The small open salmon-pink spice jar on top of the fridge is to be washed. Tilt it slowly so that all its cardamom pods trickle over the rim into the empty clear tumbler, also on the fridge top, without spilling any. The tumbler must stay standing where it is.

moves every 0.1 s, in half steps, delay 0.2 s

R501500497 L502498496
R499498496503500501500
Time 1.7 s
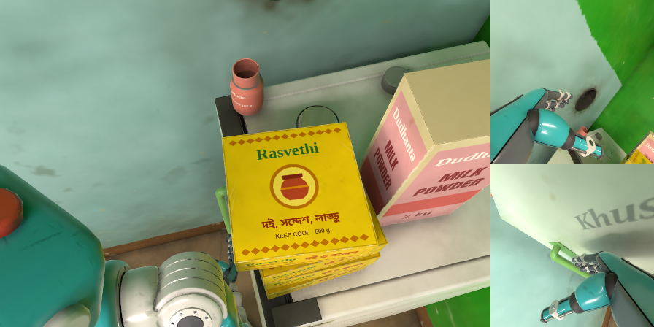C564 R474715305437501577570542558063t510492581i514569582m503570583r492570580l481569568e496667240 L400593327600498502502508400064t510508581i514431582m503430583r492430580l481431568e372645287

R496494491507498503500
R493486483512496507500
R488476474518494509500
R486464468523492513500
R487452466527490518500
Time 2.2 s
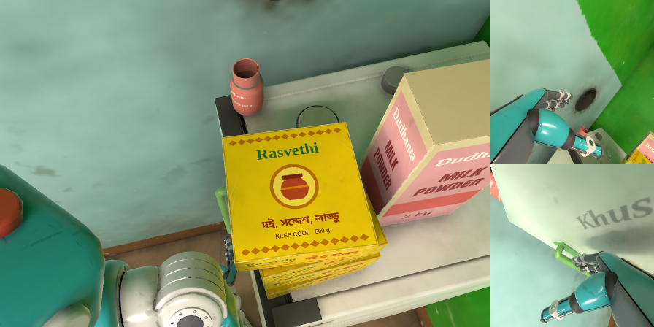C564 R472712302435492575567539563063t510492581i514569582m503570583r492570580l481569568e497666240 L400593327600498502502508400064t510508581i514431582m503430583r492430580l481431568e372645287

R491442468527490523500
R497434471525492527500
R503428479523492530500
R506422487519494533500
R507418496514496536500
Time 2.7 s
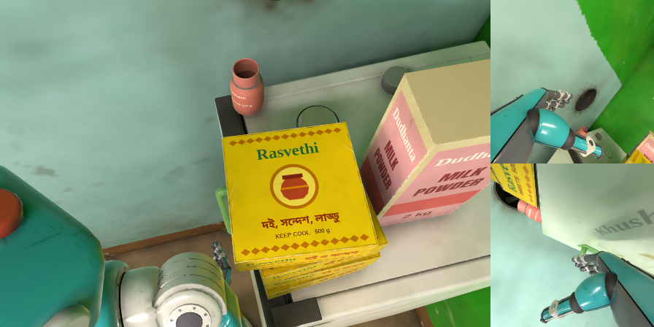C564 R470696295434461565554537576063t510492581i514569582m503570583r492570580l481569568e502662237 L400593327600498502502508400064t510508581i514431582m503430583r492430580l481431568e372645287

R507416507512498535500
R510416522507502536500 L501500497
R510418537503506537500
R509428557500510536500
R509442575493514533500
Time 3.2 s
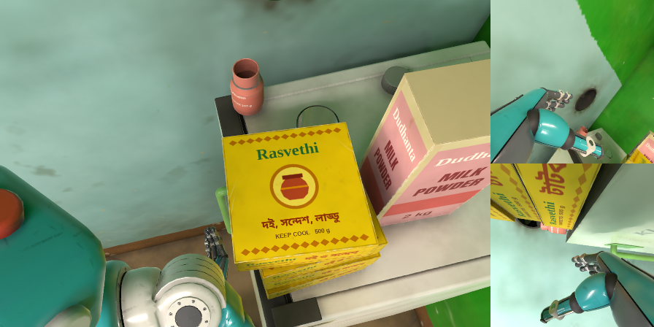C564 R473673299452437561540545579063t510492581i514569582m503570583r492570580l481569568e508655235 L400593327600498502502508400064t510508581i514431582m503430583r492430580l481431568e372645287

R505456590490514528500
R499468599489512527500
R491474595491508518500
R485476585494502509500e445554554
R482478567498500497500e473538561
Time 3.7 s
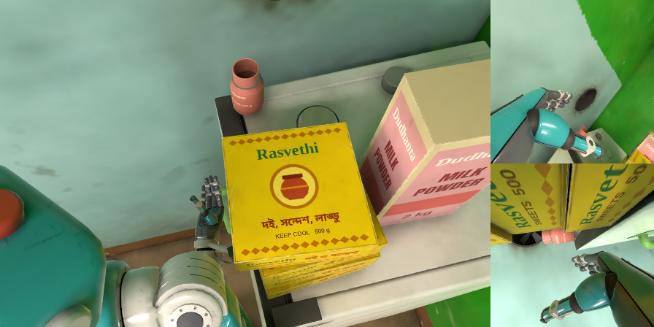C564 R474662323475433570535561571063t510492581i514569582m503570583r492570580l481569568e496666239 L400593328600498502502508400064t510508581i514431582m503430583r492430580l481431568e372645287

R486484548499502484500e493524555
R493492533498506475500e504514545
R500496522498510468500e506510537
R504498517497514466500
R506502501500500500500
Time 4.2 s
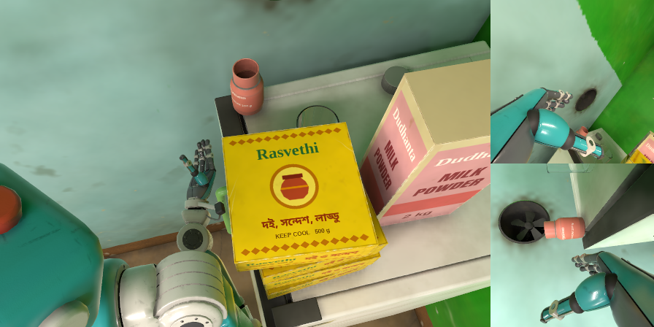C564 R470658335470436571543558570063t510492581i514569582m503570583r492570580l481569568e494672251 L400593327600498502502508400064t510508581i514431582m503430583r492430580l481431568e372645287

hold
hold
hold
hold
R502498496500504500500
R501498494500508500500
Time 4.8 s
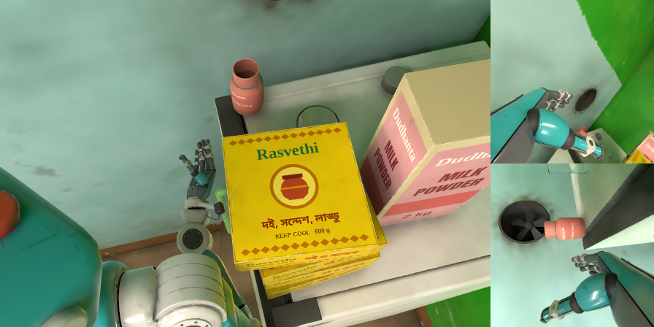C564 R470658336470436571543558570063t510492581i514569582m503570583r492570580l481569568e494672251 L400593327600498502502508400064t510508581i514431582m503430583r492430580l481431568e372645287

R500498493499514498500e488504503
R499496491499520498500e491506511
R500494493498522497500e491506516
R502494496497522495500e489508519
R507492500496522493500e493506522
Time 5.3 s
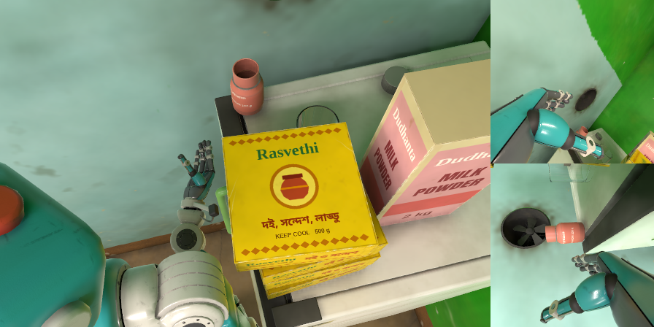C564 R470658335478437575552558563063t510492581i514569582m503570583r492570580l481569568e491673252 L400593328600498502502508400064t510508581i514431582m503430583r492430580l481431568e372645287

R511492502497520492500e498506526
R511492502498516494500e503504522
R508496502498510494500e504502517
hold
R507500503
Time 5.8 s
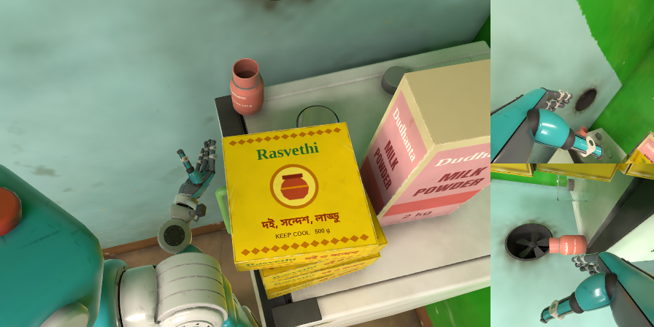C564 R471656336488441580565556551063t510492581i514569582m503570583r492570580l481569568e491674257 L400593327600498502502508400064t510508581i514431582m503430583r492430580l481431568e372645287

hold
hold
R504508495495500503500
R500516486488500503500
R495528474479500504500e499498481
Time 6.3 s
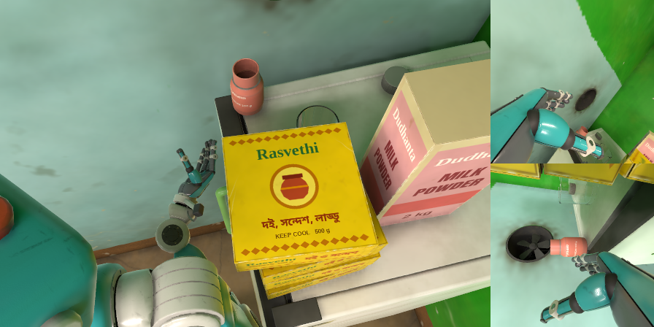C564 R471656336488441580566555551063t510492581i514569582m503570583r492570580l481569568e491674257 L400593327600498502502508400064t510508581i514431582m503430583r492430580l481431568e372644288

R490536463473500506500e508496483
R489542462469500508500e504494481
R491542465468500507500
R496544472467500505500
R501544476466500506500e502496489
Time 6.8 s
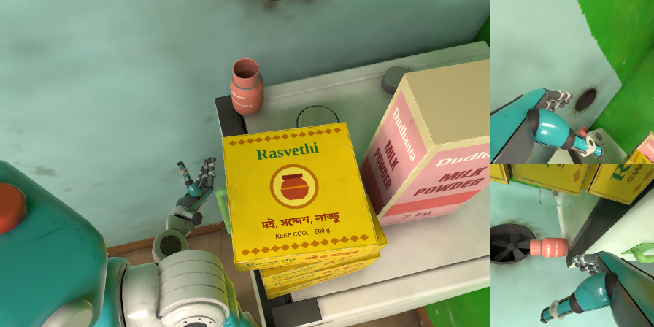C564 R469667329491463593562570534063t510492581i514569582m503570583r492570580l481569568e492672250 L400593327600498502502508400064t510508581i514431582m503430583r492430580l481431568e372645287

R504544478467502508500e506498494
R507544478468504507500e508498497
R509544477467504505500e504498495
R509544474467504505500e499496491
R510542472467506505500e496498491
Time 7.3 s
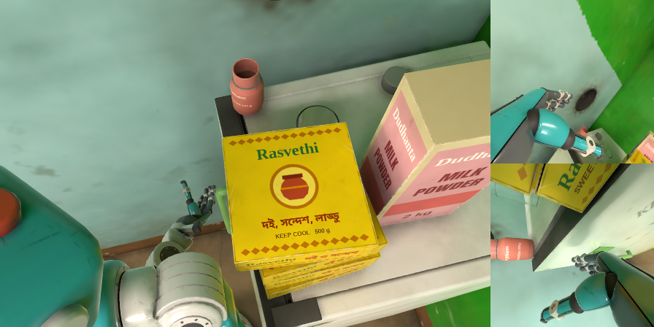C564 R470679324494489599559580512063t510492581i514569582m503570583r492570580l481569568e493671248 L400593328600498502502508400064t510508581i514431582m503430583r492430580l481431568e372645287

R511540469467508505500e496498493
R509538467466508503500e499500498
R509536467468508502500
R511534466468508502500e501502502
R513530465467510501500e499502503
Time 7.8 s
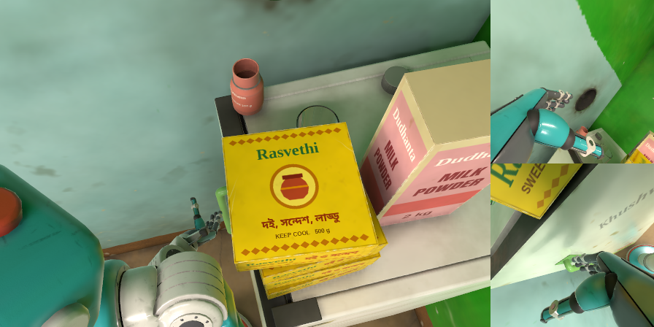C564 R472691316500522597556581481063t510492581i514569582m503570583r492570580l481569568e492670245 L400593327600498502502508400064t510508581i514431582m503430583r492430580l481431568e372645287

R513526465467510498500
R512522463469510497500
R510518464468510495500
R511510469469508494500
R506498484471506493500
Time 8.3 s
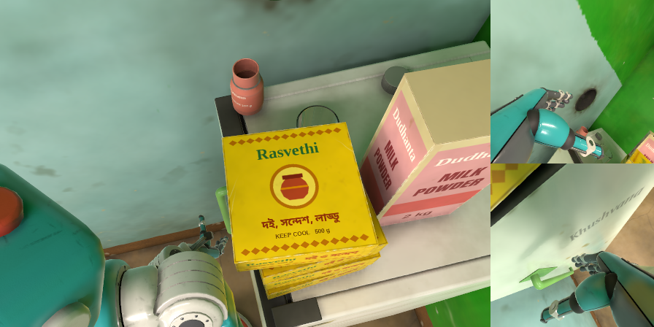C564 R475698307508547588554572456063t510492581i514569582m503570583r492570580l481569568e491670244 L400593327600498502502508400064t510508581i514431582m503430583r492430580l481431568e372645287

R500488500476504492500
R496484512486500493500
R497484517496498493500
R499490510
hold
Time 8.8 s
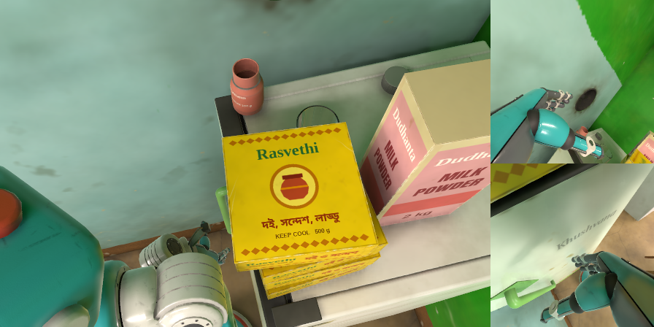C564 R475697306515564576557557441063t510492581i514569582m503570583r492570580l481569568e486674249 L400593328600498502502508400064t510508581i514431582m503430583r492430580l481431568e372645287

hold
hold
hold
hold
hold
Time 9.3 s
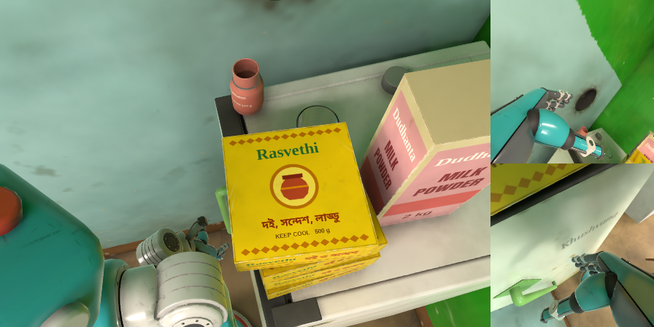C564 R475696307515563576557557441063t510492581i514569582m503570583r492570580l481569568e485674250 L400593327600498502502508400064t510508581i514431582m503430583r492430580l481431568e372645287

R504500499
hold
hold
hold
R500492507501498497500
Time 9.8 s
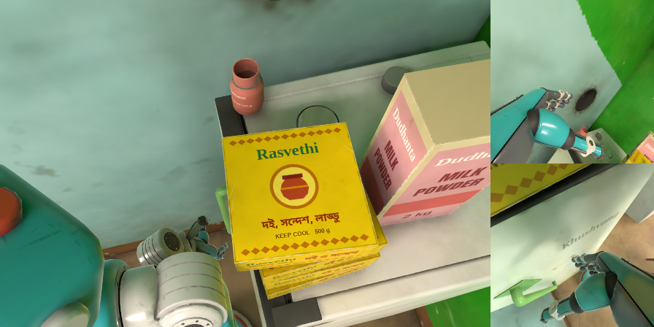C564 R475697307515563576557557441063t510492581i514569582m503570583r492570580l481569568e486674250 L400593327600498502502508400064t510508581i514431582m503430583r492430580l481431568e372645287

R496484522504496495500
R487472545509494489500
R479460562514490481500
R475454567516490477500
R477452566518490476500
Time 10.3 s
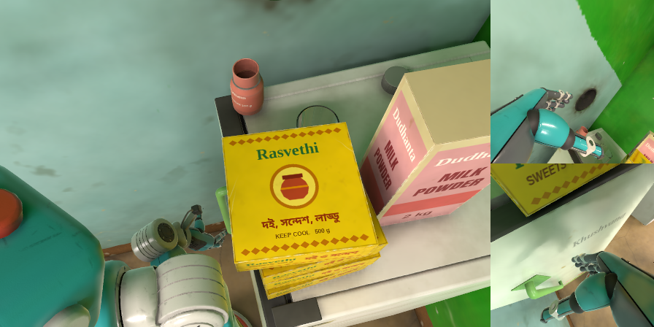C564 R472691316517557580565555447063t510492581i514569582m503570583r492570580l481569568e482676259 L400593327600498502502508400064t510508581i514431582m503430583r492430580l481431568e372645287

R481450561519492475500e463500556
R485450556518496473500e463496549
R490452550517500472500
R496454548517502472500
R504458545514504471500
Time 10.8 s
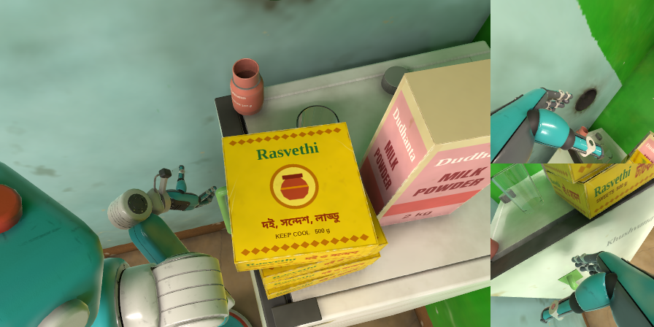C564 R467678334524539589580545459063t510492581i514569582m503570583r492570580l481569568e474676274 L400593327600498502502508400064t510508581i514431582m503430583r492430580l481431568e372645287

R512462543512508471500e478486543
R519466540508512473500e479486541
R522470536506516472500
R527474533504518473500
R530478530502520474500
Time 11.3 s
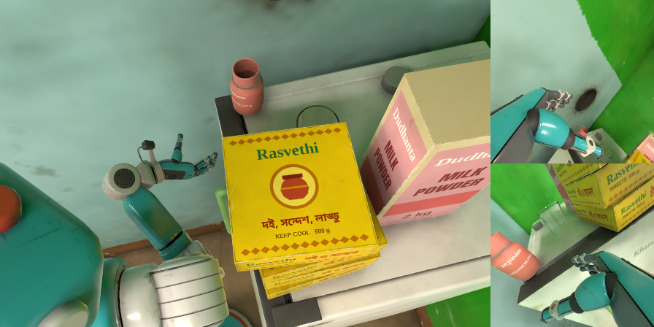C564 R470668346540522589585526455063t510492581i514569582m503570583r492570580l481569568e470673285 L400593328600498502502508400064t510508581i514431582m503430583r492430580l481431568e372645287

R534482530501522476500
R536484529499522477500
R537488526500520478500
R536490522499520481500
R530492516500516486500
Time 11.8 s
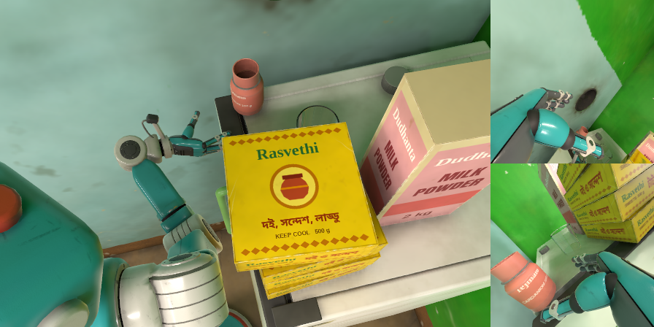C564 R478663354560510579579508439063t510492581i514569582m503570583r492570580l481569568e470668295 L400593327600498502502508400064t510508581i514431582m503430583r492430580l481431568e372645287

R522492512499512488500
R516494506500508493500
R511496502501506494500
hold
R505498497
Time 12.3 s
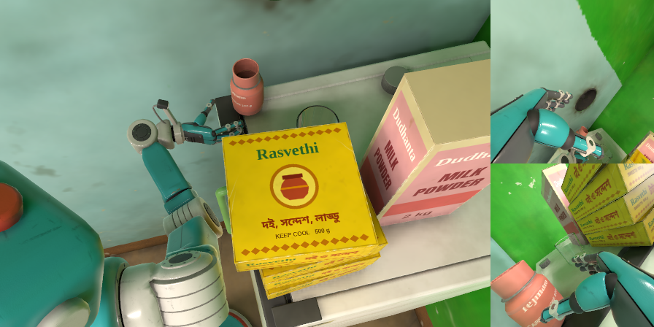C564 R483661358569504572572500431063t510492581i514569582m503570583r492570580l481569568e470664300 L400593327600498502502508400064t510508581i514431582m503430583r492430580l481431568e372645287

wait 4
R503498493
R504496492
hold
hold
hold
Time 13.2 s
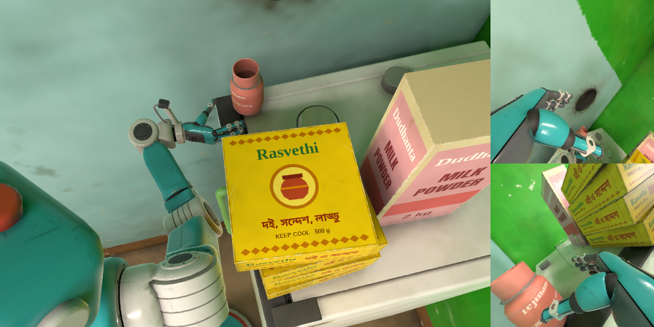C564 R484661358569504572572500431063t510492581i514569582m503570583r492570580l481569568e471664300 L400593327600498502502508400064t510508581i514431582m503430583r492430580l481431568e372645287

R502498496
L502506496
Re501506509 L502514496e491510494
Re504516509 L504520495e488518493
R504496495e502522511 L505524497e489522495
Re501524512 L503530498e493526497
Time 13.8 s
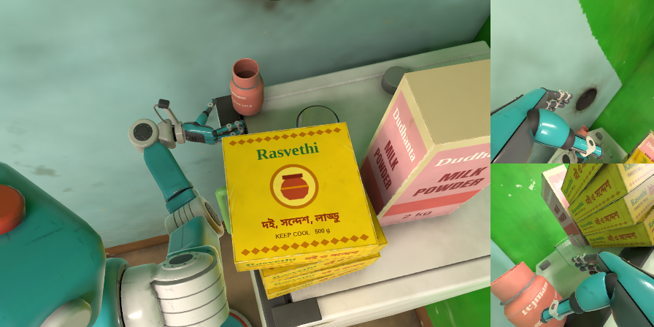C564 R484661358569504572572500431063t510492581i514569582m503570583r492570580l481569568e471666301 L400597327600498502502508400064t510508581i514431582m503430583r492430580l481431568e370647286

Re499526513 L502536496e493532497
Re500528514 L502538496e493536497
Re500528514 L504538495e493536497
Re498528516 L505540497e496538498
Re496526515 L503540498e496538498
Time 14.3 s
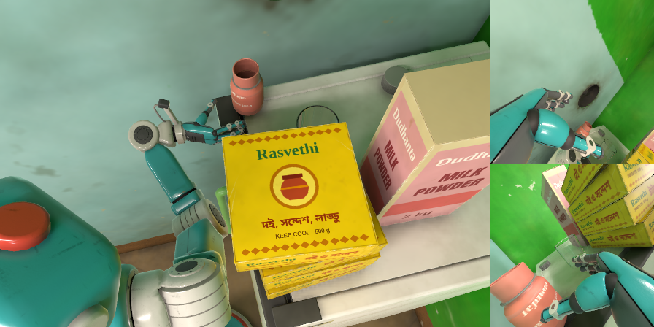C564 R484661358569504572572500431063t510492581i514569582m503570583r492570580l481569568e472674303 L400606327600498502502508400064t510508581i514431582m503430583r492430580l481431568e368656284

Re496524515 L502538496e496536498
Re494522513 L502534496e496532498
Re494518513 L504530495e496528498
R502500496e495514511 L504524495e497522499
Re497510509 L502518496e497516499
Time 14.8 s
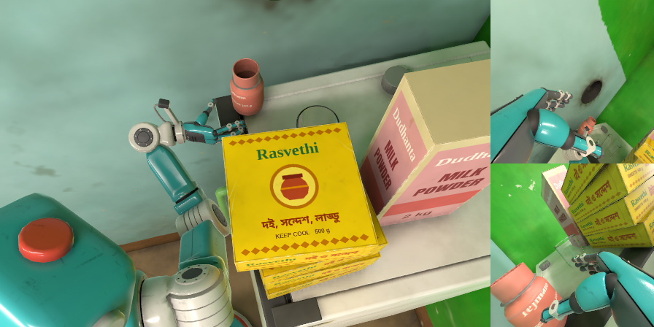C564 R484661358569504572572500431063t510492581i514569582m503570583r492570580l481569568e472682306 L400616327600498502502508400064t510508581i514431582m503430583r492430580l481431568e366666283

L503512498e497510499
Le499504498
hold
L504500495
hold
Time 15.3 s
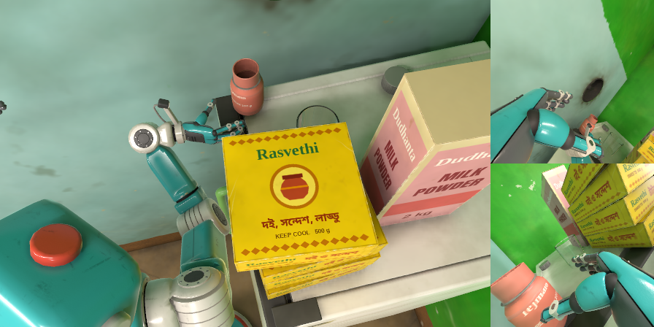C564 R484661358569504572572500431063t510492581i514569582m503570583r492570580l481569568e472683307 L400619328600498502502508400064t510508581i514431582m503430583r492430580l481431568e365668282

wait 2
Rt500498499i500503498m500501499
Rt500492496i500509495m500506497r500504498l500501499
Rt500487492i500515491m500513493r500510495l499505496
Rt500486490i500515490m500514491r500514492l499510492
Rm500512491r500513491l499512490
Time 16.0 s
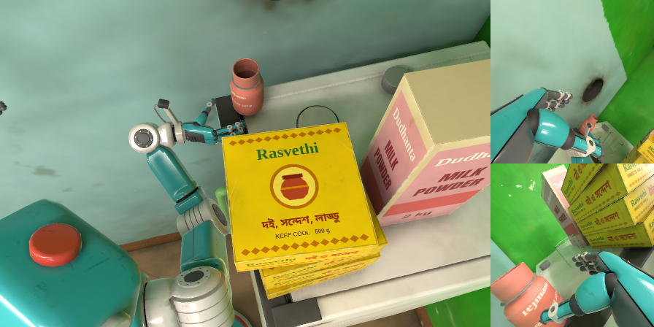C564 R484661358569504572572500431063t510487579i514575579m503574581r492572579l482569568e472683307 L400619327600498502502508400064t510508581i514431582m503430583r492430580l481431568e365668282

Rt500495495r500509493l498511489
Rt500498498r500504496l499506493
Rl499503496
R503500498t500502502i500495503m500495503r500496503l501498503
R505502504t500503503i500497502m500499501
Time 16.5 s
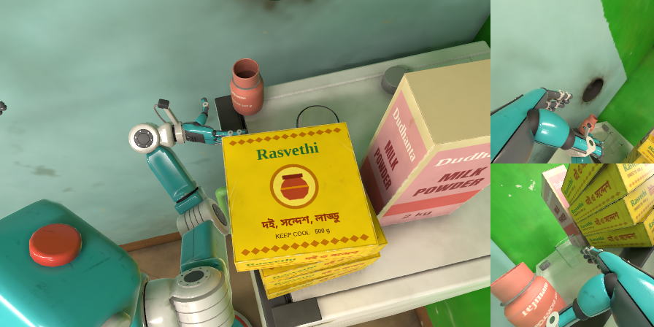C564 R484661358569504572572500431063t510475570i514588570m503588571r492588569l480583555e472683307 L400619327600498502502508400064t510508581i514431582m503430583r492430580l481431568e365668282

R508504512500502500500t500508505i500495503m500498501
R512506526500504500500t500502502i500500501m500499501e477482513
R516510538500506500500t500505503i500496502m500497501
R519512540500506500500t500497498i500499500m500498502
R524510537500504500500t500502501i500497502m500499501
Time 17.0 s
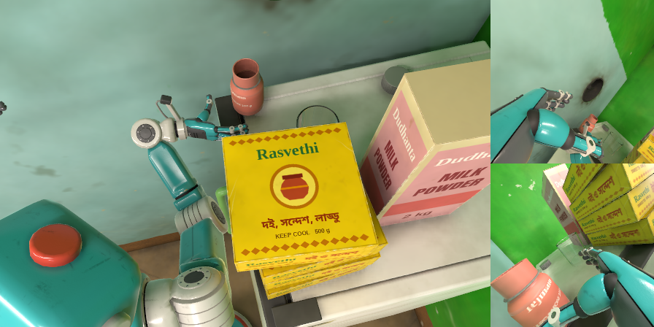C564 R485662362571504570570500429063t510481574i514583574m503585573r492584572l481580558e469680309 L400619327600498502502508400064t510508581i514431582m503430583r492430580l481431568e365668282

R528510532t500510505i500494503m500497501
R528508527500502500500t500501502i500498502m500496503r500496502l501498502
R526504521t500500501m500499501
R524502515t500506503i500496502m500498502
R519500507t500499499i500499500m500501500l500499501
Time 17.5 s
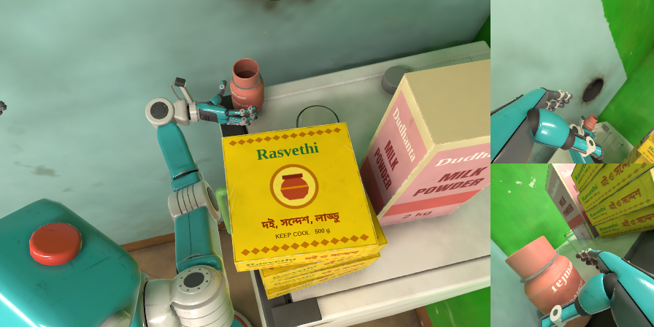C564 R491665373573503568568500426063t510485577i514578577m503581576r492582573l481579559e469672314 L400619327600498502502508400064t510508581i514431582m503430583r492430580l481431568e365668282

R512498499t500497498i500502499m500499501
R507498496
hold
hold
Rt500502501i500495503m500495503r500496503l500496504
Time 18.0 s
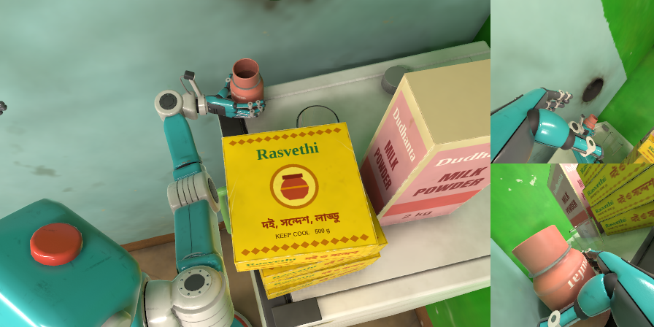C564 R494666375573503568568500427063t510483576i514579576m503580577r492580574l481578561e469669316 L400619327600498502502508400064t510508581i514431582m503430583r492430580l481431568e365668282

Rt500505502
Rt500504502i500495503m500495503r500496503l500496503
Rt500503502i500495503m500496503r500495503l500494504
Ri500495503m500496503r500495503l500493504
Rt500501501i500495503m500495502r500495502l500496503
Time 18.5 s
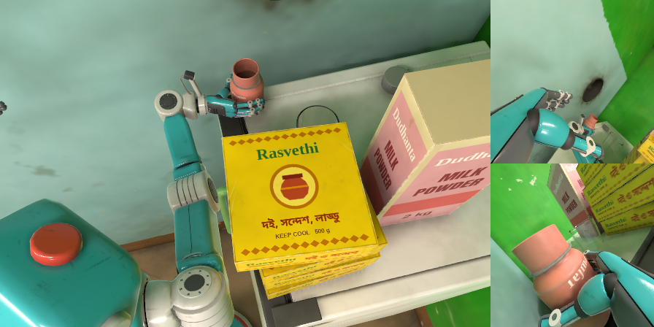C564 R494666375573503568568500427063t510487578i514574580m503574581r492575578l481572565e469669316 L400619327600498502502508400064t510508581i514431582m503430583r492430580l481431568e365668282

Rt500502501i500499500m500494501r500495501
Rt500504502m500494500r500495501l501499501
Rt500505502m500495500r500494501l501498501
Rt500505502m500495500r500494500l500497502
Rt500505501i500499500m500498500r500499500
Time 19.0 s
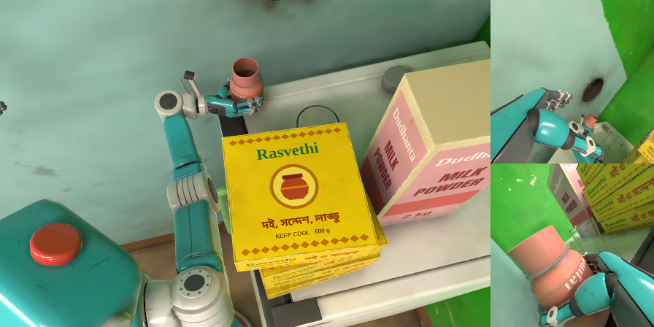C564 R494666375573503568568500427063t510490580i514571581m503566582r492567580l482567569e469669316 L400619327600498502502508400064t510508581i514431582m503430583r492430580l481431568e365668282

Rt500516503i500493502m500495500r500498500l500498501
Rt500527502i500488503m500492500r500496501
Rt500528501i500488502m500490500r500494501
R504496492t500532501i500484503m500484499l501498501
R504492492t499531500i500483503
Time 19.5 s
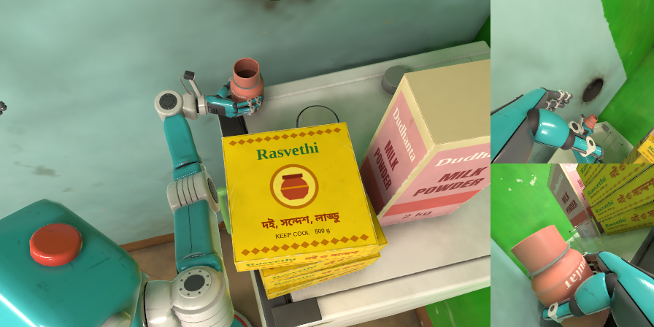C564 R494665375573503568568499427063t511494581i514568582m502566582r491567580l481565569e469669316 L400619327600498502502508400064t510508581i514431582m503430583r492430580l481431568e365668282

R504484492r501494501
R503470491i500484502m501486499
R503462491
R503464491
R503470493
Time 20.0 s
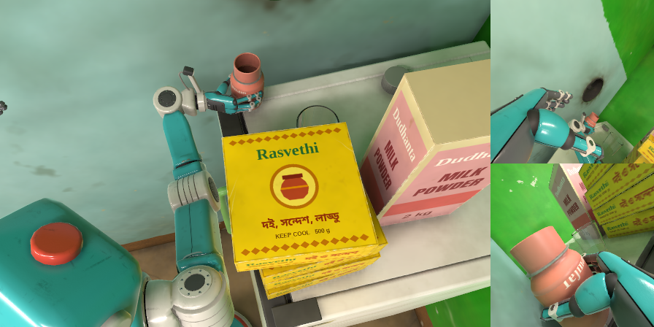C564 R494660375573504568568500427063t511493581i514567583m502565583r492566581l482565570e469669316 L400619327600498502502508400064t510508581i514431582m503430583r492430580l481431568e365668282

R503482493t498532500i499485502r501496500l500498501
hold
hold
Rr501495501
hold
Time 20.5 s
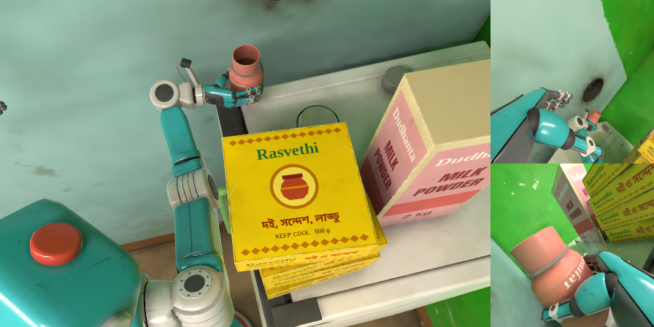C564 R494657375573503568568500427063t510493581i513567583m502565583r492566580l482565570e469667316 L400619327600498502502508400064t510508581i514431582m503430583r492430580l481431568e365668282

R503498491
hold
R503498491
hold
hold
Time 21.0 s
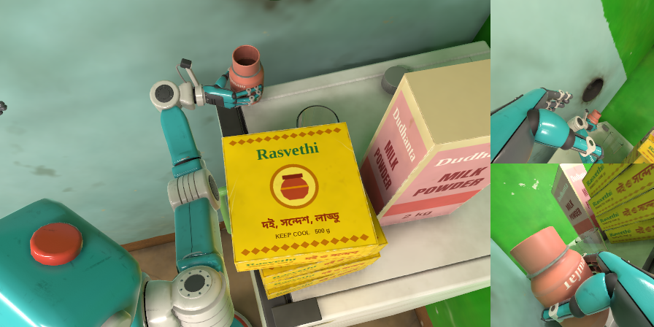C564 R494657375573504568568500427063t510493581i513567583m502565583r492566581l482565570e469668316 L400619327600498502502508400064t510508581i514431582m503430583r492430580l481431568e365668282

hold
R504498492502500503500
R506498491504502507500
R507496488509502511500i500486502r500495501l500499501
R508492487513502516500
R510490486516502521500
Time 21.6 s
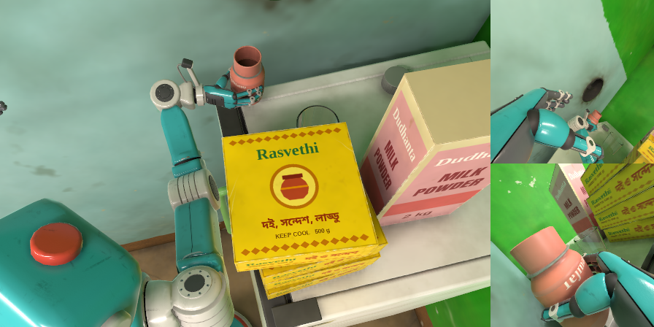C564 R494656374574504567567505426063t510493581i513567583m502565583r492566581l482565570e469668316 L400619327600498502502508400064t510508581i514431582m503430583r492430580l481431568e365668282

R512490482519502521500
R514490481519502521500
R515488483520504523500
R513488484520502523500
R512488482520502523500
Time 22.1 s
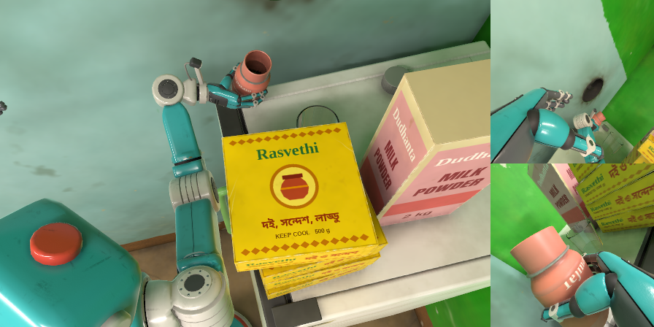C564 R497654371574508567561533428063t510493581i513567583m502565583r491566581l481565570e470668316 L400619327600498502502508400064t510508581i514431582m503430583r492430580l481431568e365668282

R512488482518502524500e506492506
R515486483518502524500
R515488483518500524500
R515490483518500524500t498531500r501496500l500498501
R515490483517500522500
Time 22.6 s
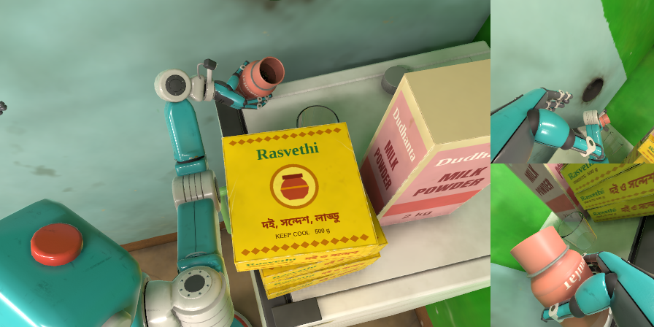C564 R500651368572513568551557435063t510493581i513567583m502565583r491566581l481565570e471668316 L400619327600498502502508400064t510508581i514431582m503430583r492430580l481431568e365668282

R517488482517502522500t501534500i500484502m500487499r500498500
R517490482518502524500
R517492482520500523500
R517492482520498523500
R518492481518498524500
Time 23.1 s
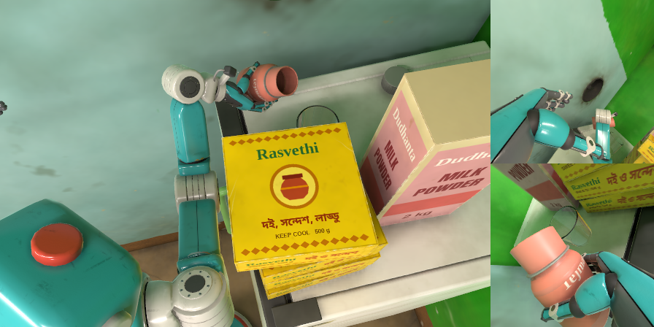C564 R504649365569516570537576447063t510493581i513567583m502565583r491566580l481564570e471668317 L400619327600498502502508400064t510508581i514431582m503430583r492430580l481431568e365668282

R518494481518500524500
R519494482517500522500
R516496484515500519500
R514498486512500514500
R509498489507500510500
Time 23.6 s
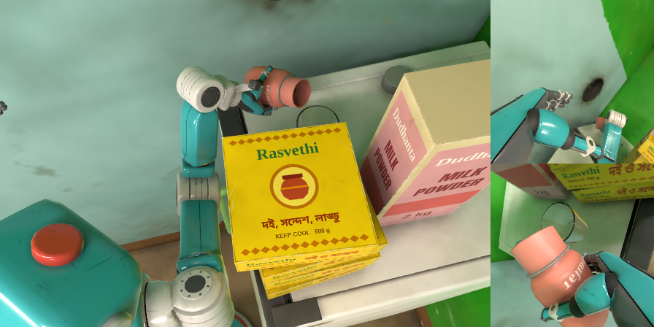C564 R507648362566518573522588459063t510493581i513567583m502565583r491566580l481564570e471667317 L400619327600498502502508400064t510508581i514431582m503430583r492430580l481431568e365668282

R507498493504500507500
hold
hold
hold
hold
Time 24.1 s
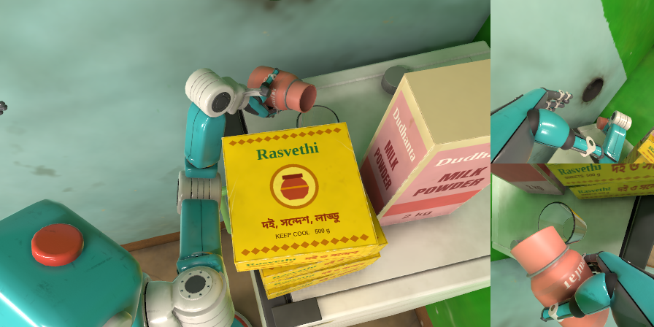C564 R509648361565519574517591462063t510493581i513567583m502565583r491566580l481564570e471667317 L400619327600498502502508400064t510508581i514431582m503430583r492430580l481431568e365668282

hold
R499498498
hold
hold
hold
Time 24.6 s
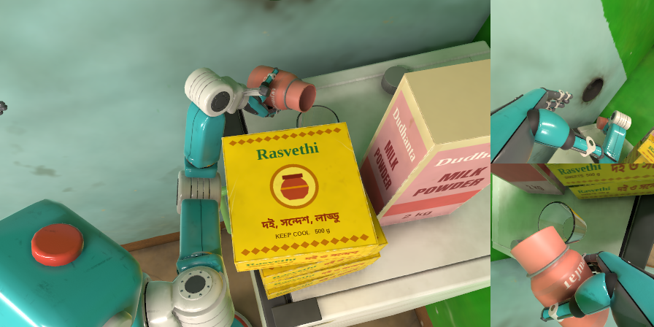C564 R508648361565519574517591462063t510493581i513567583m502565583r491566580l481564570e471667317 L400619327600498502502508400064t510508581i514431582m503430583r492430580l481431568e365668282

hold
hold
R503498498502502503500
R504498499506506508500
R508496502511512512500
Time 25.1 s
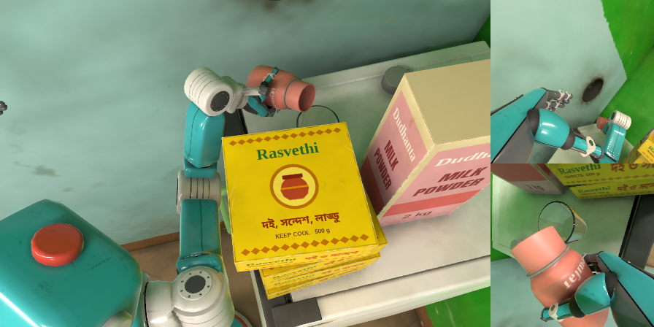C564 R509648361565519573515592463063t510493581i513567583m502565583r491566580l481564570e471667317 L400619327600498502502508400064t510508581i514431582m503430583r492430580l481431568e365668282

R511492505513516516500
R513490506516518516500
R515490504516520516500
R515492504517522515500
R515492504517520515500
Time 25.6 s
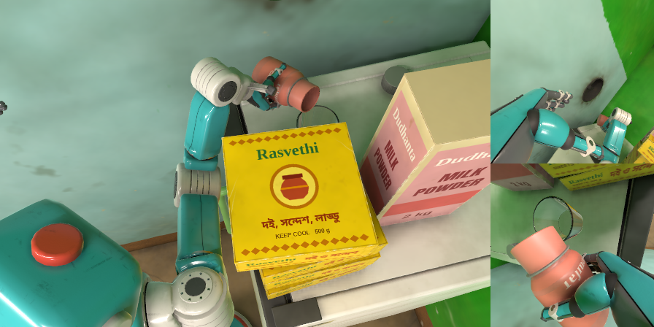C564 R511646363573520566499596472063t510493581i513567583m502565583r491566580l481564570e471661319 L400619327600498502502508400064t510508581i514431582m503430583r492430580l481431568e365668282

R514492503516520513500
R513492501515518512500
R512494499514516510500
R512494499513516508500
R511494498513514508500
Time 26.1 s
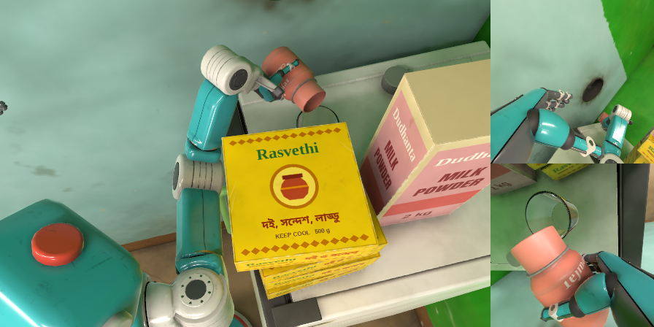C564 R515644365582520554483598489063t510493581i513567583m502565583r491566580l481564570e472657320 L400619327600498502502508400064t510508581i514431582m503430583r492430580l481431568e365668282

R511494498513512506500
R508496497511512505500
R508496497511512505500
R508496497511510505500
R508496497509510503500
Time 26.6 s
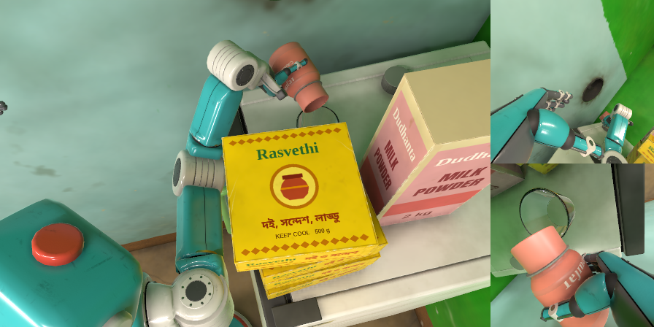C564 R517643365586519547478597501063t510493581i513567583m502565583r491566580l481564570e473655320 L400619327600498502502508400064t510508581i514431582m503430583r492430580l481431568e365668282

R507496496508510504500
R507496496508510504500
R507496496509510503500
R508496494509510503500
R508496494509510503500
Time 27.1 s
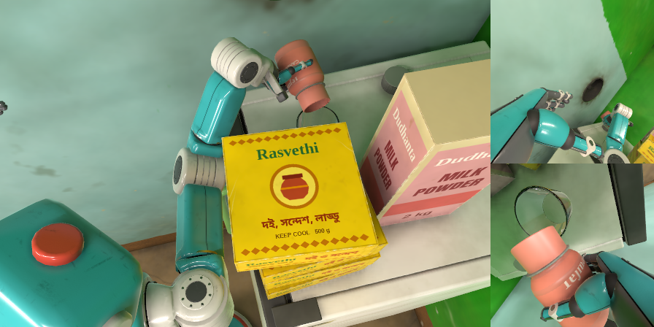C564 R519642365589519540475596511063t510493581i513567583m502565583r491566580l481564570e473653321 L400619327600498502502508400064t510508581i514431582m503430583r492430580l481431568e365668282

R507496496509510503500
R507496496509510503500
R508496494509510503500e510498501
R508496494511508502500
R507496496511508502500
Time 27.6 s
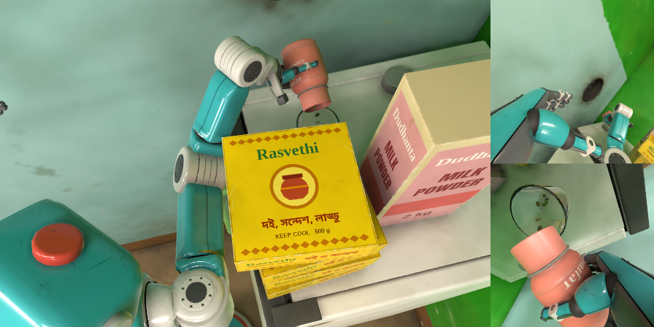C564 R521642365592519534473594521063t511493581i513567583m502565583r491566580l481564570e475653321 L400619327600498502502508400064t510508581i514431582m503430583r492430580l481431568e365668282

R506496494508510502500
R506496494508510502500
R507496493511510502500
R507496493511510502500
R507496493508510502500
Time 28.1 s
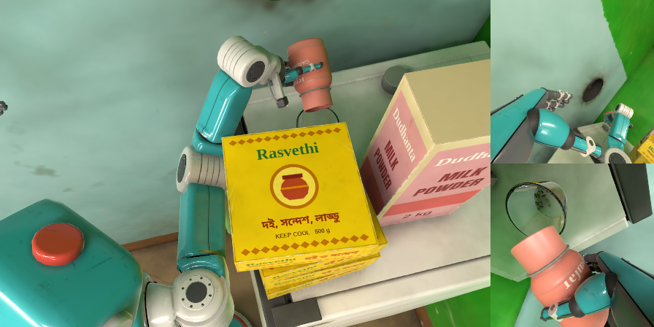C564 R523641365595518527474591532063t511493581i513567583m502565583r491566580l481564570e475653321 L400619327600498502502508400064t510508581i514431582m503430583r492430580l481431568e365668282

R507496493508510502500
R506496494510510501500
R506496494510510501500
R504498492510510501500
R506498491510510501500
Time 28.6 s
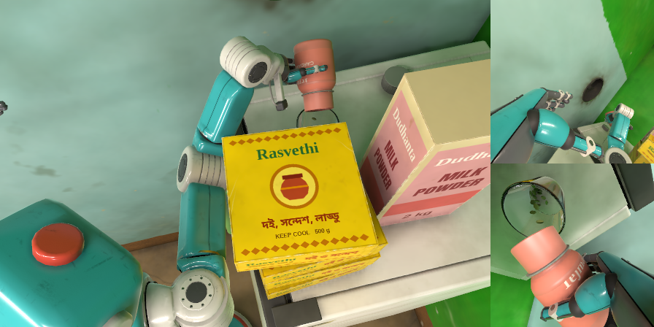C564 R525640364597517520476588542063t511493581i513567583m502565583r491566580l481564570e475653321 L400619327600498502502508400064t510508581i514431582m503430583r492430580l481431568e365668282

R506496491510510501500
R506496491510512501500
R506496491510512501500
R504496492510510501500
R504496492510510501500
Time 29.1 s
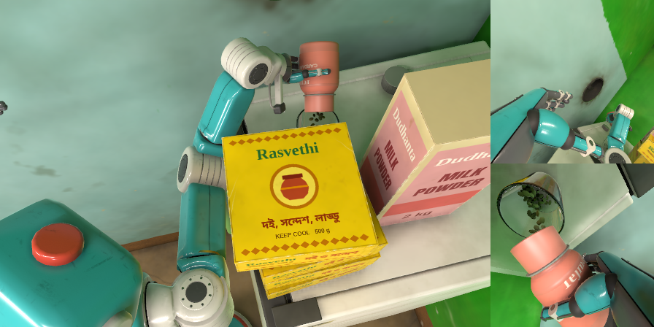C564 R526639362598516511481583553063t511493581i513567583m502565583r491566580l481564570e476653321 L400619327600498502502508400064t510508581i514431582m503430583r492430580l481431568e365668282

R504498492509510499500
R506498491511510498500
R506496491511510498500
R503496491509510499500
R503498491509510499500
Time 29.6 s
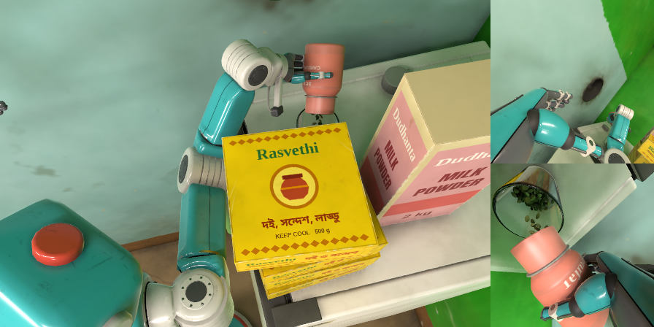C564 R528639361599514504486578561063t511493581i513567583m502565583r491566580l481564570e476654321 L400619327600498502502508400064t510508581i514431582m503430583r492430580l481431568e365668282

R503498491511510498500
R505496489512512499500
R505496489512512499500e507502500
R506498491511512498500e512506499
R504498492511512498500e513508498
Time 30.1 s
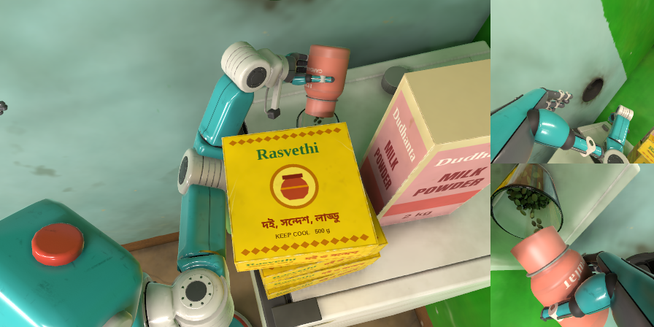C564 R529638360599513494495571570063t511493581i513567583m502565583r491566580l481564570e476655320 L400619327600498502502508400064t510508581i514431582m503430583r492430580l481431568e365668282

R503498491511512498500e512506499
R504498488512512497500e509508499
R504498488512512497500e509508499
R503496491511514495500e509504499
R503496491511514495500e509504499
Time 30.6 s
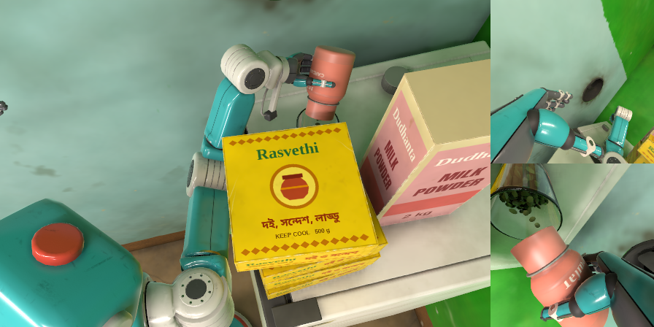C564 R530638358598512485504564576063t511493581i513567583m502565583r491566580l481564570e479658320 L400619327600498502502508400064t510508581i514431582m503430583r492430580l481431568e365668282

R502498489511514495500e504504499
R504498488511514495500e502504499
R502498489511512495500e500502500
R502498489511514495500e502502499
R502500489511514495500
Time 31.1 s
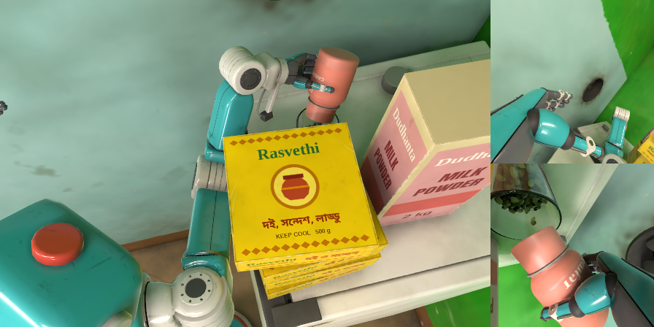C564 R530637356596509473518555582063t511493581i513567583m502565583r491566580l481564570e480660320 L400619327600498502502508400064t510508581i514431582m503430583r492430580l481431568e365668282

R502500489511514495500
R501498490511512495500
R501498490510512493500
R501498490507510496500
R500500493505506497500
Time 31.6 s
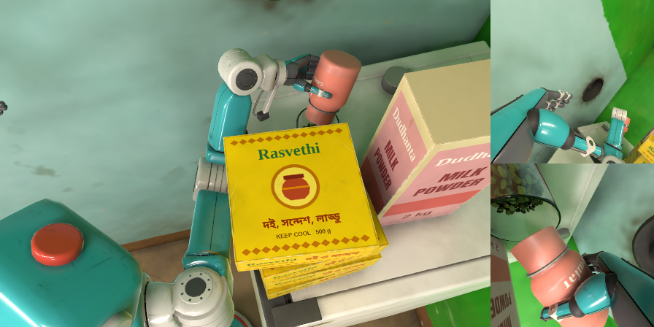C564 R530637354593508463530546583063t511493581i513567583m502565583r491566580l481564570e480661319 L400619327600498502502508400064t510508581i514431582m503430583r492430580l481431568e365668282

hold
hold
R501498494
hold
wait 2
R501500497497496502500
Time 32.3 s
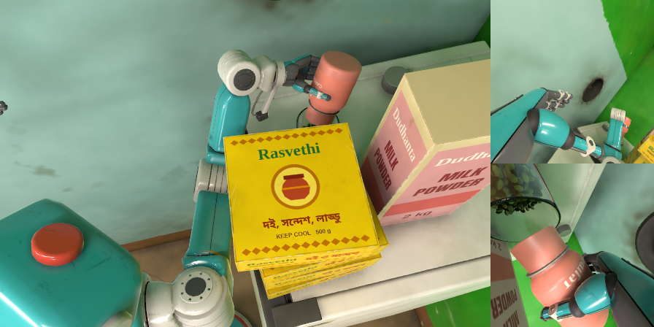C564 R530637354592507461532544584063t511493581i513567583m502565583r491566580l481564570e480661319 L400619327600498502502508400064t510508581i514431582m503430583r492430580l481431568e365668282

R500500500493492504500
R499500503487484506500
R499500506482478509500
R496500508478474510500
R496500508476472511500
R496500508475472509500
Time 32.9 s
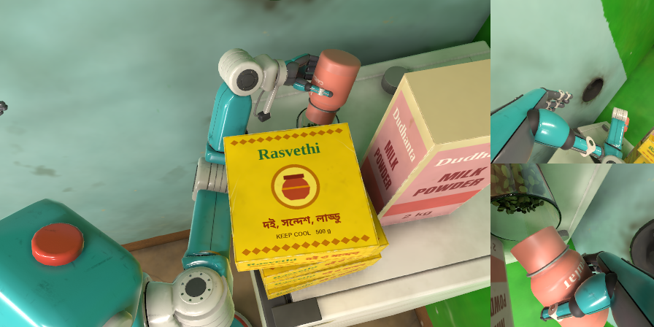C564 R530637356596509472519555582063t511493581i513567583m502565583r491566580l481564570e480660320 L400619327600498502502508400064t510508581i514431582m503430583r492430580l481431568e365668282

R494502509474472508500
R491502508474472508500
R490502507474472505500
R490504507474472505500
R490506507473474503500
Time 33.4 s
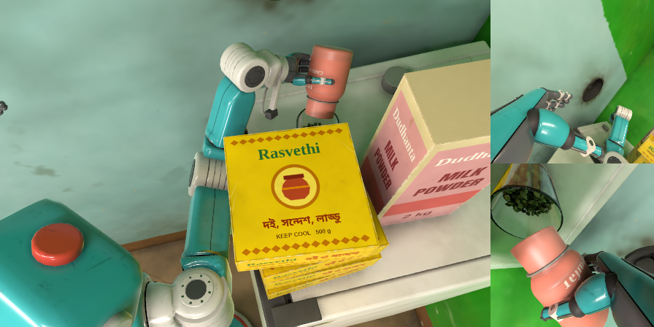C564 R528638360599513495494573568063t511493581i513567583m502565583r491566580l481564570e479656320 L400619327600498502502508400064t510508581i514431582m503430583r492430580l481431568e365668282

R487506506474474501500e507490503
R486504504474472501500
R485506503474472501500
R485506503474472498500
R484506501473472496500
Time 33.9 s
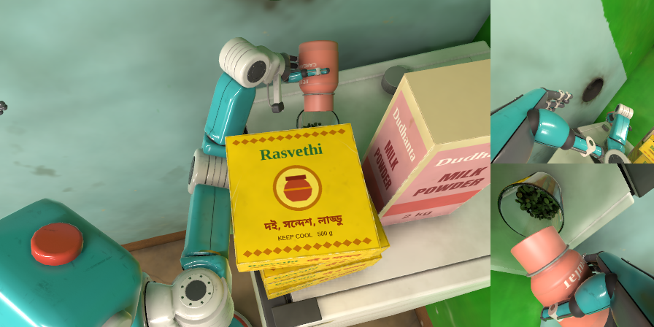C564 R525640364597516519477588542063t511493581i513567583m502565583r491566580l481564570e479654321 L400619327600498502502508400064t510508581i514431582m503430583r492430580l481431568e365668282

R483506499473472496500
R482508498474474493500
R482508495476474492500
R482508495474474491500
R481506493476472489500
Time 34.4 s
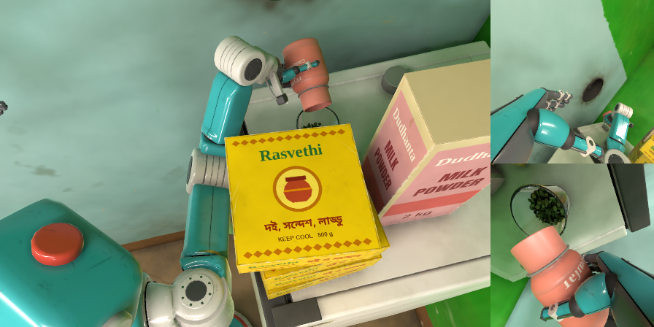C564 R520642365590518539475596513063t511493581i513567583m502565583r491566580l481564570e478655321 L400619327600498502502508400064t510508581i514431582m503430583r492430580l481431568e365668282

R483508492476472489500
R483508489475474488500
R483508489476474485500
R482508488477474484500
R482508488479474483500e504522495
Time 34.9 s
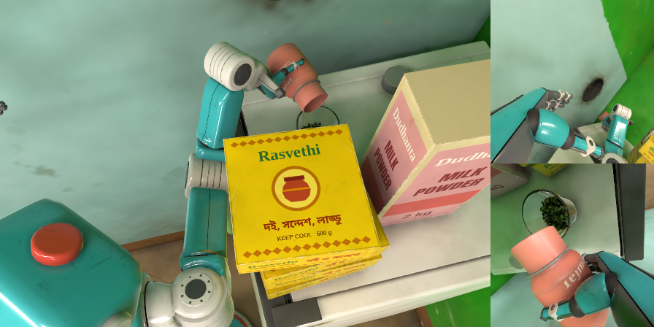C564 R515644364581520556486598485063t511493581i513567583m502565583r491566580l481564570e477659320 L400619327600498502502508400064t510508581i514431582m503430583r492430580l481431568e365668282

R484508487479474483500
R486508486479474483500
R484508487479476480500e488518493
R483506489480480477500e484516494
R481506493480484477500
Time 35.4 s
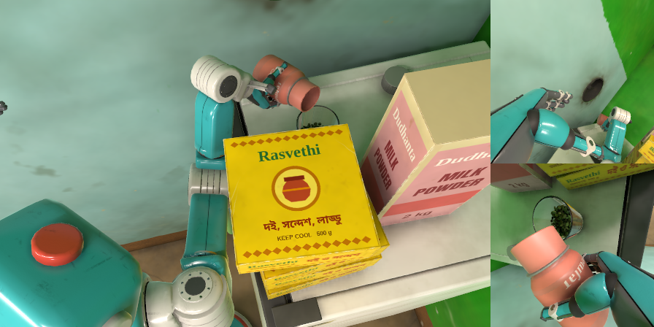C564 R510646363570520569506594467063t511493581i513567583m502565583r491566580l481564570e477665318 L400619327600498502502508400064t510508581i514431582m503430583r492430580l481431568e365668282

R479506502478490474500
R479504509477496472500
R482506512478500471500
R482508512478500471500
R482508512476500471500
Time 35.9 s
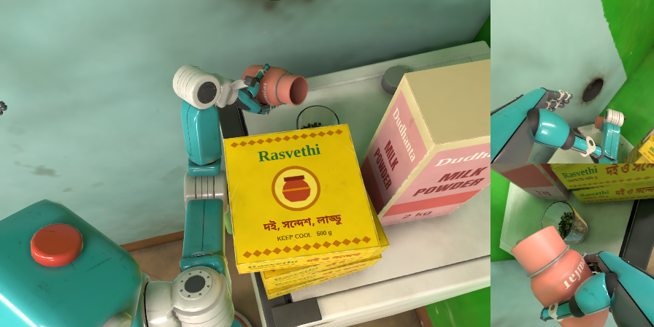C564 R504648364567518572531581451063t511493581i513567583m502565583r491566580l481564570e475667317 L400619327600498502502508400064t510508581i514431582m503430583r492430580l481431568e365668282

R483508514476500471500
R484510513477500470500
R485512510477498470500
R485512510476498471500
R488512511477498470500
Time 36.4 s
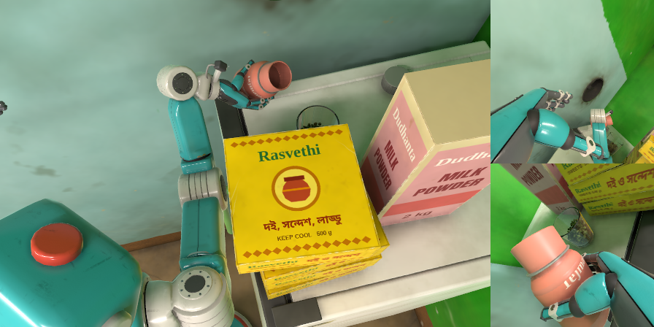C564 R499651368572514568550557435063t511493581i513567583m502565583r491566580l481564570e473667317 L400619327600498502502508400064t510508581i514431582m503430583r492430580l481431568e365668282

R489514509477498470500
R490514507477498470500
R490512507477498470500
R492512506478498471500
R493514504479498473500
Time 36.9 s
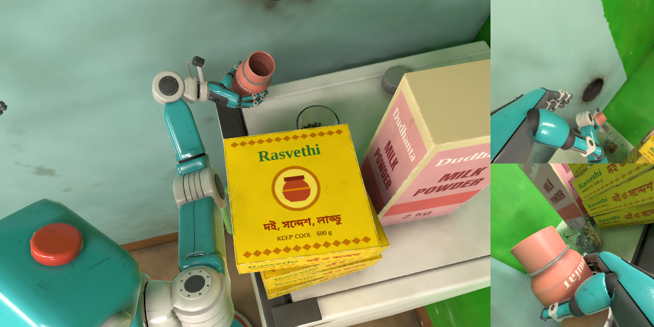C564 R495655373574507567564522427063t511493581i513567583m502565583r491566580l481564570e472667317 L400619327600498502502508400064t510508581i514431582m503430583r492430580l481431568e365668282

R494518502482498476500
R497524499485498481500
R501530497489498488500
R501530494496498493500
R503528493498498497500
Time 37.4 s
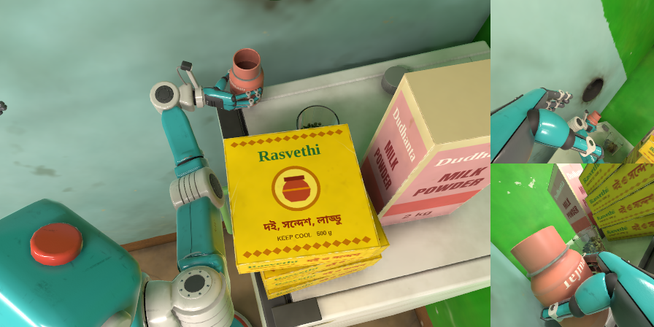C564 R493660375574503567567499426063t511493581i513567583m502565583r491566580l481564570e471668316 L400619327600498502502508400064t510508581i514431582m503430583r492430580l481431568e365668282

R503522493
R502514492
R503506491
hold
hold
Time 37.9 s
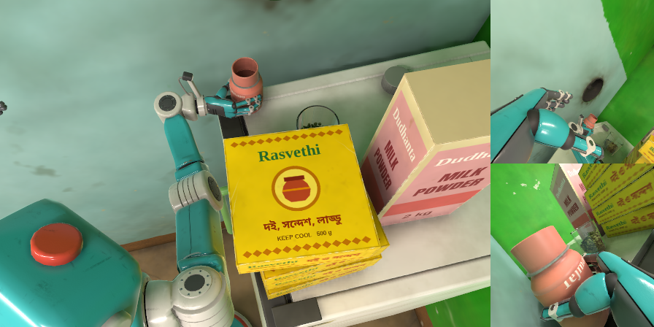C564 R493666375573502568568496427063t512493581i514567583m502565583r491566580l481564570e470670316 L400619327600498502502508400064t510508581i514431582m503430583r492430580l481431568e365668282

hold
Rt498525502i499488502m500490500
R504500492500502500500t499508502i500496501m500497500r500499500l500499500
Rt500499500i500501500m500501500r500501500l500501500
Rt500498499i500503499m500503500r500504500l500503499
Rt499497498i500504498m500505499r500506499l499504498
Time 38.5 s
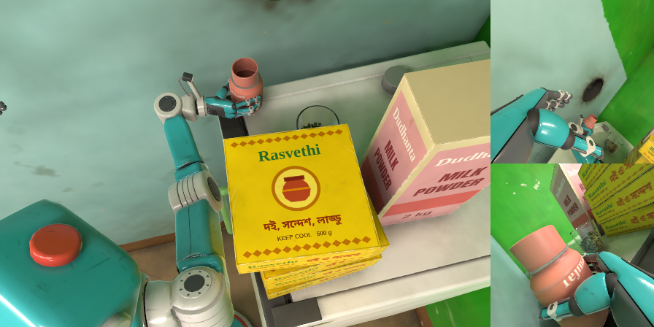C564 R493666375574502567567495426063t513491581i514567583m502565583r492566580l482564570e470669316 L400619327600498502502508400064t510508581i514431582m503430583r492430580l481431568e365668282

Rt498494496i499507495m500510496r500508497l500508495
Ri499508494r500506497l500506496
Rt500498499i500505497m500505498l500504497
R503498491t499498500i500508495m500509495r500508494l499509492
R498496487t499493496i500511493m500512492r500512491l498511489
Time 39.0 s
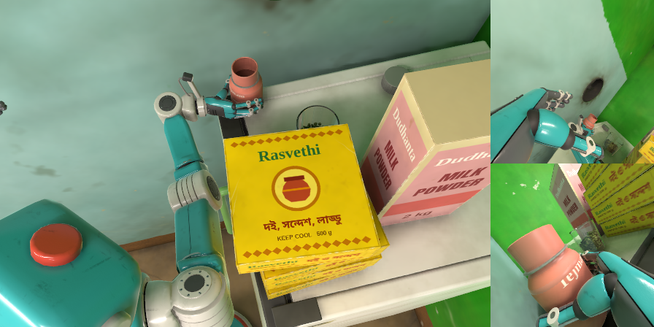C564 R493666375574502567567495426063t511484577i514576578m502576579r491575578l482572565e470669316 L400619328600498502502508400064t510508581i514431582m503430583r492430580l481431568e365668282

R494496480t499491492i500509493
R487492470t499493493r500506495
R481488460501500502500e507524488
R475486452l500501499
R474482447
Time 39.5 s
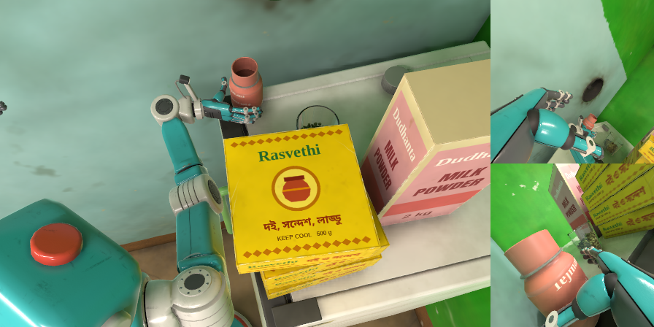C564 R490665371574502567567496426063t510475570i514588570m502588571r491588568l480583554e471674313 L400619327600498502502508400064t510508581i514431582m503430583r492430580l481431568e365668282

R478478445501500502500e489526481
R479478444e480526477
R484480448e478522478
R489480455501502502500e483514485
R495486467e489508491
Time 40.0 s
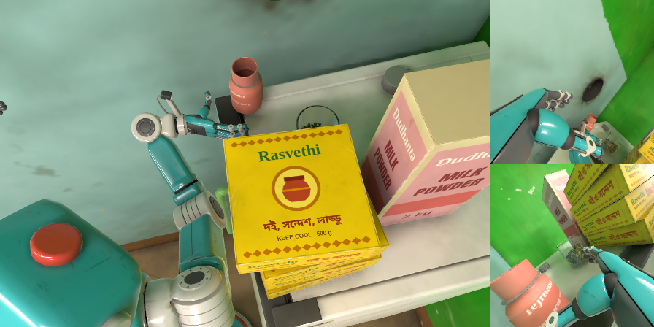C564 R483661359574503568568497427063t510475570i514588570m502588571r491588568l479584554e469682307 L400619327600498502502508400064t510508581i514431582m503430583r492430580l481431568e365668282

R500492478e492504496
R502496489
hold
hold
hold
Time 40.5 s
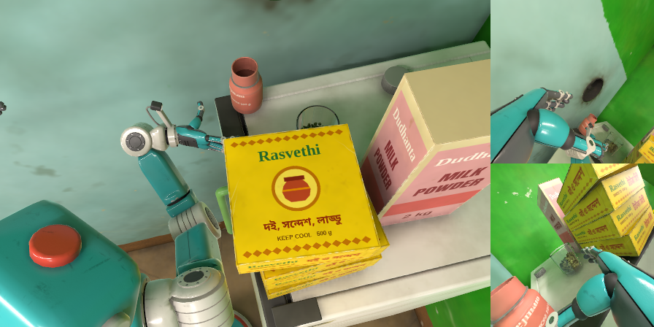C564 R482658353574503567567498426063t510475570i514588570m502588571r491588568l479584554e468684305 L400619327600498502502508400064t510508581i514431582m503430583r492430580l481431568e365668282

R504498495
hold
hold
hold
hold
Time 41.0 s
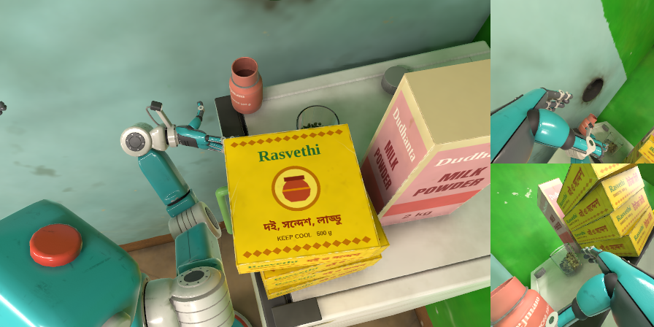C564 R482658353574503567567498426063t510475570i514588570m502588571r491588568l479584554e468684305 L400619327600498502502508400064t510508581i514431582m503430583r492430580l481431568e365668282

hold
hold
hold
hold
hold
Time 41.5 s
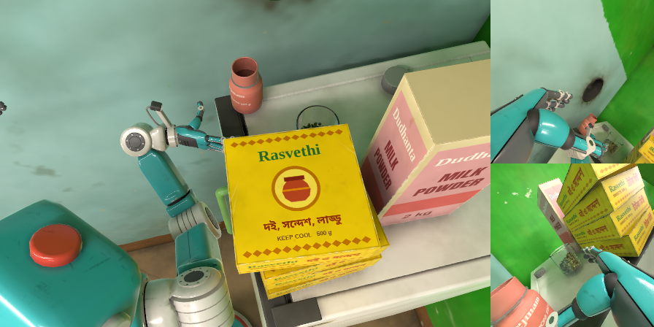C564 R482658353574503567567498426063t510475570i514588570m502588571r491588568l479584554e468684305 L400619327600498502502508400064t510508581i514431582m503430583r492430580l481431568e365668282

done
